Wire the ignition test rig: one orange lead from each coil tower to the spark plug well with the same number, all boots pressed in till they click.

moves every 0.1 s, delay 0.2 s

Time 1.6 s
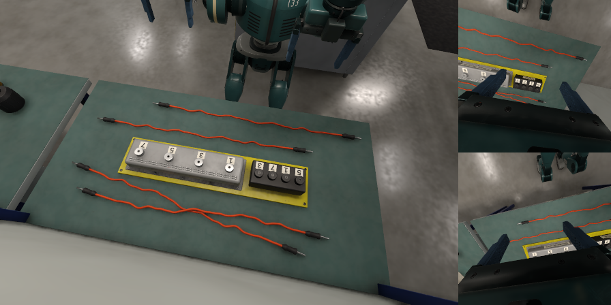C566 R461598400500600499598500482110e435563468 L556591352500600500598500481110e610555402

hold
B502498500
B507494500
B514488500
B521482499
B527477499
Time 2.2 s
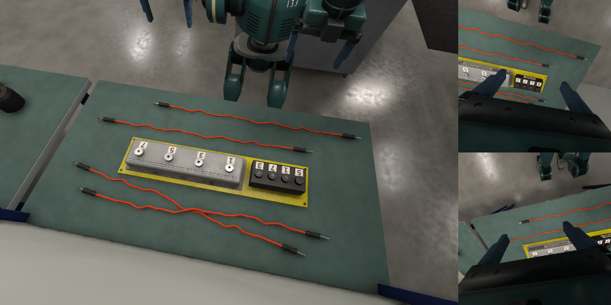C566 R459598398500600499598500482110e432563466 L554591350500600499598500481110e607555399

B533472499
B537468499
B541465499
B543463499
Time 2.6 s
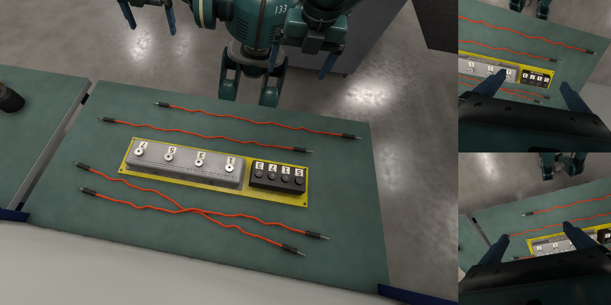C566 R445598387500600499598500482110e419563455 L540591339500600499598500481110e594555389

B544462499
B543463499
B541465499
B538467499
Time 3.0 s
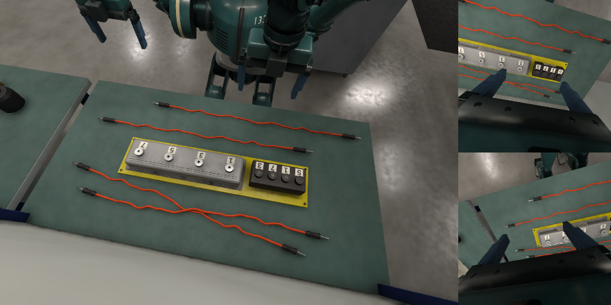C566 R426598372500600499598500481110e400563441 L520592324500600500598500481110e575555373

B534470499
B529474499
B524480500
B518485500
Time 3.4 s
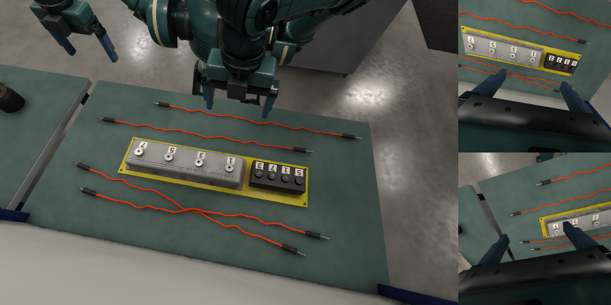C566 R410598360500600499598500481110e385563429 L505592312500600500598500481110e560555361

B511491500
hold
hold
hold
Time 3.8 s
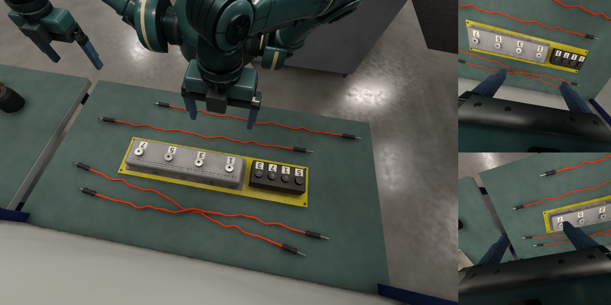C566 R405598356500600499598500481110e380563425 L499592308500600500598500481110e554555357

hold
hold
hold
Re495505497
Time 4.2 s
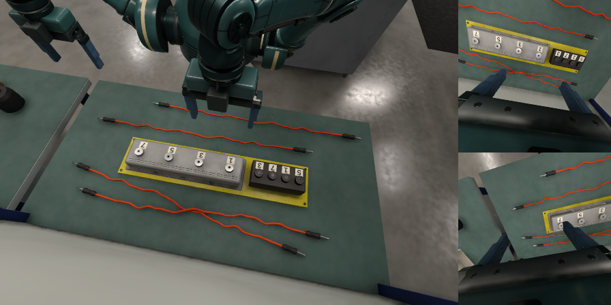C566 R405598356500600499598500481110e380563425 L500592308500600500598500481110e555555357

Re492509494
R499501500500500500460e491511493 L500500499500500500460
R497501502499503501460 L501502496499498500460
R493501504498506501460 L503505491498496500460
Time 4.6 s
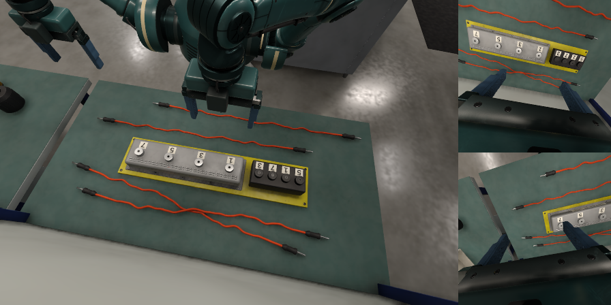C566 R405598356500600499598500481106e377566423 L500591308500600500598500481110e554555357

R488501507497510502460 L506508486498493500460
R484503509497513502460 L509510481498491499460
R481504511496516502460 L511513477497489498460
R479505512495517502465e494510522 L513515476496489498461e504510489
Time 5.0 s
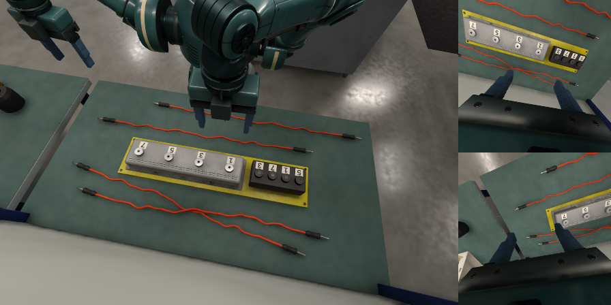C566 R400599360496600495594502466065e375569427 L503595301501600496600499492070e555556355

R479507514495518502500e497508526 L514516476496488498500
R479508515495519501500e497509526 L516516477497487498500
R479510515496519499500e496512525 L516516478497487498500e504510490
R480511514496518499500e491521519 L516517478496488498500e507512488
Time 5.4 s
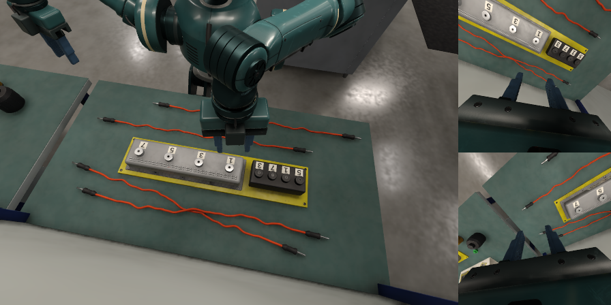C566 R392602365493599489583500445035e373574437 L508601293504600493600496507038e555560351

R482513513496518498500e486531513 L517518478496488498500e506512489
R482516512496518497500 L517517479497488498500e506513489
R483519511496518496500 L517517481497488497500e505513490
R486521509497518495500 L518517482497488497500e505512491
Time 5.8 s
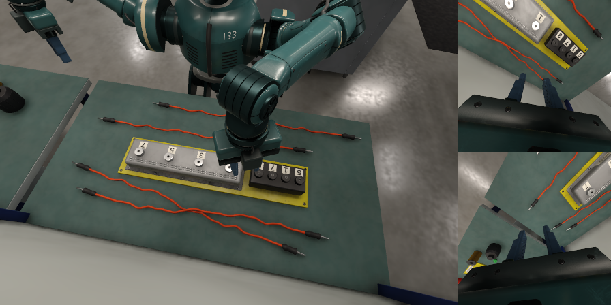C566 R384607371493599485566493425035e368586444 L514608283509599489597494525035e558565346

R491519505498515495500 L516515485497490498500e505511492
R495515502499510496500 L511511489498493499500e505509494
R497512501499507497500 L509508492498494499500
R498511500499507497500e495522493 L508507493498495499500
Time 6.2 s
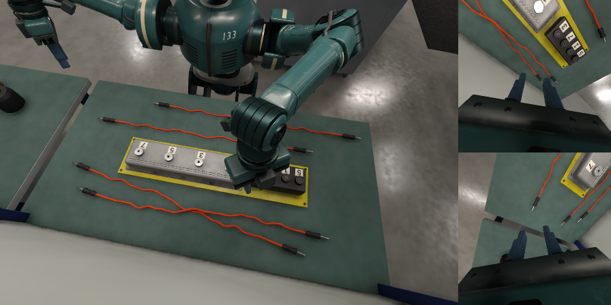C566 R380615373497598482548486413035e362602443 L520614277513598487592493539035e560570343

R498513498500507497500e499508504 L508508493498495499500
R501521493501510495500e503494514 L513512490498492498500
R505531485501513492500e502495509 L518516487497490497500e504513492
R510532477502513492500 L518517486497489497500e505515491
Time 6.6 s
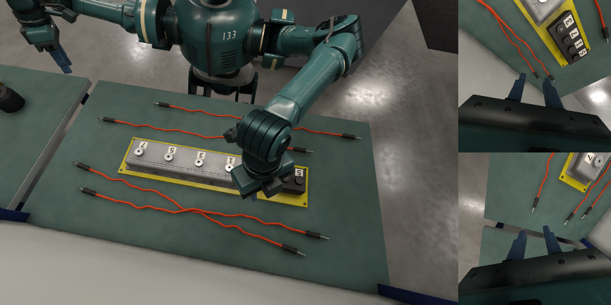C566 R379621372500598481536483408035e362607443 L525618274516598485588493547035e560571342

R514526471503510494500 L517515487497490498500e504510494
R516521470504507496500e494550439 L516514489497491498500e503506496
R516516471504504499500e500530448 L515513491498492497500e504509495
R516510474504503501500e502507460 L514512493498493498500e505511494
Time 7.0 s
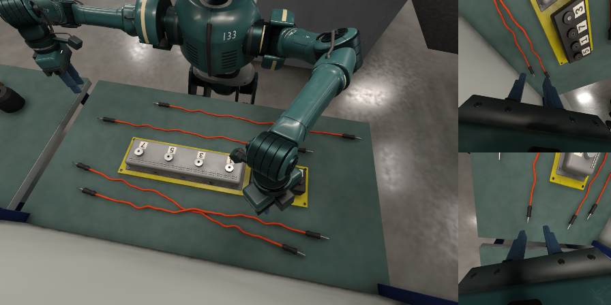C566 R385634360507599486519485403035e359620428 L532625268522596484579492561035e562576339

R516508474505502502500e503497465 L513511493498493498500e504510495
R517509470505503504500e506492461 L515514492497492498500e503508496
R520509464506503507500e510487455 L518518491497491497500e503509496
R522510460507504509500e515482449 L522522490497490496500e506515494
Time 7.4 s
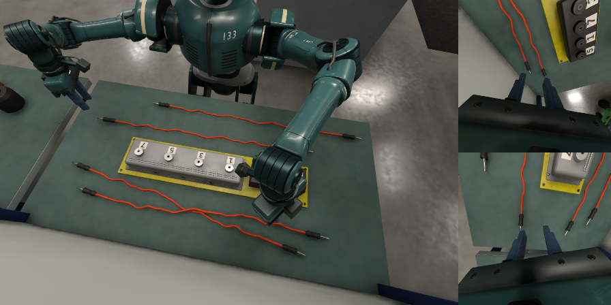C566 R391637349504600492516492402035e361621412 L537629265526595484572492568035e564580337

R521510456508505512500e521478446 L523524490496489496500e507516493
R518512454507507514500e527477445 L524526491496488496500
R515513454506508516500e531480448 L524528492496488496500e507518495
R510516455505509516500e534486453 L524528493496489496500e508520494
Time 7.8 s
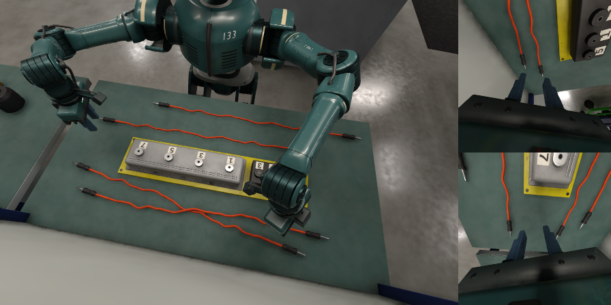C566 R399641331488599504509505401035e369612389 L547639260534593484560492579035e566586335

R505519456503510516500e536493457 L525528493495489495500
R498523457502510515500e536495463 L526528494495489495500
R491527458500511515500e537492468 L525528495495489495500e507520496
R484530459498511515500e536491473 L526527496496490495500
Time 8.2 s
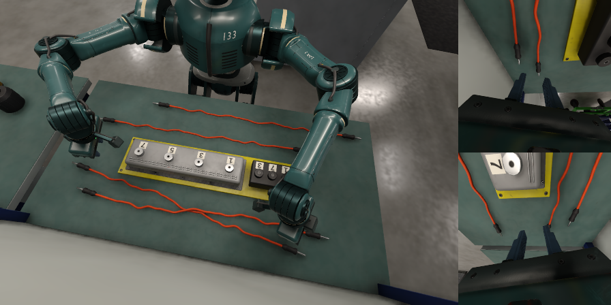C566 R401648313467593514493512401035e383608370 L557651257542589484546494589035e569593332

R477532462497511514500 L527527497496490495500
R473531467496510512500 L524525498495490495500
R473530475496508509500 L521522499496491495500
R476525482496505507500 L518517499497493496500e502514498
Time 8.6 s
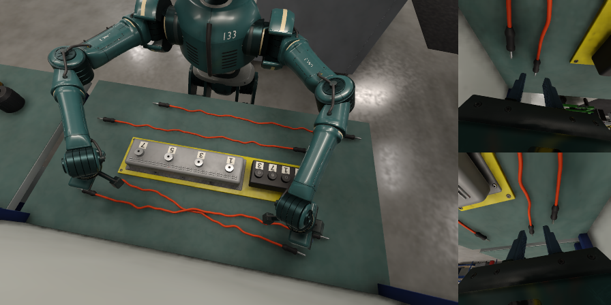C566 R392660297452586519474506404035e398608359 L568662256551585485532497595035e571601331

R481520489497503505500 L514512500498495497500e504514499
R487514494498502503500 L509508501498497498500
hold
hold
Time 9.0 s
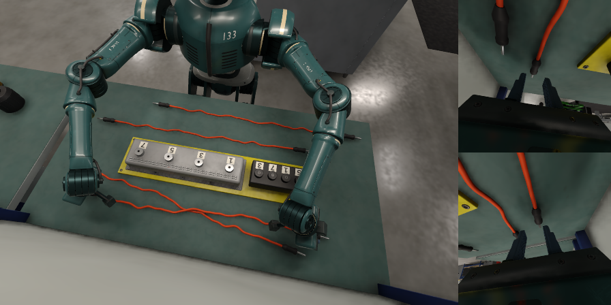C566 R383668292446582519468500405035e404614356 L574668256556582487524500597035e572606331

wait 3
R501501500
hold
hold
R500501500
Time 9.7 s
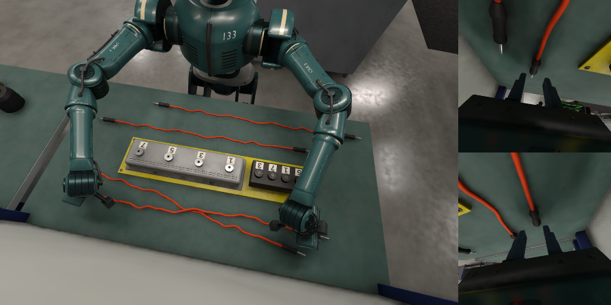C566 R383668292446582518468500405035e404614356 L574668256556582486524500597035e572606331

hold
R500501499 L500501499
R500506497 L501507498
R501512494 L502514497
R500514495 L502516497
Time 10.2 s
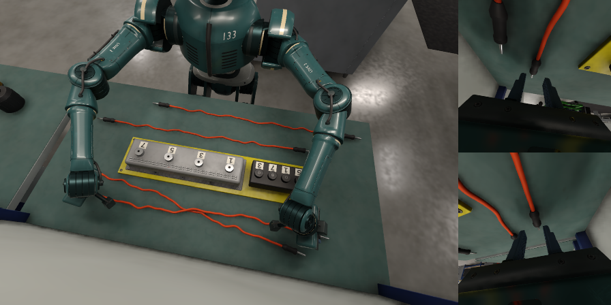C566 R383669291446582518468500405035e405615355 L574669255556582486524500597035e571606330

R500512497 L501514498
R500509499 L501509499
R500507500500500500465 L500507500500500500465
R500504500
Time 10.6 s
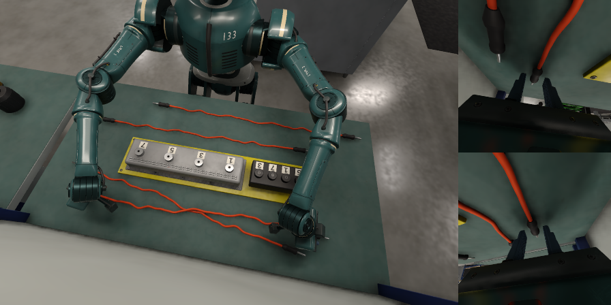C566 R383674290446582518468500405035e408618354 L574674254556582486524500597035e570610330

L500502500
hold
hold
hold
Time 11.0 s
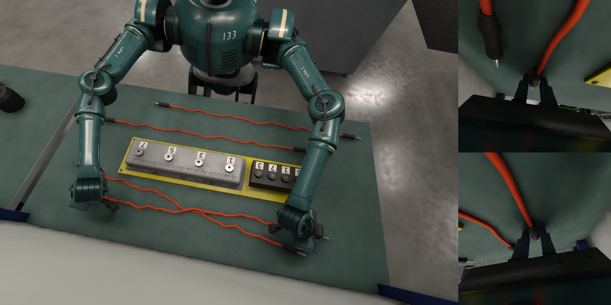C566 R383675290446582518468500405017e408619354 L575676254556582486524500597017e570610329

hold
R500489500 L500489500
R501478500499500498500 L500478500501500502500
R502469500497500493500 L499470501502500507500
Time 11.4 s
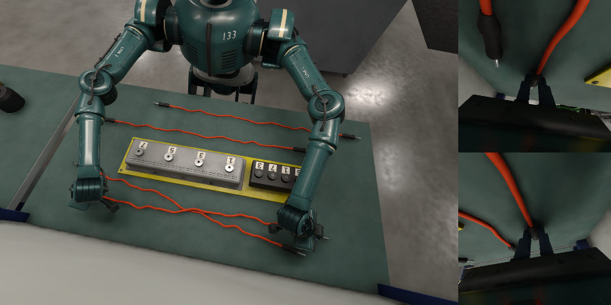C566 R383674290446582518468500405016e408618354 L575675254556582486524500597016e570610330

R504468502496501488500 L498469503503500512500
R512468504496501485500 L495468507503500516500
R521470508495500483500 L491470512504500518500
R532472511494501482500 L486472519504499518500
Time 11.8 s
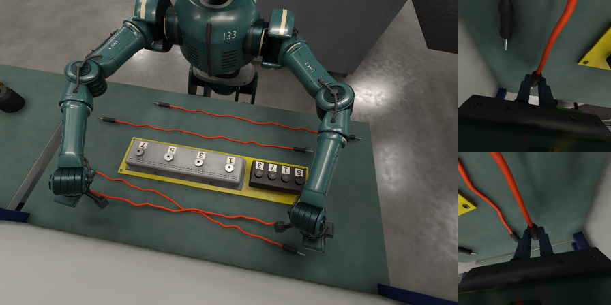C566 R386661290458590514467500405016e401610357 L573662256543590489524500597016e575603332

R540472514495502482500 L482472524504497518500
R547474516495503484500 L479473528504495518500
R550476517495505485500 L477474530504493517500
R551479517496506486500 L475475533503492517500
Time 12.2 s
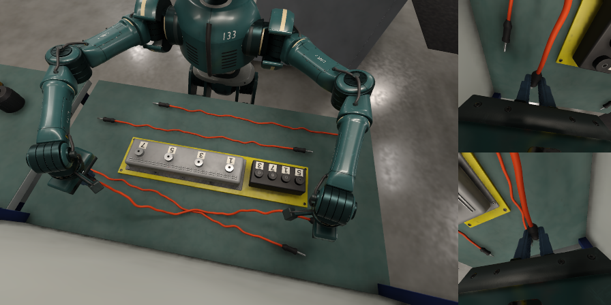C566 R402650295481598506466499406016e392605364 L567650265519598496521500598016e584598337

R550480516496506487500 L473476534502491516500
R552481516495505487500 L472479535502490517500
R552482516495506487500 L472482534502490517500
R553486516495506487500 L473488532501490517500
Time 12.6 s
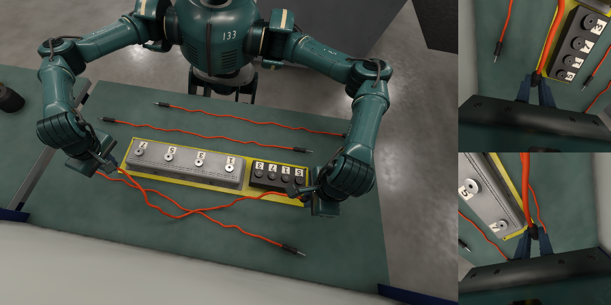C566 R426640303502600498457499410016e388603366 L555639281493600500507500600016e595596345

R554490515494506487500e497500502 L474495530500490516500e523505521
R554495515493507486500e496502503 L475499526500490516500
R554498514492507485500 L476500523499490517500
R550500512491507484500 L478501519499490517500
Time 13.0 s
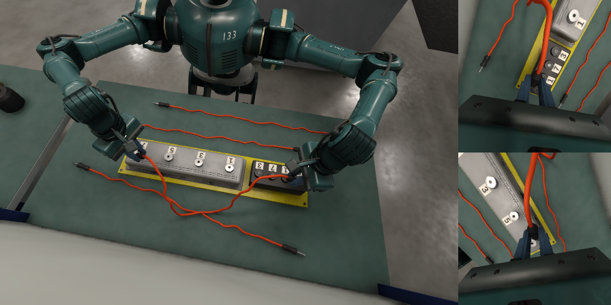C566 R445636308517598489450499414016e387603367 L546637292473596498494500600016e604598353

R547501510491507484500 L480501516498490517500
R540501507490508485500 L481500513497490516500
R536500504490508485500 L483500510496491516500
R530500502489508486500 L485500507496491516500
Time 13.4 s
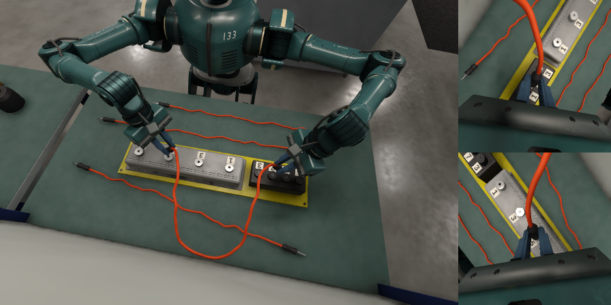C566 R465637312535590473441500420016e386607368 L538637299452587490480500598016e612603360

R525501500489507486500 L488500504496490516500
R519500499489507487500 L490500502495490515500
R513500497488507487500 L492500500494491515500
R509500497488508487500 L494500499493490514500
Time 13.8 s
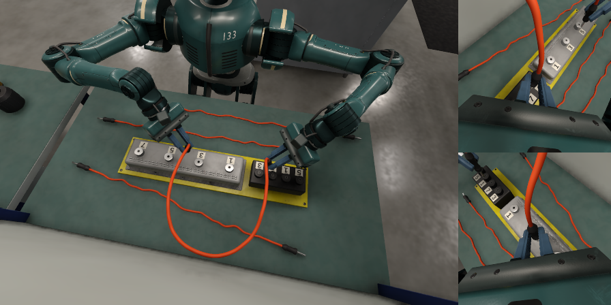C566 R476637312548576455432500427016e384612369 L532637301436574478467499594016e618608368

R507501497489508488500 L495501499494489513500
R504505497491509492500 L496506499496489509500
R503510498494508496500 L498511499497490505500
R502514499497505498500 L499514499
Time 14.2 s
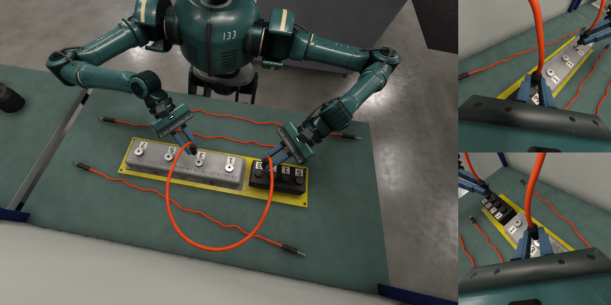C566 R479637310552559439424500435016e382619371 L530638301429559462453499588016e621612375

R501514500e499506501 L500515500500498500500
R500510500500501500500e501503500 L500510500
L500503500500499500500
hold
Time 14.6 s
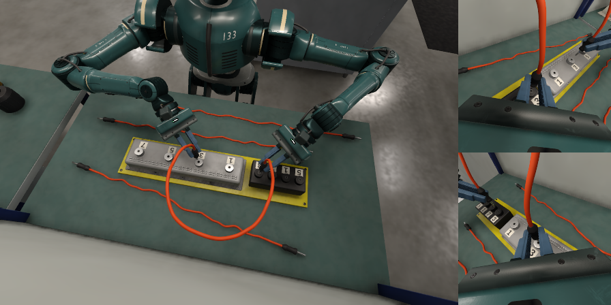C566 R479643310550557435421500439016e382622371 L530643301430558458448499586016e622614377

hold
hold
hold
hold
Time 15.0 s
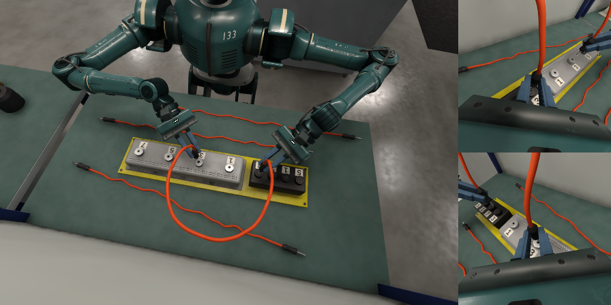C566 R479643310550557435421500439016e382622371 L530643301430557458448499585016e622613377

R499499500
hold
hold
hold
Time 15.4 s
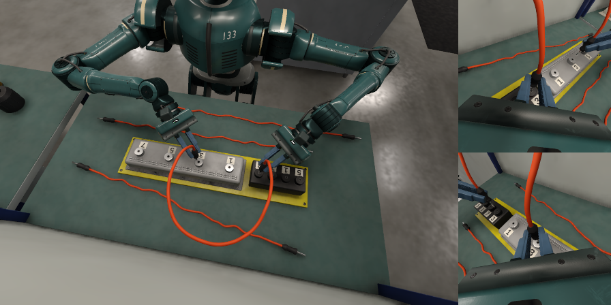C566 R479642310550557435421500439016e382622371 L530643301430557457448499585016e622613377

hold
hold
hold
hold
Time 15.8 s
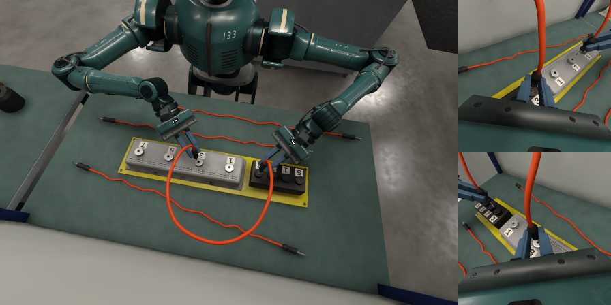C566 R479642310550557435421500439016e382622371 L530643301430557457448499585016e622613377

hold
R501504500 L500504501
R503508500 L500508502499500500500
R503509500 L500509503
R502508500 L499508502
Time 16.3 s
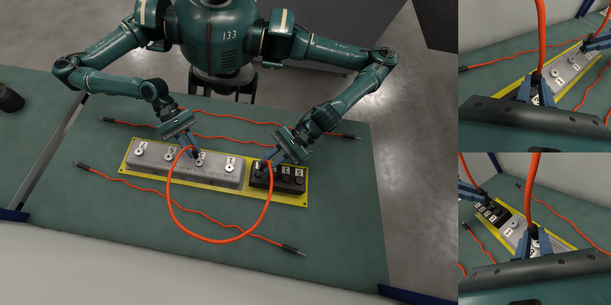C566 R479644310550557435421499439016e382623371 L530644301430557457448500585016e622614377

R501507500 L499507501
R500508500 L500508500
R500510500 L500510500
R500512500 L500512501
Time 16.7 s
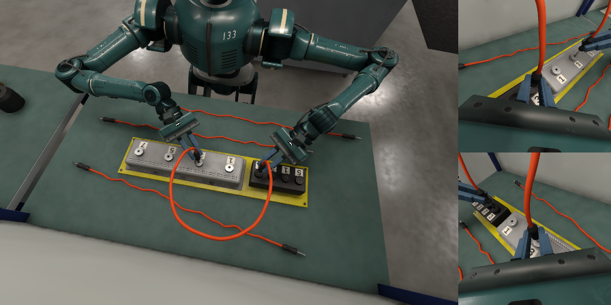C566 R480647310550557435421500439016e383625371 L529648302430557457448500585016e622614377

R500516500 L500516500
R500519500 L501520500
R500524500e500510502 L500524500
R501524500 L500525500
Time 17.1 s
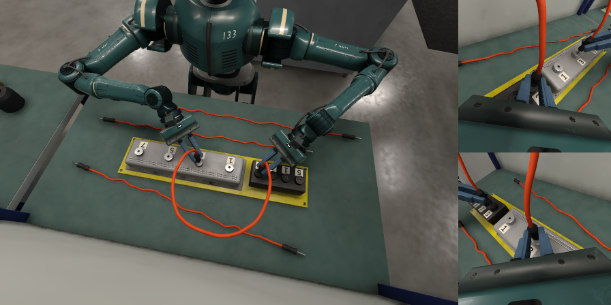C566 R480652310550556434421499439016e382629372 L529652302429556456448501585016e622615378

R501526499 L500524499
R501525499 L500522500
R501522499 L500523500
hold
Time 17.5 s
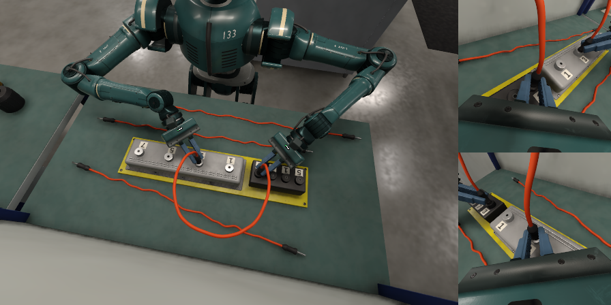C566 R480655310550554432421498439017e382631373 L529655302429553455447502585017e622616378

hold
hold
hold
R501514500 L500515500
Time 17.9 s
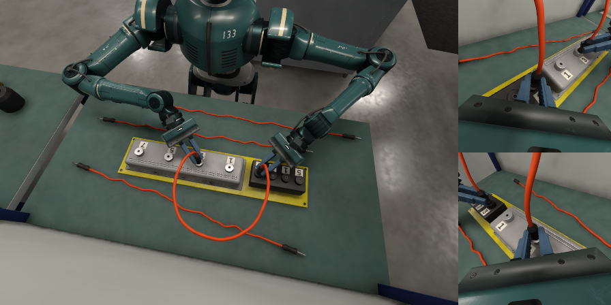C566 R480655310551553432421498439016e382632373 L529655302428553454447502585016e622616378

R501507500 L500508500
R500501500 L500502500
R500496500 L500497500
R500495500 L501496500
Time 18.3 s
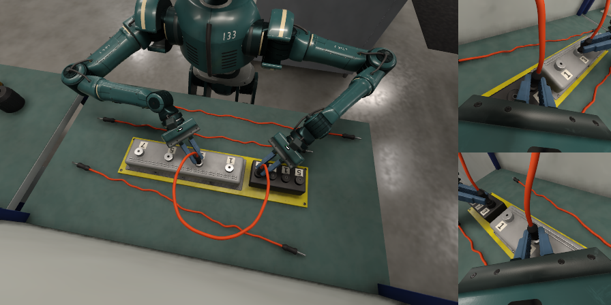C566 R480655310550555434421499439016e382631372 L529655302429555456448501585017e622616378

hold
R500495501
hold
hold
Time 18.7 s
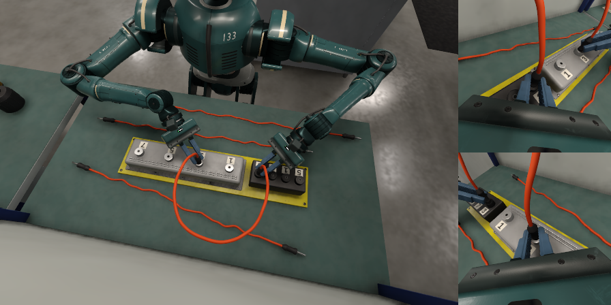C566 R480655310550557435421500439016e383630372 L529655302430557457448500585016e622616377

hold
hold
hold
hold
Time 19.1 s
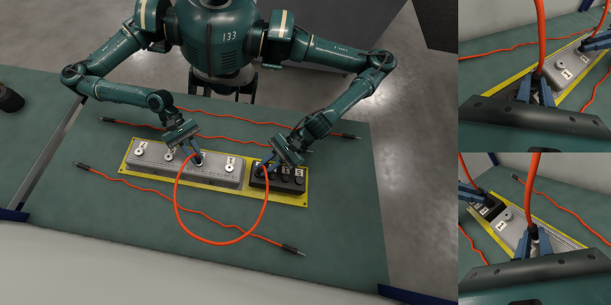C566 R480655310549558435421500439016e383629372 L529655302430557457448500585016e622616377

R500499501 L500499501
hold
R500499501500500500500
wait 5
R500500501500500500514 L500500500500500500514
hold
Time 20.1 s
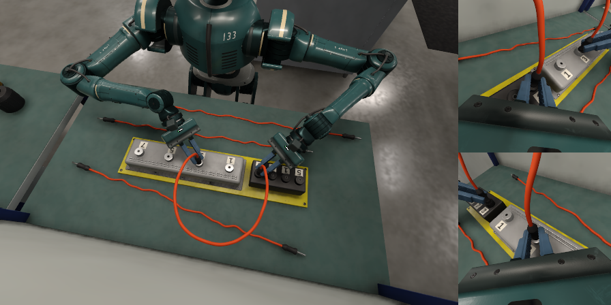C566 R480655310549558435420500439016e383629372 L529655302430557457448500585016e622616377

hold
hold
R498501501 L502500501
R492495505 L509494503
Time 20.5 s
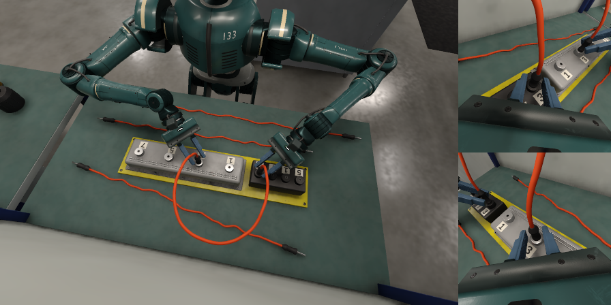C566 R480654310550557435421499439030e383629372 L529654302430557457448500585030e622616377

R484489509 L518488504501501499500
R474486513503498502500 L526485505503504495500
R464487514507497505500 L530486504505506491500
R455488515510496509500 L530487502506508488500
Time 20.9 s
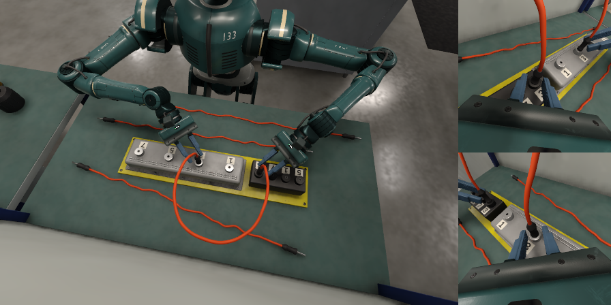C566 R476651313550558435421500439030e378626376 L534651303430558458448500586030e624616382

R450490515512495511504 L528489500507510486505
R447492513513494512500 L526492498508510484500
R445494512513493512500e485483527 L525495495508510484500e497495487
R444497511513494512500e488487524 L523498492507510484500e491491476
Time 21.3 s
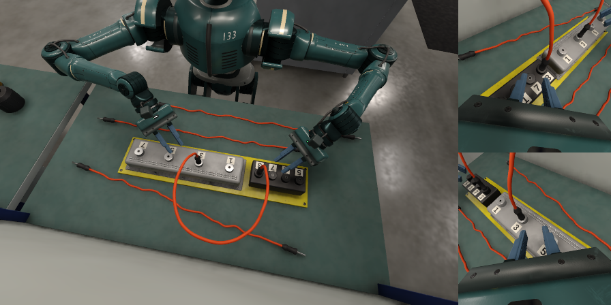C566 R457646319545572447424499434034e368617389 L547646303438573472459501591035e623614379

R443499509512494512500e491491520 L521499489506511483500e488488472
R443500507512494512500 L517500486505510483500e486486471
R442501505512494512500 L516500483505510483500
R442500503511494513500 L514500480504510483500
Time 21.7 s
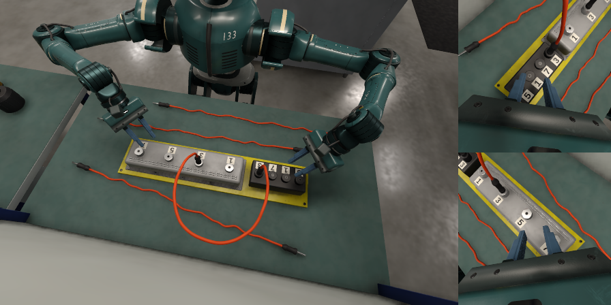C566 R434645324536586465431499428034e364613398 L556645299454588487473501596035e618610369

R441500502511494514500 L511500477503510482500
R441501500511495514500 L508500474503510482500
R442501498511494515500 L506500471502510483500
R444502495511494515500 L503502468501510483500
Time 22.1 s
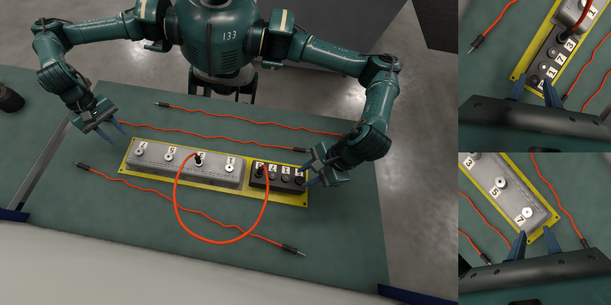C566 R410645326522596482437500422034e364611400 L561645291476597497488500599035e609604356

R448503493511494516500e507490486 L501505465500509482500
R453507490510494516500e509491482 L498509460500510482500
R458510488510494517500 L496512457499510483500
R466515486510494517500 L493516455498510483500
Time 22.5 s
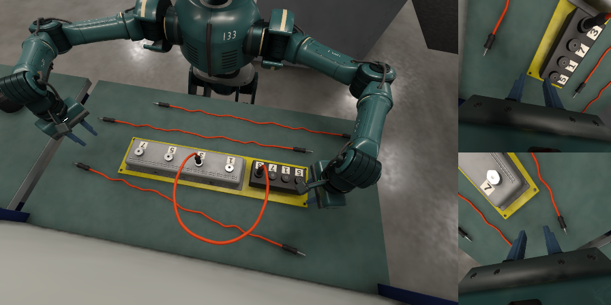C566 R388646324503600498444500417034e366608394 L562646277500600500502500600035e593601342

R473518485509494517500 L492518454497510482500
R481520485508494517500 L491520457497510482500
R487521485508493517500 L490520461496510483500
R494520487508493517500 L491520467495510483500
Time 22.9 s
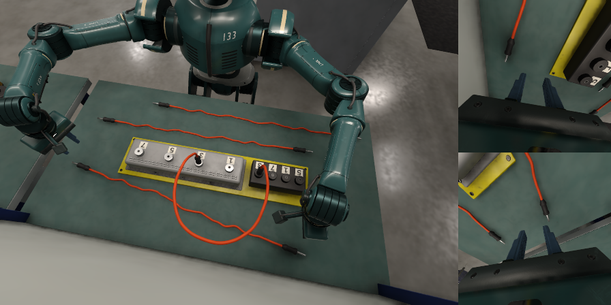C566 R375652319481598511451500413034e372608384 L559653259524597496516500599035e568603330

R498519489507494517500 L493519472495510484500
R500516492506495515500 L495517481495509486500
R500514495504496512500 L497514488496507488500
R500512498503496509500 L500513493497505491500
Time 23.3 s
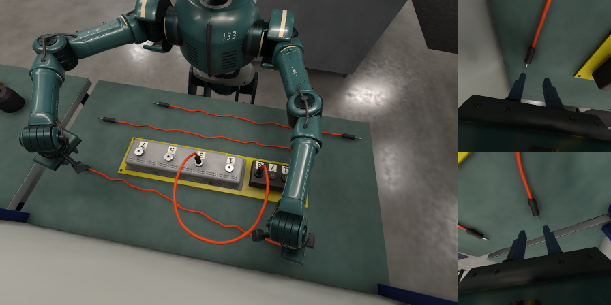C566 R372660314457588519459500409034e378610375 L555661246544589487529500596035e549611327

R500511499502497506500 L500512496497504494500
R500507500 L500508498
L500502499499501499500
R500500500500500500500
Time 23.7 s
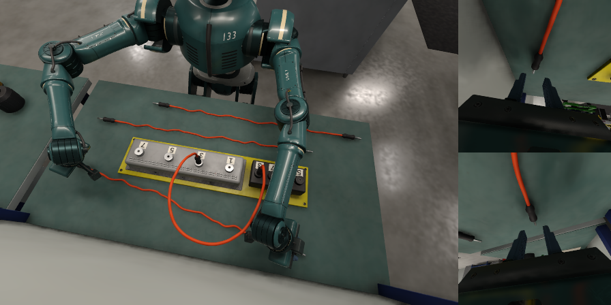C566 R372665313447582521463500407034e380612373 L554666244553582479536500593035e549614326

hold
hold
hold
hold
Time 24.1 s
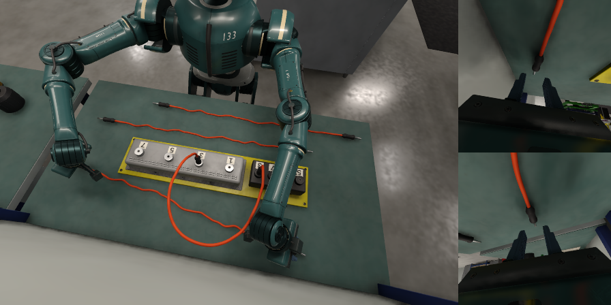C566 R372665313447582521464500407034e380612373 L554666244553582479537501593035e549614326

hold
hold
hold
R500509500 L500509501
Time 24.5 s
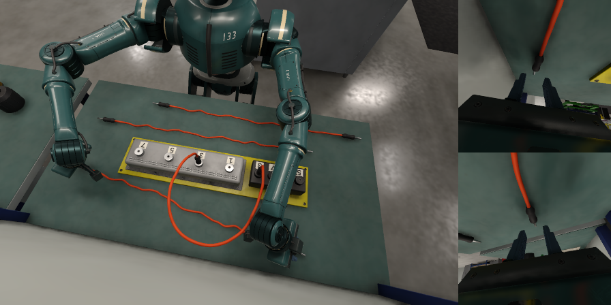C566 R372665313447582521464500407034e380612373 L554666244553582479537501593035e549614326

R500519500499501500500 L500518501501500500500
R500523500 L500522500
R500519500 L500518499
R500513500 L500513500
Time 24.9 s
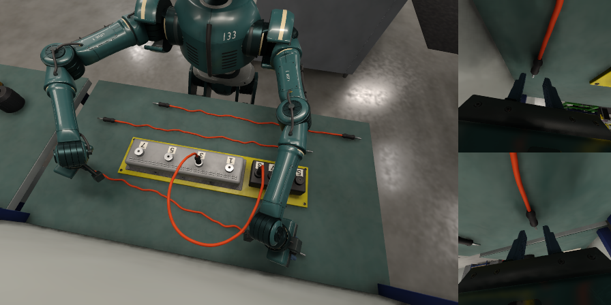C566 R372670313447582521463499407034e380615372 L554671244553582479536500593035e547617326

R500508500500500500466 L500508500500500500465
R500504500 L500504500
R500502500 L500502500
hold
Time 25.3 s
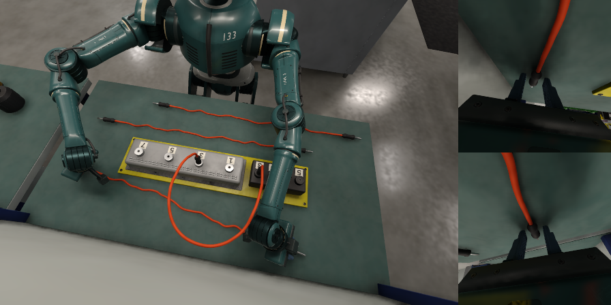C566 R372675313447582521463499407025e381617372 L554676244553582479536500593026e546620327

R500501500 L500501500
hold
hold
hold
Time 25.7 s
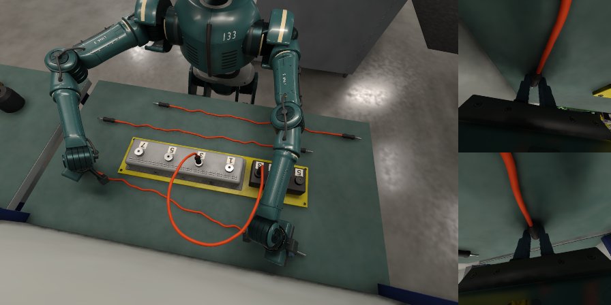C566 R372675313447582521463499407018e381617372 L554676244553582479536500593018e546620327

R500491500 L500490500
R500480500500500499500 L500478500501500502500
R501470500498500494500 L500468501502500507500
R503468501496500489500 L501466504504500512500
R509470501495500486500 L503467509506500516500
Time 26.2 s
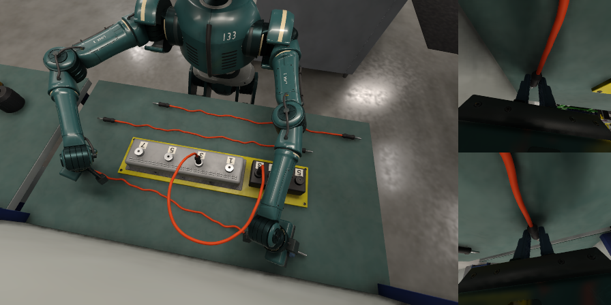C566 R372670313448583520463500407018e380614373 L554670244552583480536500593018e548615326

R516472502494500484500 L505469515507499518500
R525473504494501484500 L507471522506498518500
R531473506494502484500 L507471528506497518500
R538474506494503484500 L509472533506494518500
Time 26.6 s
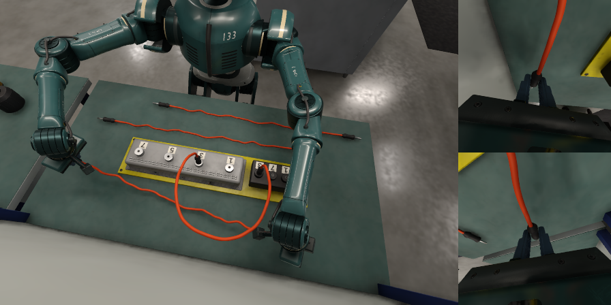C566 R379656314469594512463499407018e375609379 L556655250529595489536500593018e561606328

R543475506494504484500 L509474536506491517500
R547476507494505484500 L510475538505490516500e547488522
R549477507494506485500 L510476539504489516500e546491525
R549479507494506486500 L509479539504488517500e544498527
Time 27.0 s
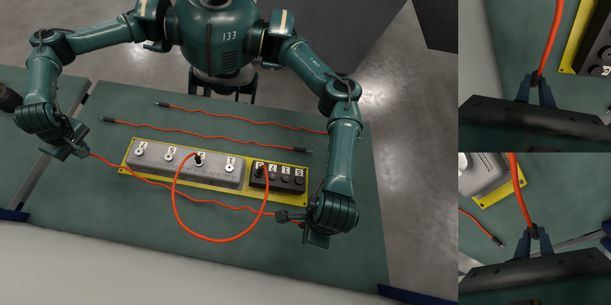C566 R394647316488599504459499409018e374607382 L560645262509600497527501596018e582600335

R550482506493506486500 L508484537503488517500e542503529
R550486505493506486500 L507490534503489516500
R549492504492506485500 L506496532502489516500
R547497503492506485500 L504500528501489517500
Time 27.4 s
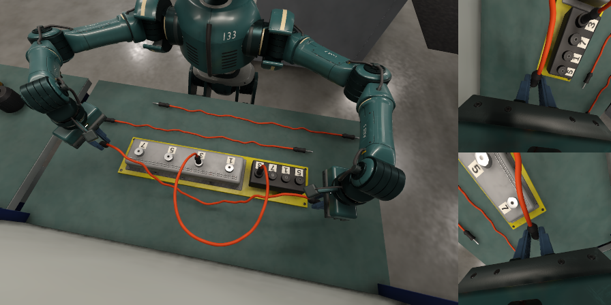C566 R414638318508600494451499413018e373606382 L564637277486599501511501599018e599600347

R544499503491507485500e496504505 L503501525500488517500
R540500501491507486500 L502501521500489516500
R536501500491506486500 L501500519499489516500
R532501498490506486500 L499500515498489516500
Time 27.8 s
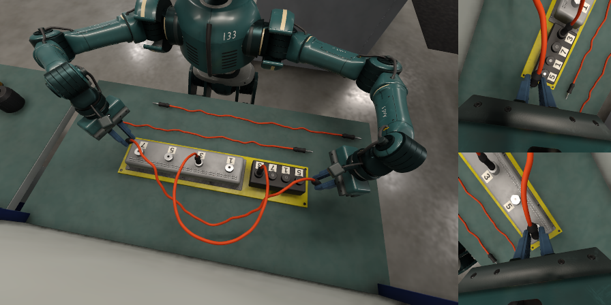C566 R435637319528594479441499419018e372608383 L566636290461592497493500600018e612606360

R528500498489507486500 L498500511498489516500
R523500497489507487500 L497500507497489516500
R519500496489506487500 L496500505496489516500
R514500496489506488500 L496500502495489516500
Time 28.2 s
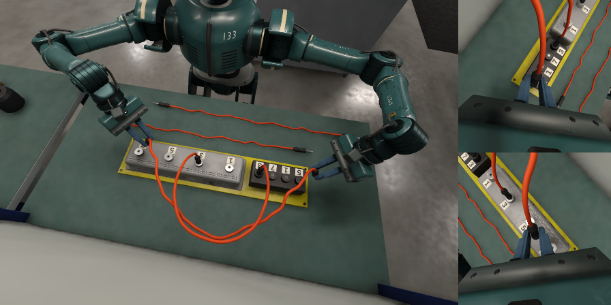C566 R447637318541584464435499424018e370613386 L565636294444582488479500598018e620611372

R511500496489507488500 L496500501495489515500
R508500496488507488500 L496500499494488514500
R506500496489507489500 L496501499494488513500
R504505497492507492500 L497505499496488509500
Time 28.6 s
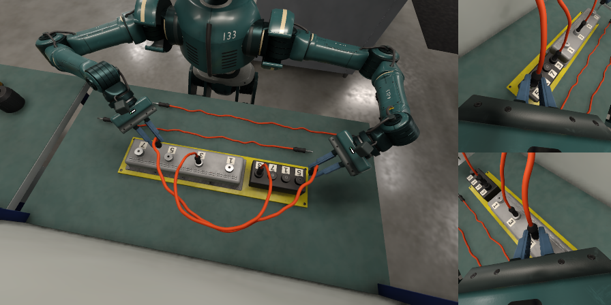C566 R452637316550569447428499431018e367618391 L564636295430567473464500593018e624615382

R503511498495507495500 L499510499498489504500
R501514499497505498500 L500514499499493501500
R500514500 L500515500
R500510500 L500511500500499500500
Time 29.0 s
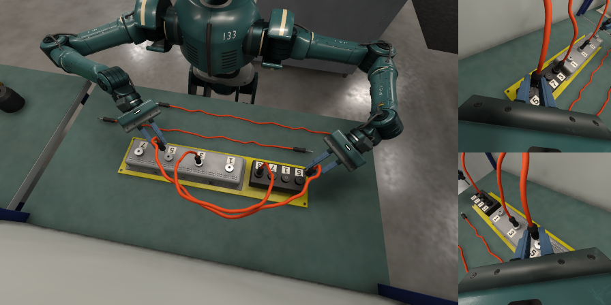C566 R454640315550557435421500438018e366622394 L563639295429557459449500586018e625616389

R500504500
hold
hold
hold
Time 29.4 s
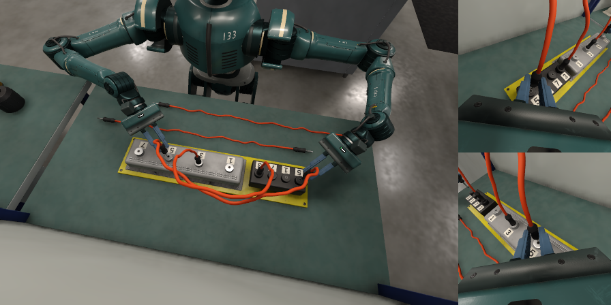C566 R454643315550557435421499439018e366623394 L563643295430557457448499585018e626616389

hold
hold
hold
hold
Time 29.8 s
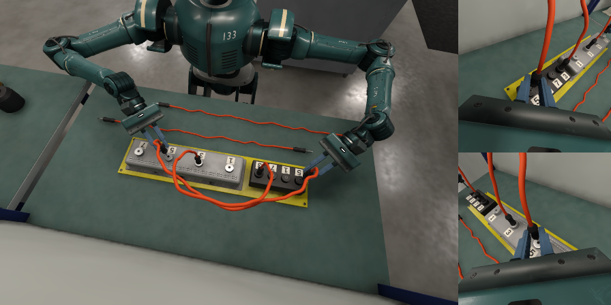C566 R454643315549557435421499439018e366623394 L563643295430557457448499585018e626616389

hold
hold
hold
R500503500 L500504501
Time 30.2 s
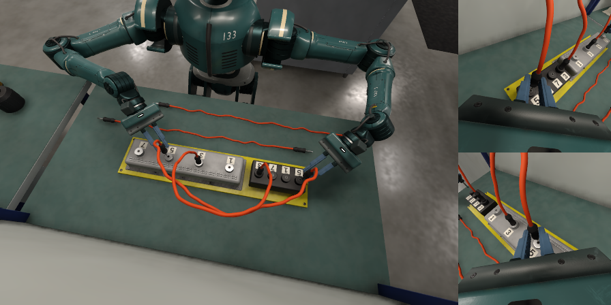C566 R454643315549557435421499439018e366623394 L563643295430557457448499585018e625616389

R501506501 L500507501499500500500
R501508501 L500509502
R501507501 L500508501
R500507500 L500508501
R500507500 L500508500
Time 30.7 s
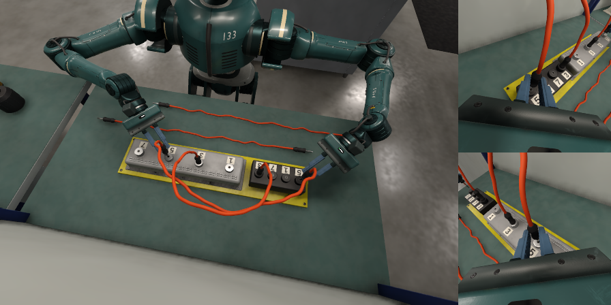C566 R454646315549557435421499439018e366624394 L563646295430557457448500585018e626617390

R499510500 L500509500
R500512501e499502502 L500512500
R500518500e499503502 L500516500
R500519500 L500519500
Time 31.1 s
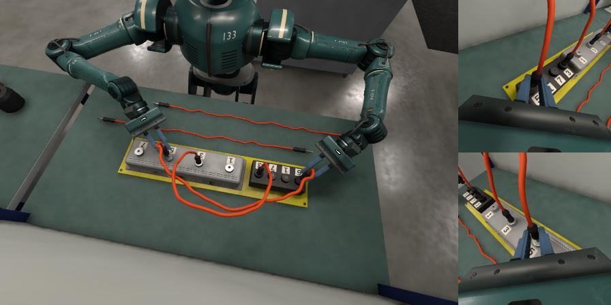C566 R454649315550557434421499439018e366626395 L563649295430557457448500585018e626617390

R500523500 L500522500
R500525500 L500524500
R501527499 L500524500
R501524500 L500521500
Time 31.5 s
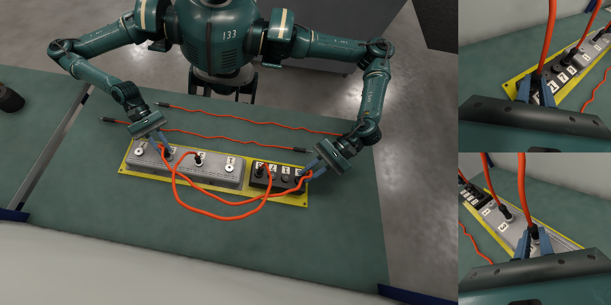C566 R454653315550554433421498439018e366628396 L563654296429555456447501585018e626617390

R501522500 L500522500
hold
hold
hold
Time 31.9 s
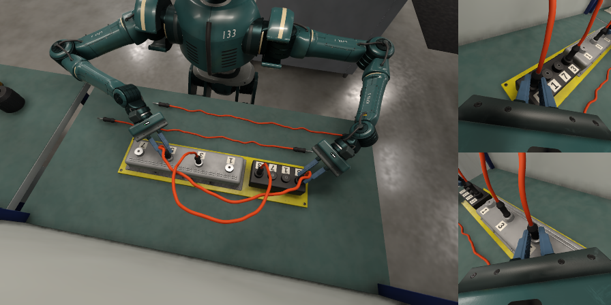C566 R454655315551552432421497439018e366629397 L563655296428553455447502585018e626617390

hold
R501514500 L500514500
R501507500 L500507500
R501501500 L500501500
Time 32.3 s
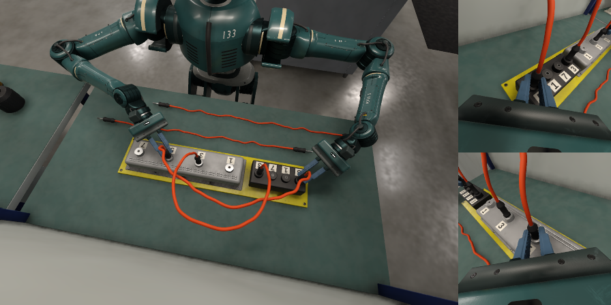C566 R454655315551553432421498439018e366629396 L563655296429554455447502585018e626617391

R500496500 L500497500
R500495500 L500496500
hold
R500495501
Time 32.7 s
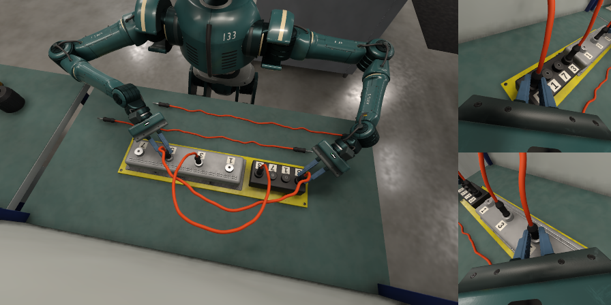C566 R454655315550557435421499439018e366628395 L563655295430557457448500585018e626617390

hold
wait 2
R500499501500500500500 L500499501
hold
hold
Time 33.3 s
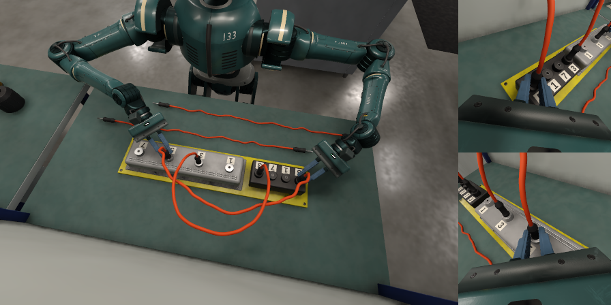C566 R454655315549558435421499439018e366627395 L563655295430557457448500585018e626617390

hold
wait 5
R500500501500500500512 L500499501500500500512
hold
hold
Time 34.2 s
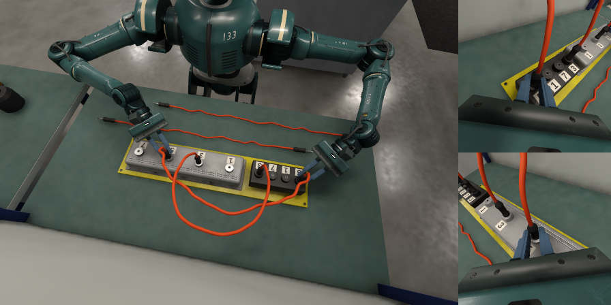C566 R454655315549558435420499439018e366627395 L562654295430557457448500585022e626617390

hold
R499499501 L502500501
R497494504500500499500 L505495503
R494488508 L509489505
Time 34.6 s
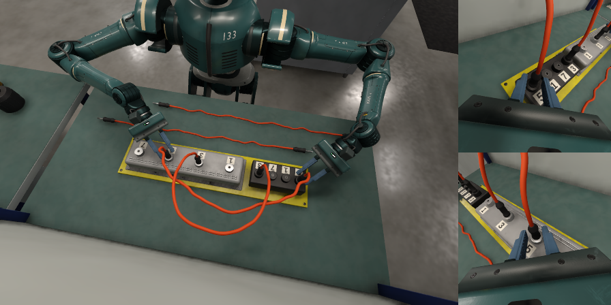C566 R454654315549558435421499439030e366627395 L563654296430557457448500585030e626617390

R491484511 L512484508
R491483511 L512482508
R493487509 L510486506
R495492506 L505492503
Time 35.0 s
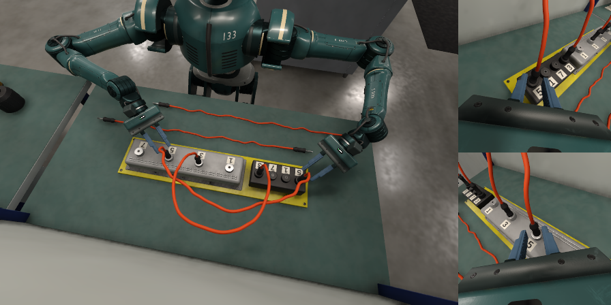C566 R451648319550557435421500439030e364624400 L567649298430557457448500585030e626617395

L502497501
hold
hold
hold
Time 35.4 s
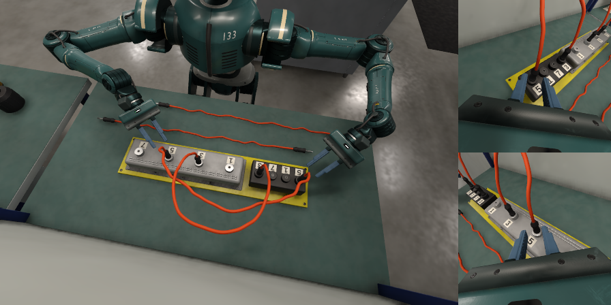C566 R450646321550557435421500439030e363623402 L569646299430557457448500585030e626617396

B492500500
B477500500
B461500500
B450499500
B447499501
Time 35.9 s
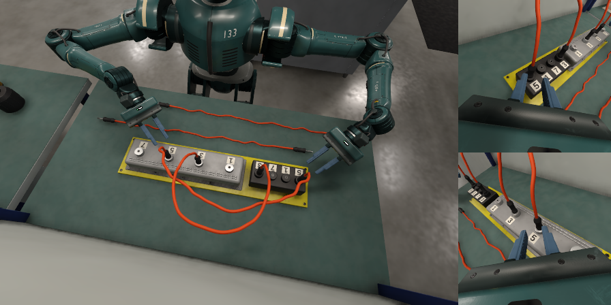C566 R451646328550557435421500439030e365623410 L570647307430557457448500585030e628617403

B451499501
L500500500 B463500500
B480500500
hold
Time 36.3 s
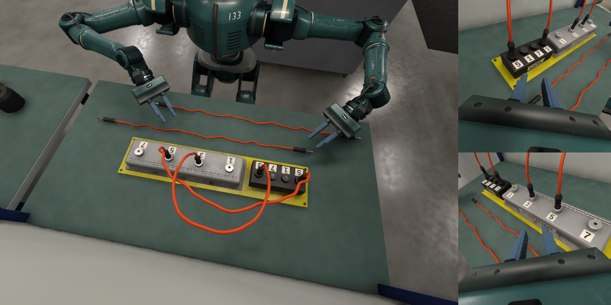C566 R455646349550557435421500439030e368623429 L574646328430557457448501585030e631617424

hold
hold
hold
hold
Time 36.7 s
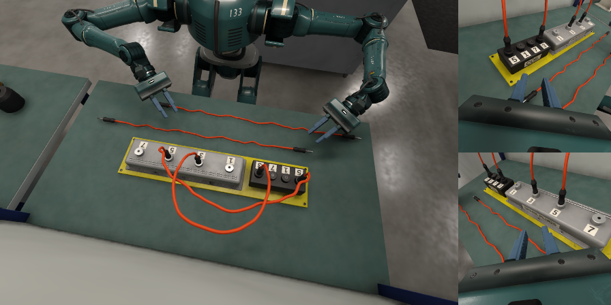C566 R455646349550557435421500439030e368623431 L574646328430557457448500585030e632617425

hold
R496500500502499502500 L500500500502501498500
R493500501505497504500 L500499501504503495500
R489499502508495506500 L500499500505505491500
R486499503510494509500 L500499500506506489500
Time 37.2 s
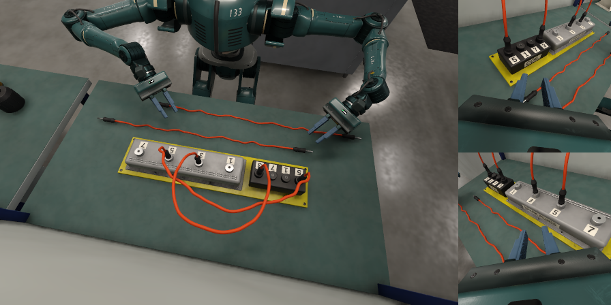C566 R454646350550559437421500438030e368622431 L574646328431559459448500586030e632617423

R480499504511493511500 L500498501507507486500
R474499505512492512505 L501498501508508485505
R468499506512491513500 L500498501508508484500
R465499506512491513500 L500499502508508484500
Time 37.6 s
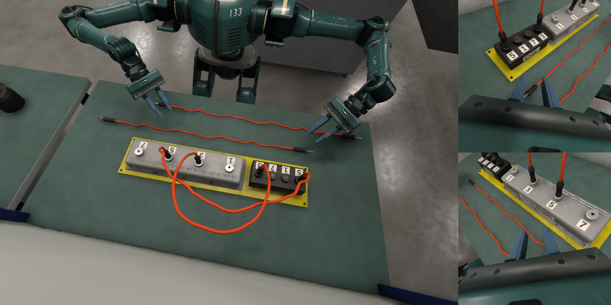C566 R447646351546574451427500431030e369618429 L574646329439574470457500590030e630615415

R463500506512491514500 L500499502507508483500
R461500507512492514500 L501500501506508483500
R460500507511492515500 L501500501506508483500
R459500507510492515500 L500500502505509483500
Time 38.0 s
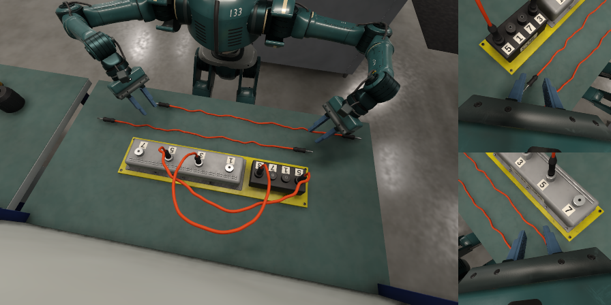C566 R430645355534590473438500422035e369615428 L575645329459590486469500595035e627614404

R459500506510492515500 L500499502505509483500
R458500506510492516500e502491496 L500499501504508483500
R459500506509491516500e502491496 L501500501504508482500
R460500506508491516500e502494496 L501501501503508482500
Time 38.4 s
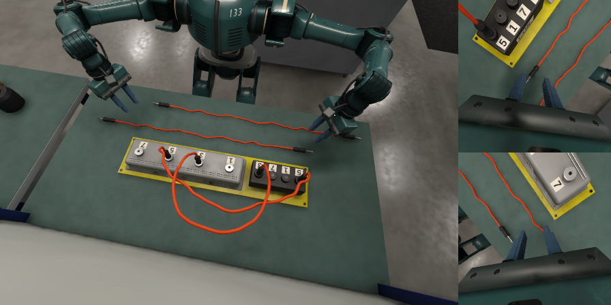C566 R416645358519597488446501416035e370613426 L575645330478597495479500598035e622611395

R462504506508492517500e502497496 L500504501503508482500
R464507506507492517500e501497498 L500508501503508482500e489494485
R467512505507492517500 L500513501502508482500
R469516505506492517500e500498500 L501516501501509482500
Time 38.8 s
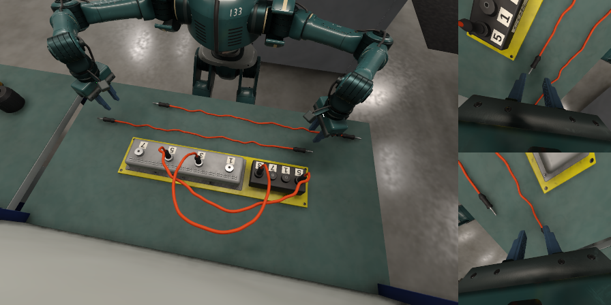C566 R399646361497600502457500410035e370611425 L575646330504600500490500600035e617609388

R475520504506491517500e501497498 L501520500501509482500
R480520503505491517500e501498498 L501522500500508483500
R485521502505491517500e503499494 L500523500499508483500
R489520502504492517500e504497492 L500522500499508483500
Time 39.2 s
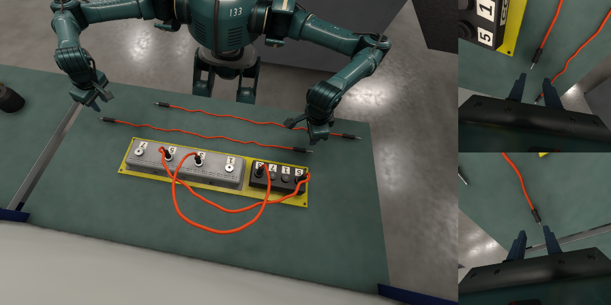C566 R387653363473596509469500405035e371610425 L575653331529596499503500600035e613608382

R494518501503493515500e504497491 L500518500499507485500e489497489
R497515500502494512500 L500515500499506487500e489492490
R498514500501495509500 L500514499499504491500e491493492
R499513500501497507500 L500513499499503493500e492497493
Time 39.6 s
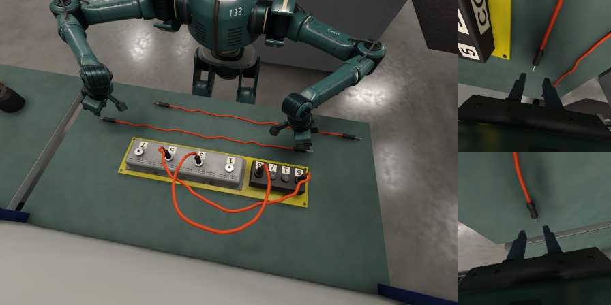C566 R383661363451586511479500402035e372609421 L575662331550586493513500599035e608608378

R500508500 L500508500e497499497
R500503500500499501500
hold
R500500501500500500500
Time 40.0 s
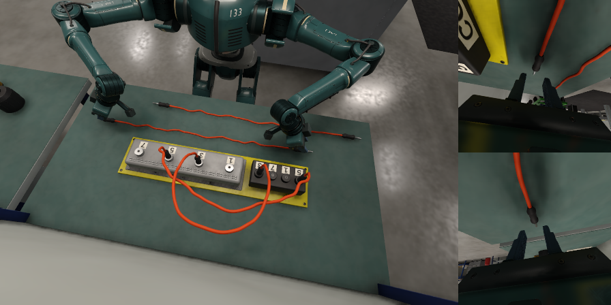C566 R383665363444582510483500401035e373611420 L575666330557582490517500599035e606607376

R500501500 L500502500
R500509499 L500509501
R499518499500501500500 L500517501
R499522499 L500520501
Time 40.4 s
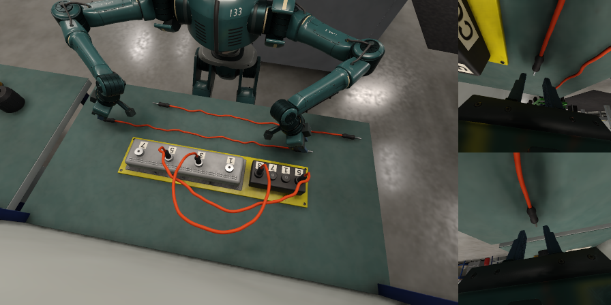C566 R383666363443582509483500401035e373611420 L575667330556582490517500599035e606608376

R500519499 L500517500
R500513500 L500512500
R500508500500500500465 L500508500500500500465
R500504500 L500505500
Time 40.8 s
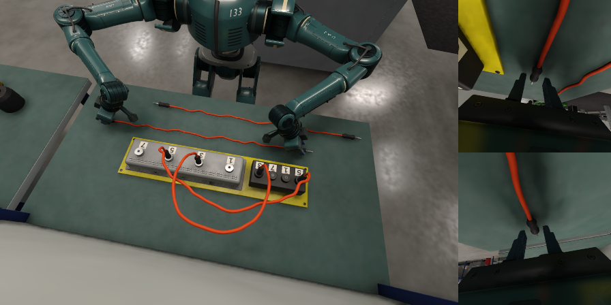C566 R383674363443582510482500402035e373614418 L575675331556582491517500599035e606610375

R500502500
hold
hold
hold
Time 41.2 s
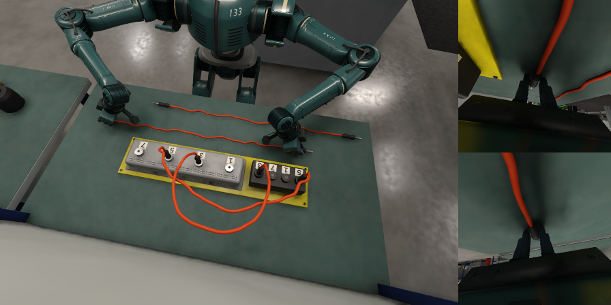C566 R383675363443582510482500402018e373614418 L575676331556582490517500599018e605611375

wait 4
R499501500
hold
hold
hold
R499490500 L500489500500500501500
R500479500500500498500 L499477500500500502500
R501470499499500493500 L499469500501500507500
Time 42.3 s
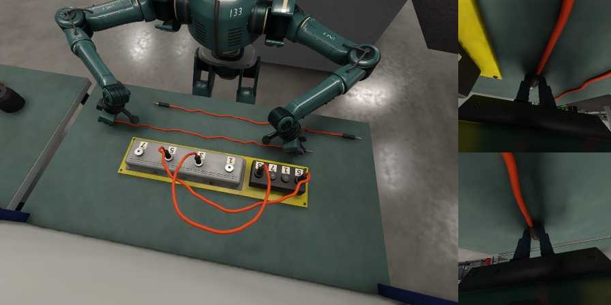C566 R382674363443582510482500402018e373614419 L575675331556582491517500599018e606610375

R502469499498500488500 L499468499502500512500
R504469496497500485500 L498468497502500517500
R508471494497501483500 L495470495503500519500
R512472490497501482500 L492471493503499519500
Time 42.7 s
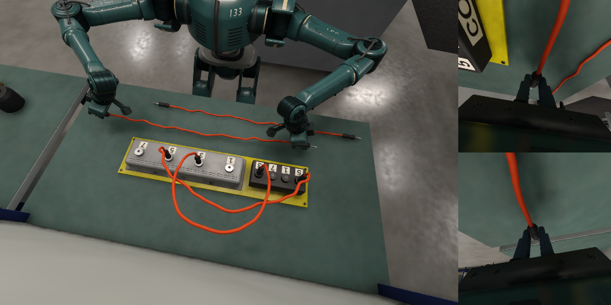C566 R383662362456590507483500402018e371610423 L575661330543590492517500599018e611607380

R515473487497502482500 L490472490503497518500
R518473484497504482500 L489472488502494518500
R521474482497506483500 L488474487501492517500e497491499
R524475481496508484500e507492488 L486475486501490517500
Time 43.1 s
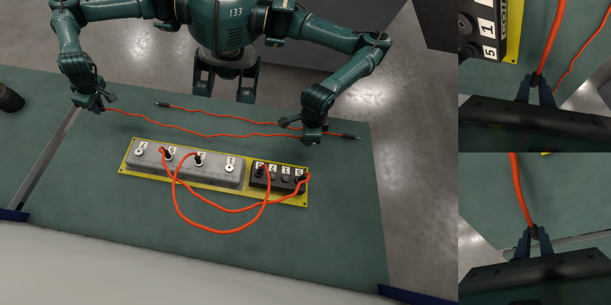C566 R390649356484599504478500402018e371607423 L570648326514599498511500599018e612604382

R525477480496509484500e508491487 L484476485500489516500
R526478478495509484500 L483478484500489516500
R526482477495509485500 L484483483499489516500
R526488477494509485500 L483490483498489516500
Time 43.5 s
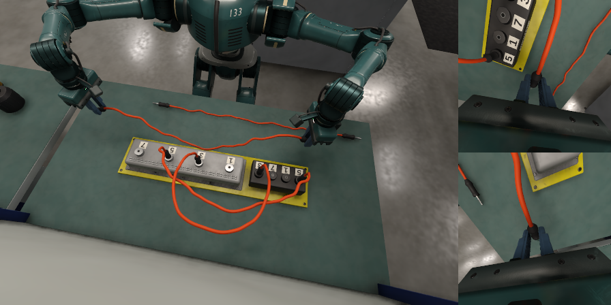C566 R399640349504600499467500405018e375604418 L564639321494600500498500600018e610601381

R525495477494509485500 L483496483498489516500
R524499478493509485500 L483499484497490516500
R523500478493509485500 L484500483496489516500
R523500479492509485500 L484500484496489516500
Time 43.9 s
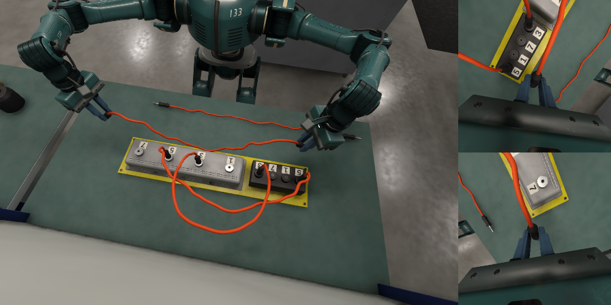C566 R410637339524596488455500410018e377605414 L557636314472596495483500599018e609603379

R522500480492509486500 L484500484495489516500
R520500480491509486500 L484500485494489515500
R518500481491509486500 L485500486494489515500
R516500483490509486500 L485500487494490515500
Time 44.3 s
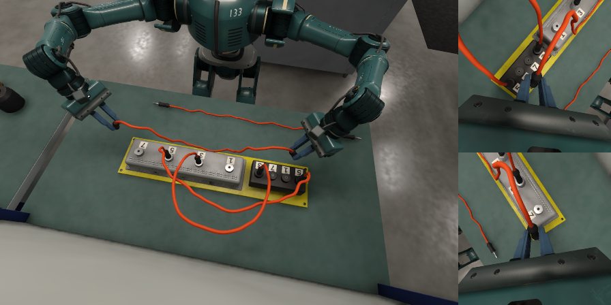C566 R418637330540588473444500417018e376609414 L550637307453587483467500595018e611607381

R514501485490509487500 L486500488493490515500
R512500487490509487500 L489500489492489514500
R510500489489509488500 L491500490492489514500
R508499490489510488500 L492500492492488513500
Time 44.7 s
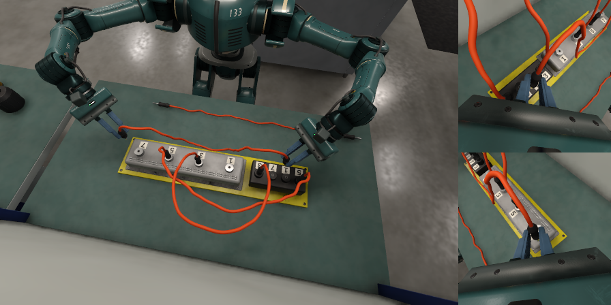C566 R424637323551574455434500425018e374615417 L545636302440573468453500588018e614611384

R507501492490510489500e493505513 L493501493492488512500
R506505494493510493500e495503511 L494505495494488508500
R503510496496509496500 L497510497497489504500
R502514498498506498500 L498514499499493501500
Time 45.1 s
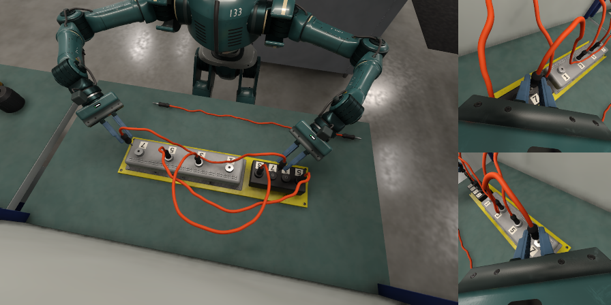C566 R427638320552559438424500435018e372617422 L542637299436558450439500579018e618614389

R500515500 L499515500
R500510500 L500510500
hold
hold
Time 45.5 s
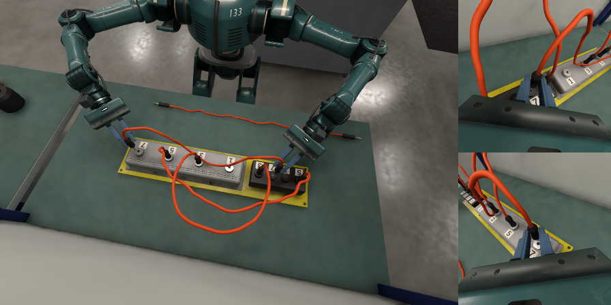C566 R427643319550557435420500439018e371620424 L541642299438557446434500575018e619615390

L500500500
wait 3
R501499500
hold
hold
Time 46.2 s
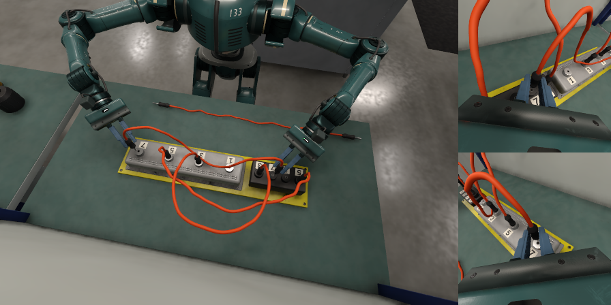C566 R427643319550557435420500439018e371620423 L541643299438557446434500575018e619615390

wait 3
R500503501 L498504501
R500506502 L497508501
R500508502 L497510501500500501500
R500508502 L498509501
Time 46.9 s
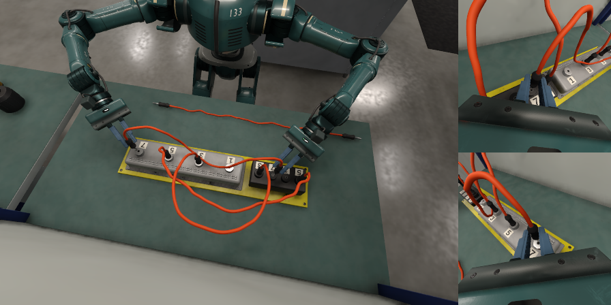C566 R428644319550557435420500439018e371620424 L541644299438557446434500575018e619615390

R500507501 L499508501
R500508500 L500507501
R500510500 L500509501
R500512500 L500512500
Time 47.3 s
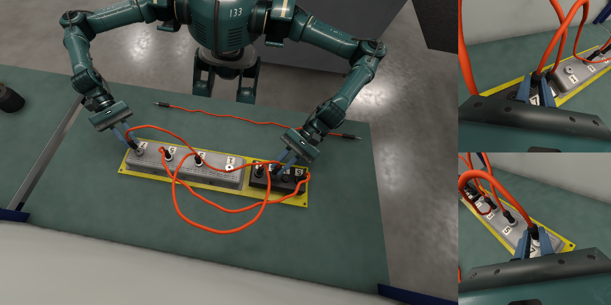C566 R428647320550557435420500439018e371621424 L540648299438557446434499575018e619616390

R500515500 L500517500
R500520501 L500520500500500500500
R500525500 L500525500
R500527500 L499527500e499502498
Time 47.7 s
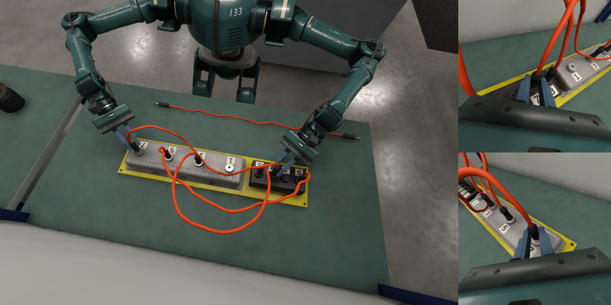C566 R428652320550556434420499439018e371623425 L540652300438556445434500575018e619618390

R500531500 L499530499
R500531500 L499530500
R500526500 L500526500
R500526500
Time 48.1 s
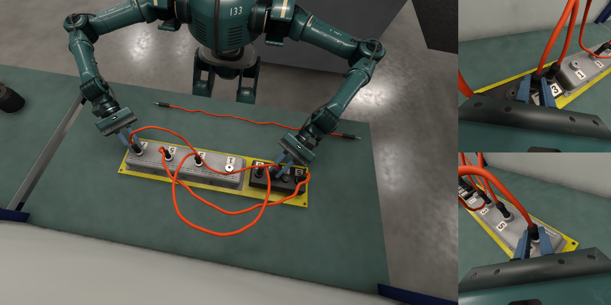C566 R428654320550553432420498440018e371625425 L540655300437553443434501575018e619618390

hold
hold
hold
hold
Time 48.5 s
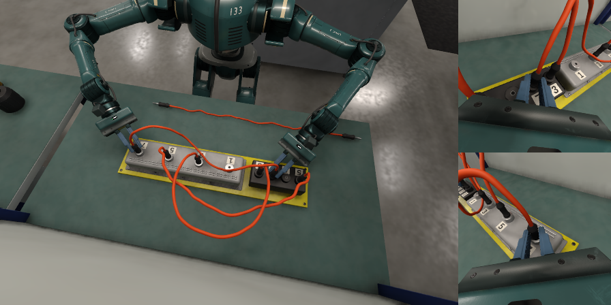C566 R428654320551553432420498440018e371625425 L540655300437552443434501575018e619618390

R500516500 L499517500
R500507500 L500508500
R500501500 L500502500
R500496500 L500497500
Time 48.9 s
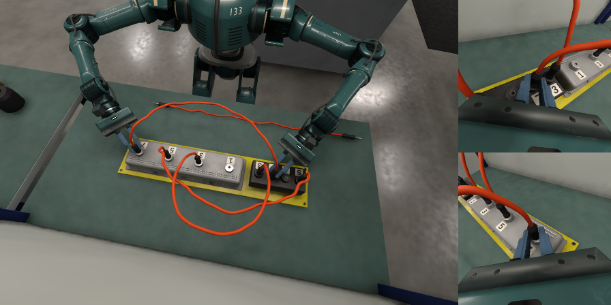C566 R428654320550554433420499439018e371625425 L540655300437554444434501575018e619618390

R500495501
R500495501
L500496501
hold
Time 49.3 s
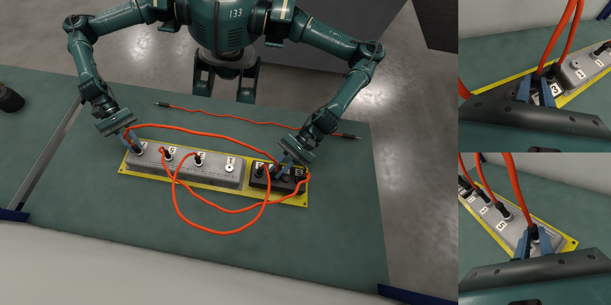C566 R428654320550557435420500439018e371624425 L540655299438556446434500575018e619618390

hold
hold
hold
hold
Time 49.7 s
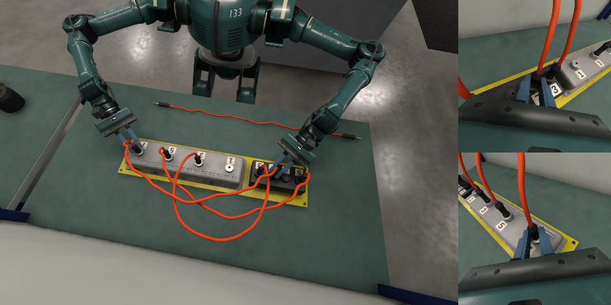C566 R428654320550558435420500439018e371624424 L540655299438557446434500575018e619617390

hold
hold
hold
hold
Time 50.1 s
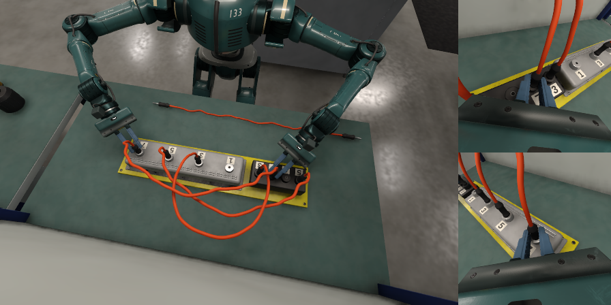C566 R428654320550558435421500439018e371624424 L540655299438557446434500575018e619617390

hold
hold
hold
hold
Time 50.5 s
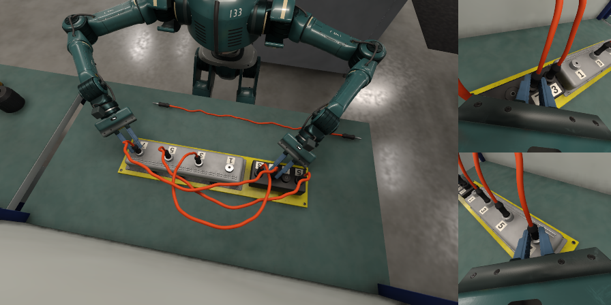C566 R428654320550558435421500439018e371624424 L540655299438557446434500575018e619617390

hold
hold
hold
hold
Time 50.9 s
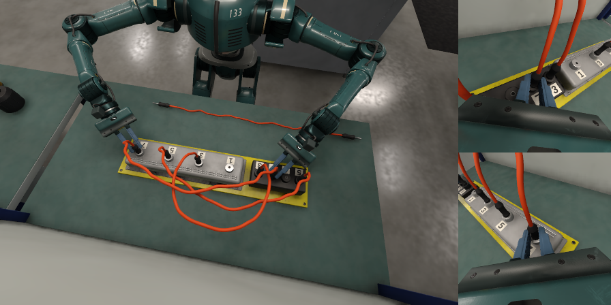C566 R428654320550558435421500439018e371624424 L540655299438557446434500575018e619617390

R500499501500500500500 L500499501
hold
hold
hold
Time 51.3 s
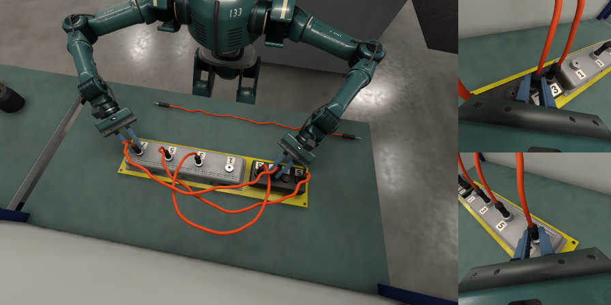C566 R428654320549558435421500439018e371624424 L540655299438557446434500575018e619617390

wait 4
R500499501500500500512 L500499501500500500512
hold
L501504502
hold
R499503502 L502502501
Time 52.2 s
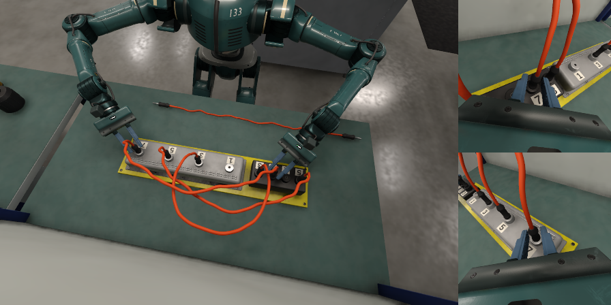C566 R428653319550557435420500439030e371623424 L540654299438556445434500575030e619617390

R495495507 L507495506
R492488514501500501500 L513488511501501499500
R490485521504498504500 L520485517504503496500
R491487526508495507500 L526486521507506492500
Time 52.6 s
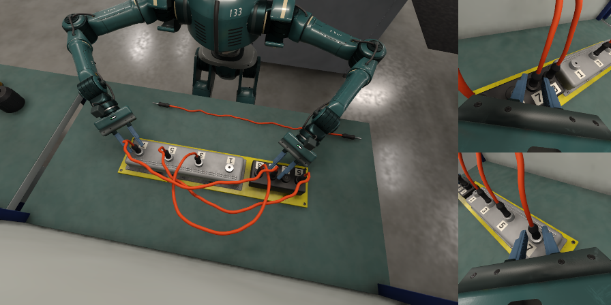C566 R427652321549558435420500439030e370622427 L542653301438557446434500575030e621617392

R493489528511493510500 L531488524509509489500
R495491530512492511505 L534490525510510487505
R498493532513492512500 L537492526510510486500
R500495534513492512500 L539495527510510486500
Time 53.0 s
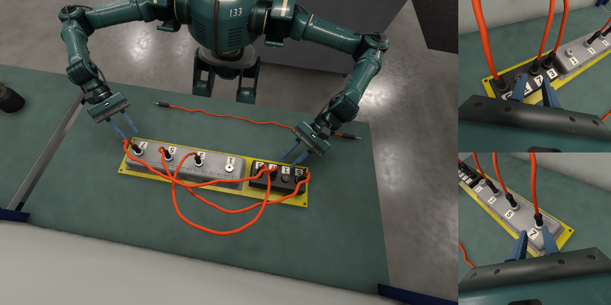C566 R424647332547570446425499434030e368618430 L553647309441569457441500581030e624615398

R503498534512492513500 L541498528510510485500
R504499534511492513500 L542500528509510485500
R506500534511492513500 L543500527509511484500
R507500534511492514500 L544501527508510484500
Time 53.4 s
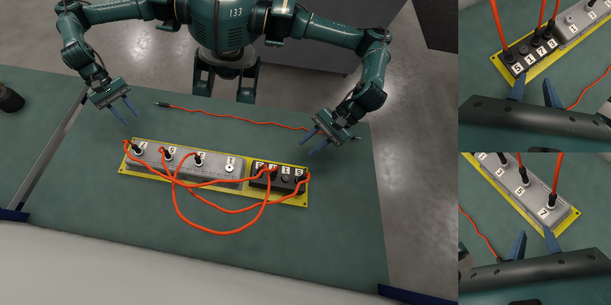C566 R424645346538585464433499426035e368614430 L570645320453584475453500588035e626613402

R508500534511492514500e505488490 L544501526507510484500
R509500533511492514500e505488489 L545501526507510484500
R509500531510492514500e507489486 L544500524507510483500
R509501529509492515500e508490484 L543501523506510483500
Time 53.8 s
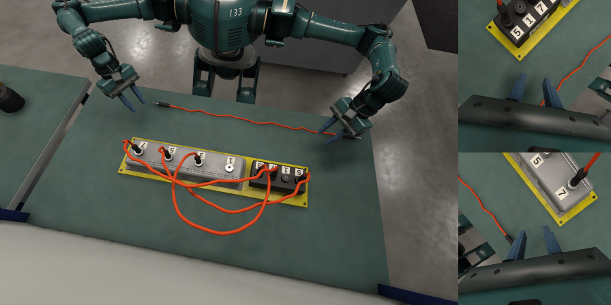C566 R427645360524595482442499419035e370610427 L588646331470595489466501594035e627613406

R509502528509492515500e510490482 L541503521505511483500
R509504526509492515500 L539505519504510483500
R508508523508492515500 L537509517504510482500
R508511520507492515500 L534512515503510482500
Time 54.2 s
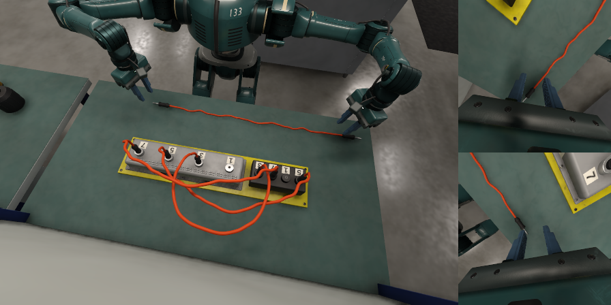C566 R432646372504600497451499413035e373606420 L605646340493600498481500598035e629614411

R506515516507493515500e517490477 L530516512502510483500
R505517513506493516500e519485477 L526518509502510483500
R503518509506492516500e521484477 L520519505501510483500
R502518506506492516500e524485476 L516519502500510483500
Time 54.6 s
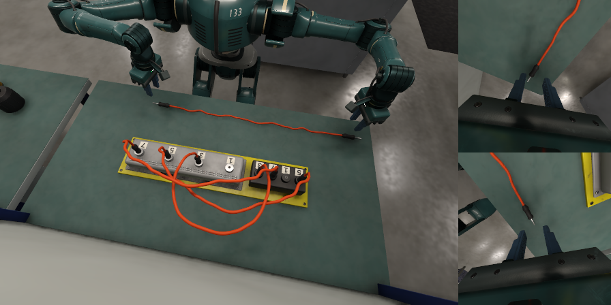C566 R435651380482598507461500408035e380602410 L619652345518598500495500600035e630615416

R500518503505492516500e527486476 L511519501499510483500
R500518501504492515500e527486478 L508519500499509483500
R500515501503493513500e527486481 L505516500499508485500
R500512500503495511500e525487484 L503513500499507489500
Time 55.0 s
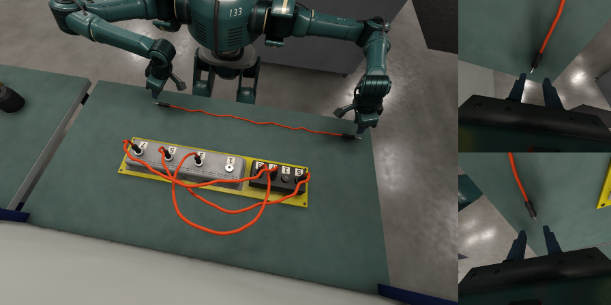C566 R435659382459590511472500404035e390596400 L625660346541591496510500600035e631616418

R500511500502497509500e521491487 L501512500498505492500
R500511500501497506500e514496491 L500511500499503494500
Re508498496 L500507499
R500502500 L500502500500501499500
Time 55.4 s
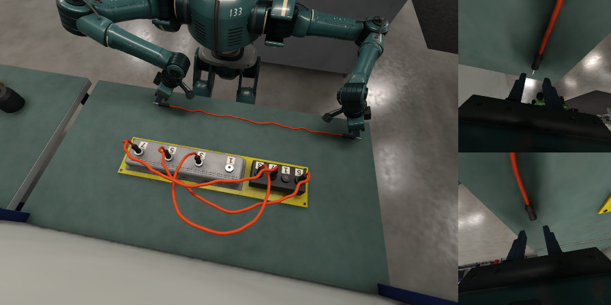C566 R436664382445583512479500402035e399592394 L626666346554583489518501598035e631616419

hold
hold
hold
R500502500 L500501499
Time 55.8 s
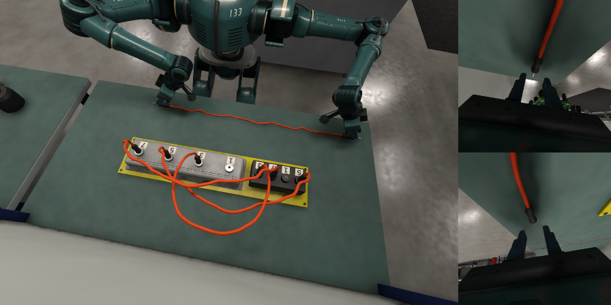C566 R435665382444582511480500402035e400592394 L626667346556582489520500598035e631617419

R500509501 L500508499
R500518501 L501516499
R500521500 L501518499500500499500
R500519500 L501516500
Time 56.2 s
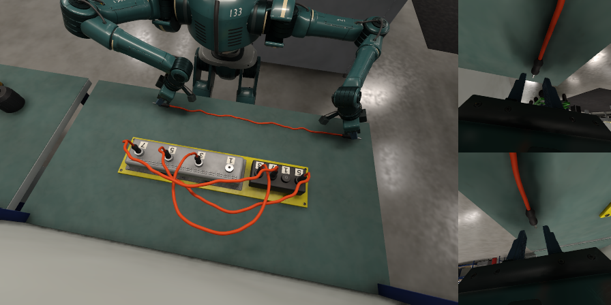C566 R435669383444582511480500402035e400594393 L627670346556582489520500598035e631617418

R500513500 L500511500
R500508500500500500465 L500507500500500500465
R500504500 L500504500
R500502500 L500503500
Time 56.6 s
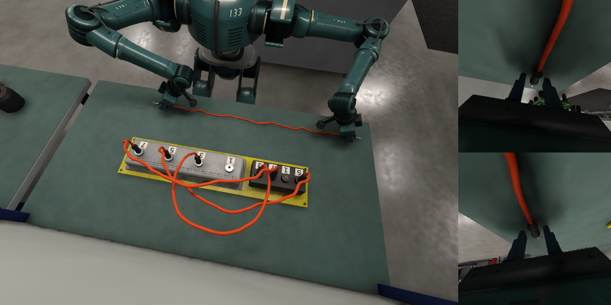C566 R435675383444582511480500402033e401597391 L627675345556582489520500598032e631617417

R500501500 L500501500
hold
hold
hold
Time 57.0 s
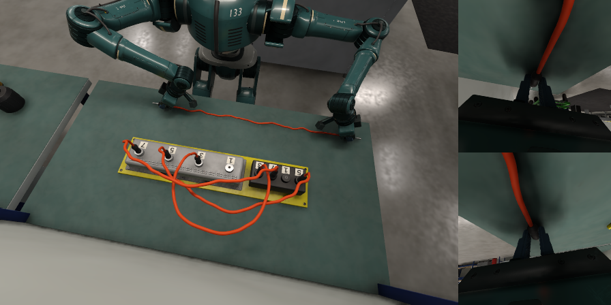C566 R435676383444582511480500402018e401598391 L627675345556582489520500598018e630617417

hold
R500491500 L500489500500500501500
R500480500500500499500 L500477500500500503500
R501471499499500494500 L498468499501500508500
R503469498498500489500 L496467499502499513500
R506471494497500486500 L489467495503499517500
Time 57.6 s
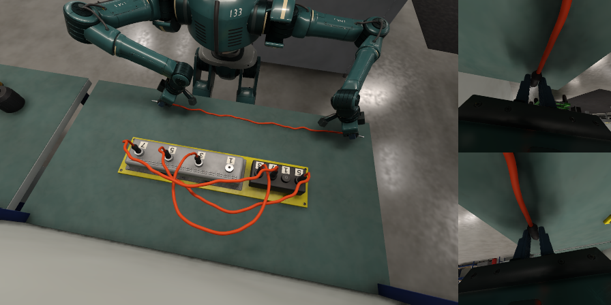C566 R436669382446584511480500402018e398594394 L626668345552585489520500598018e631616419

R511473489497501484500 L481469491503499519500
R518475482497501483500 L472471486503498519500
R524475477497502483500e497493506 L466472483503495518500
R529476472497504484500e505493499 L462474481502491517500
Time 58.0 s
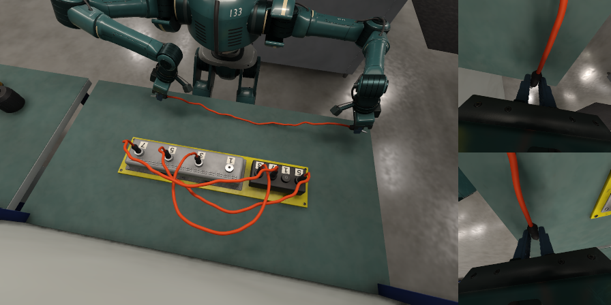C566 R440657378466594507479499402018e391590402 L619654342529596494518501598018e630615415

R532477469497505485500 L462476481501488515500e489489471
R534478467496507486500 L461478480500486514500e489489473
R535479467496508486500 L460479479500485514500e488489474
R535481466496509487500 L459482478499485514500
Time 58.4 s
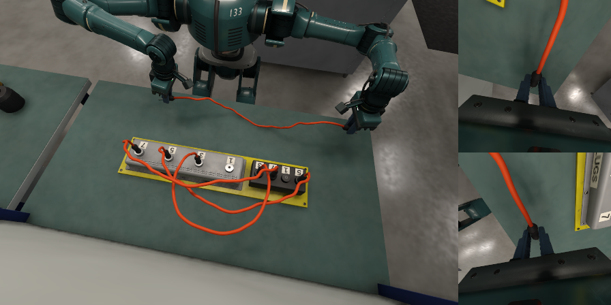C566 R453647365488599503473500404018e394588400 L603644335507600499502501600018e626611402

R535482465496508488500 L459483477498486514500
R536485465495508488500 L460487478497486513500
R537487464494509488500 L462492477497485514500
R536492463494509487500 L464497478496485514500
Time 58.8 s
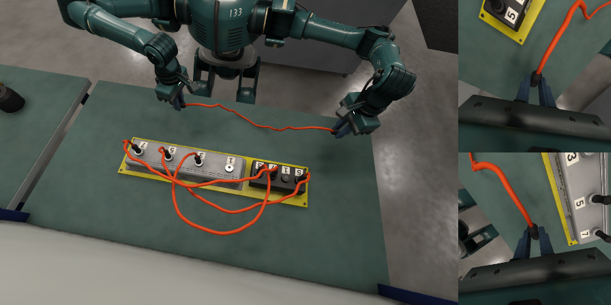C566 R467639351506600498461500408018e402588394 L586637326488599497481500598018e620608393

R536496463493509487500 L467499478495485513500
R534499464493510487500 L469500479494486512500
R532500465492510487500 L471500479494486512500
R530501467491510487500e513506492 L473500479493485513500
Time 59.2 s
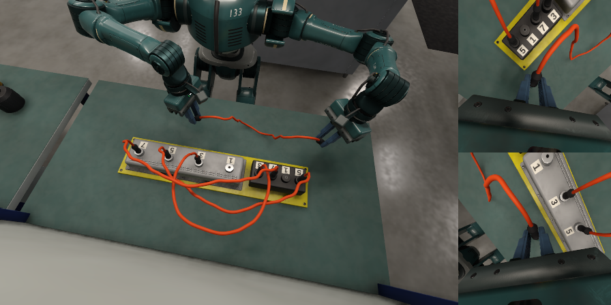C566 R481636335522597487449500414018e411591388 L572636317471595487460500592018e618609389

R528501469491510488500 L476500479493485512500
R525501471491510488500 L479500481492485511500
R524501472491510488500 L481500481491485511500
R520500475490510489500 L484500483490485511500
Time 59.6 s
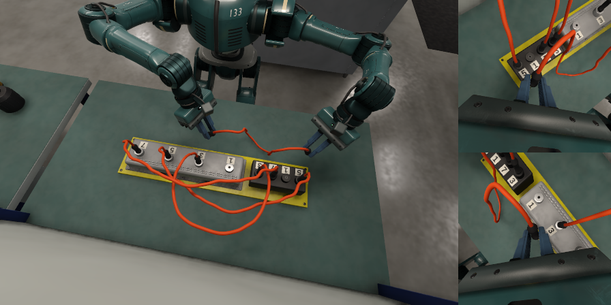C566 R493637322535589472438500422018e416594385 L561636309460587471442500581018e617611388

R518500478489510489500 L487500484490486510500
R515501481489509489500 L490500486490486509500
R512501483489509490500 L492500488490485509500
R509500486489510491500 L494500489489485508500
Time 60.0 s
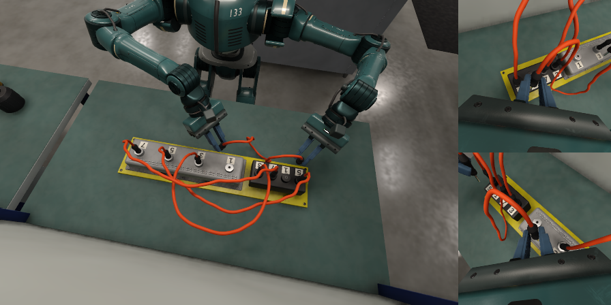C566 R500637312543578454427500431018e418596384 L555636302456575451426500567018e619613390

R507499489489510491500 L496500490489485507500
R506499490489511491500 L497500492490484506500
R504501492491511493500 L498501494492483505500e501499502
R504506495494511495500 L498505496494485503500
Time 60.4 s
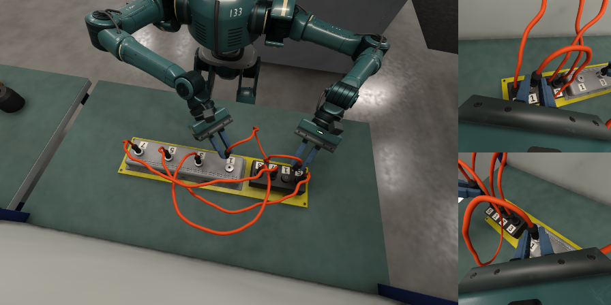C566 R503637306544563436418499443018e418596384 L553636298462562431413500549018e621615393

R502511497497510498500e508503497 L499509497497487501500
R501515498499506499500e506505497 L500514498500492500500
R500513499 L501515499500496500500
R500509500500501500500 L500510500
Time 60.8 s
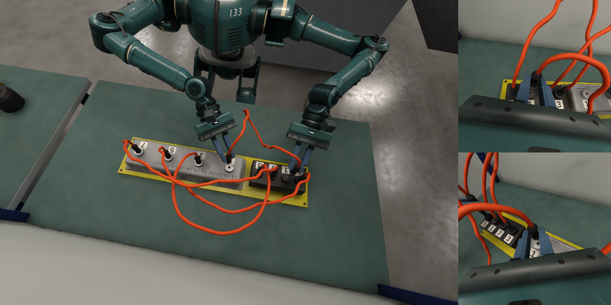C566 R505640305538557427411500454018e420597383 L552640296473557423406500533018e620615392

L500504501
hold
hold
hold
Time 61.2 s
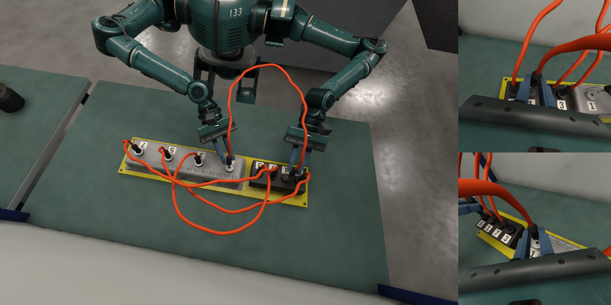C566 R505643305537557427411500454018e421598382 L552642297474557422405500532018e620616392

hold
hold
hold
hold
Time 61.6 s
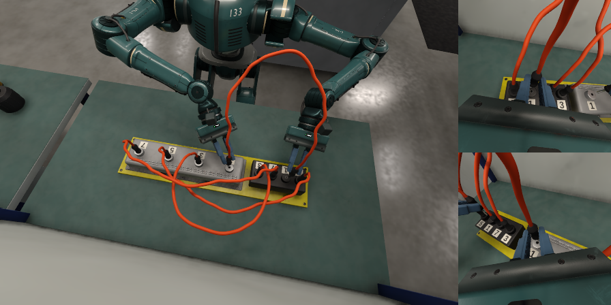C566 R505643305537557427411500454018e421598382 L552642297474557422405500532018e620616392

hold
hold
hold
hold
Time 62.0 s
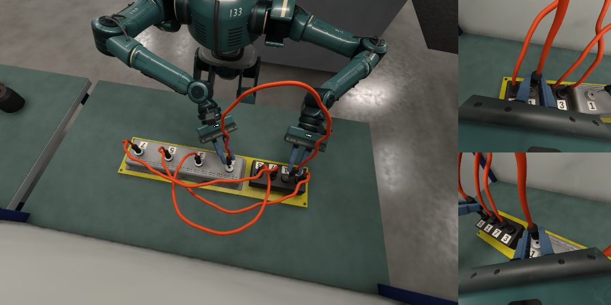C566 R505643305537557427411500454018e421598382 L552642297474557422405500532018e620616392

hold
hold
hold
hold
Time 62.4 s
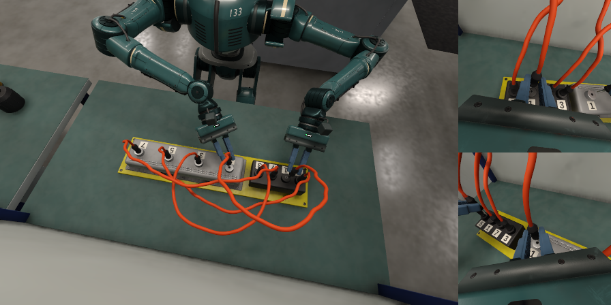C566 R505643305537557427411500454018e421598382 L552642297474557422405500532018e620616392

hold
hold
hold
hold
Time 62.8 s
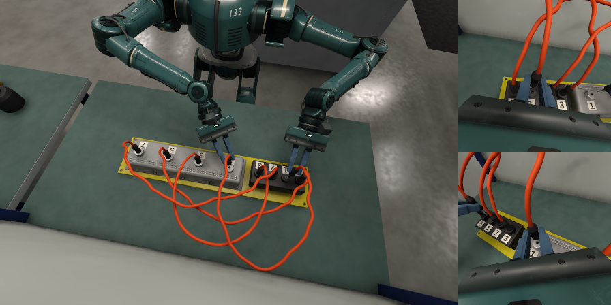C566 R505643305537557427411500454018e421598382 L552642297474557422405500532018e620616392

hold
hold
hold
hold
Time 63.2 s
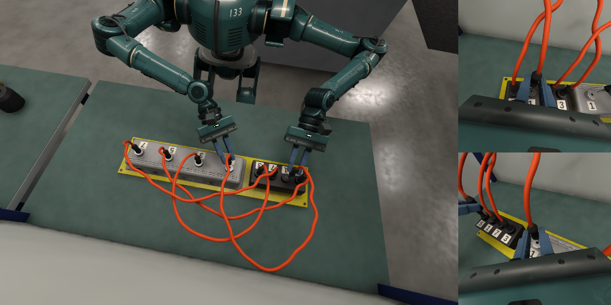C566 R505643305537557427411500454018e421598382 L552642297474557422405500532018e620616392

hold
hold
hold
hold
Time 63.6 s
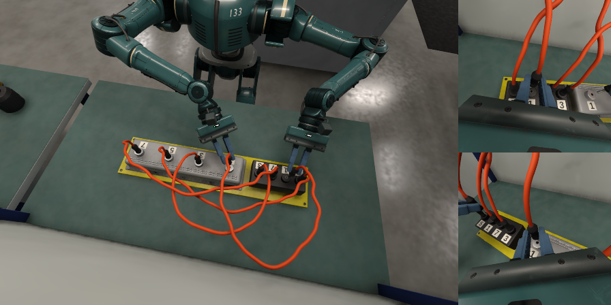C566 R505643305537557427411500454018e421598382 L552642297474557422405500532018e620616392

hold
hold
hold
hold
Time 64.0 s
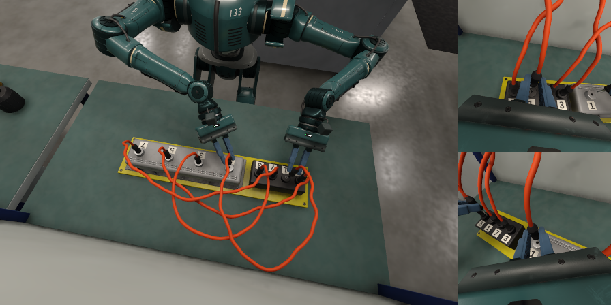C566 R505643305537557427411500454018e421598382 L552642297474557422405500532018e620616392

hold
R501502501 L499504501
R501505501 L498508502
R502507501 L498510502
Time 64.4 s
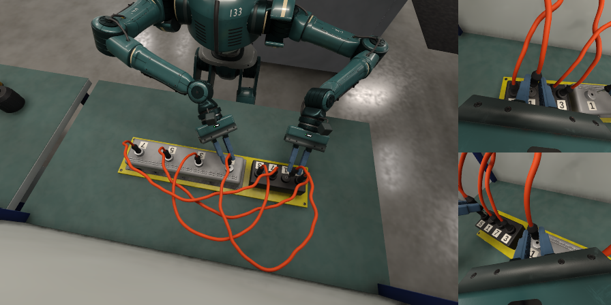C566 R505643305537557427411500454018e421598382 L552643297474557422405500532018e620616392

R502508501 L498508502
R502508501 L499507501
R500508501 L500508501
R500509500 L500510500
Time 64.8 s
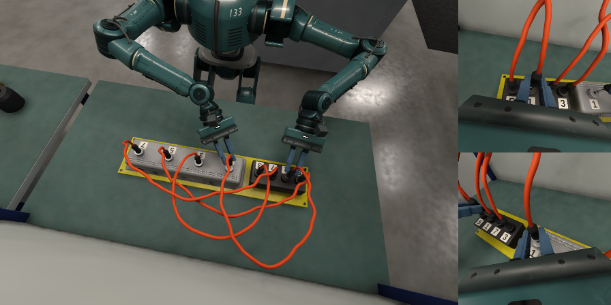C566 R505646305537557427411500454018e421601381 L551646297474557422405500532018e620617392

R500512500 L500512500
R500517500500500500500 L500516500
R499519501 L501519500
R500524500e502510498 L501525500
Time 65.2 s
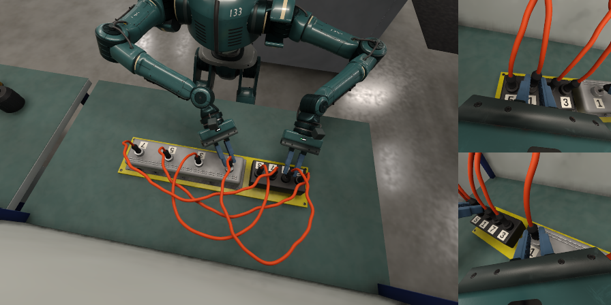C566 R505650305537557426411499454018e421604381 L551650298474556422405500532018e621618392

R500526500 L501527500
R500530500 L501530499
R500530500 L500530499
R500525500 L500525500
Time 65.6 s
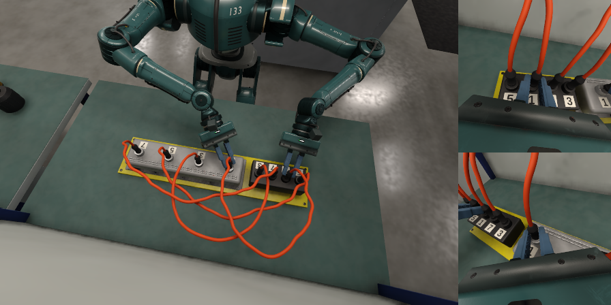C566 R505654305538554425411499454018e421607380 L552655298473554420405500532018e621620393

hold
hold
R500516500 L500517500
R500507500 L500508500
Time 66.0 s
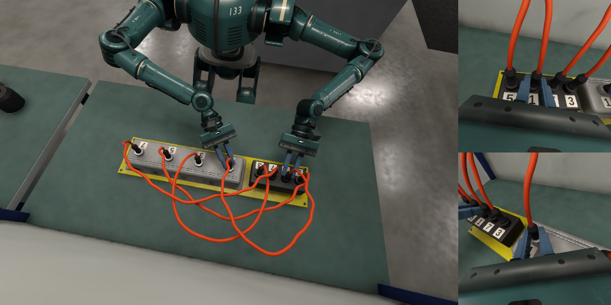C566 R505654305538553424411499454018e421608380 L552655298473552419405501532018e621620393

R500501500 L500502500
R500496501 L500497500
R500495501 L500496500
hold
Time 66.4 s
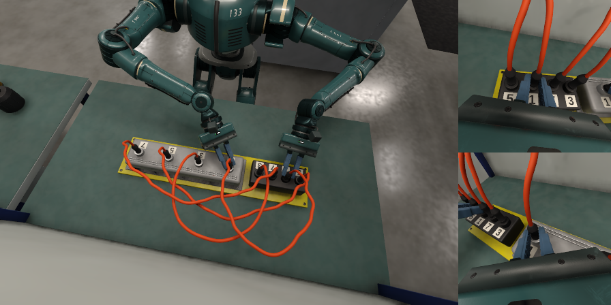C566 R505654305537557427411500454018e421606381 L552655297474557422405500532018e621620393

hold
hold
hold
hold
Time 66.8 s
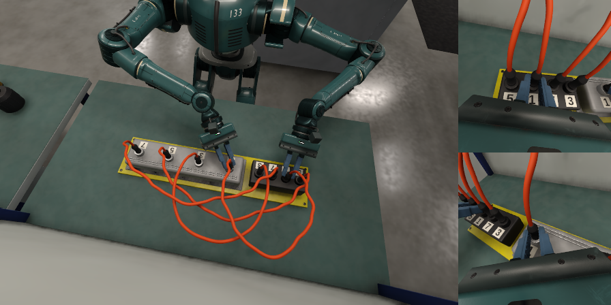C566 R505654305537557427411500454018e421606381 L552655297474557422405500532018e620619392

R500499501 L500499501
hold
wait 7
R500499501500500500512 L500499501500500500512
hold
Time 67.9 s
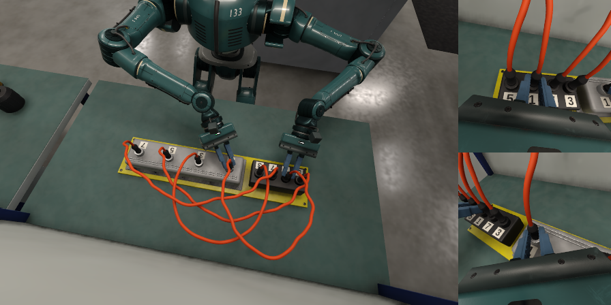C566 R505654305537557427411500454018e421606380 L552655297474557422405500532018e620619392

hold
hold
R498499503 L501500503
R494492509 L504493510
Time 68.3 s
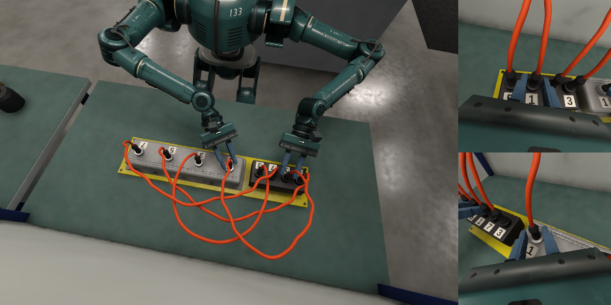C566 R506654305537557427411500454030e421606380 L552654298474557422405500532030e621619392

R490484517 L507484517
R487479524 L511479524501500500500
R486476528 L514476528
R485473531e476478515 L517472530
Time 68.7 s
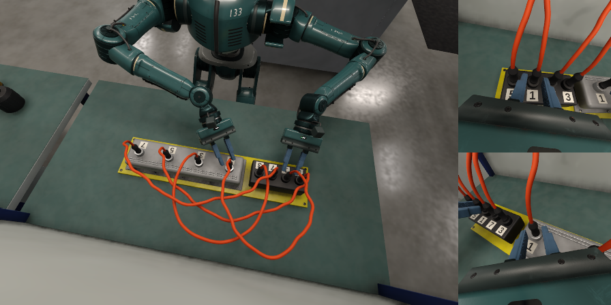C566 R502648312537557427411500454030e415602383 L554649304474557422405500532030e624618398

R484469533e477476517 L518469530
R483468534e477476519 L520467530
R485470531e479478519 L519469527
R488474526 L517474522
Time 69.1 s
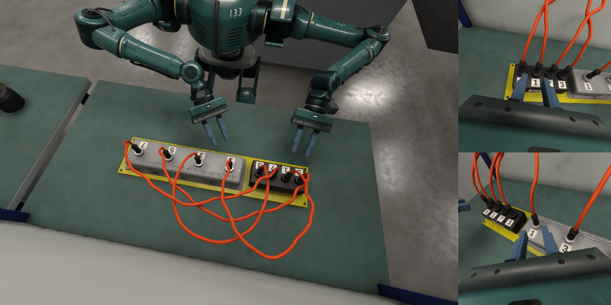C566 R497637324537557427411500454030e406593390 L561638315474557422405500532030e629615412

R491480519 L513480516
R493486513 L509486511
R496491508 L505491507
R498496504 L503496503
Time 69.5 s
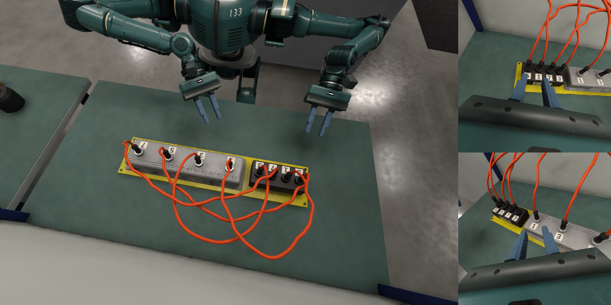C566 R492627334537557427411500454030e400587396 L568628323474557422405500532030e631615421

hold
hold
L500500500
hold
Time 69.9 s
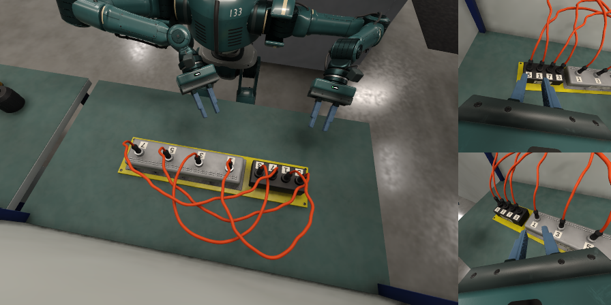C566 R491626335537557427411500454030e399587397 L569626325474558423405500532030e631615421

hold
hold
hold
hold
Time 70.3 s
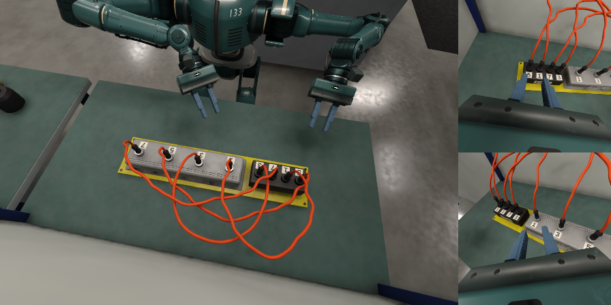C566 R491626335537557427411500454030e400587397 L569626325474558423405500532030e631615422

hold
hold
hold
hold
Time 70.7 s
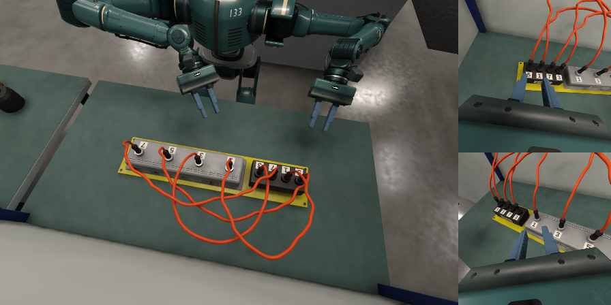C566 R491626335537557427411500454030e400587397 L569626325474558423405500532030e631615422

done
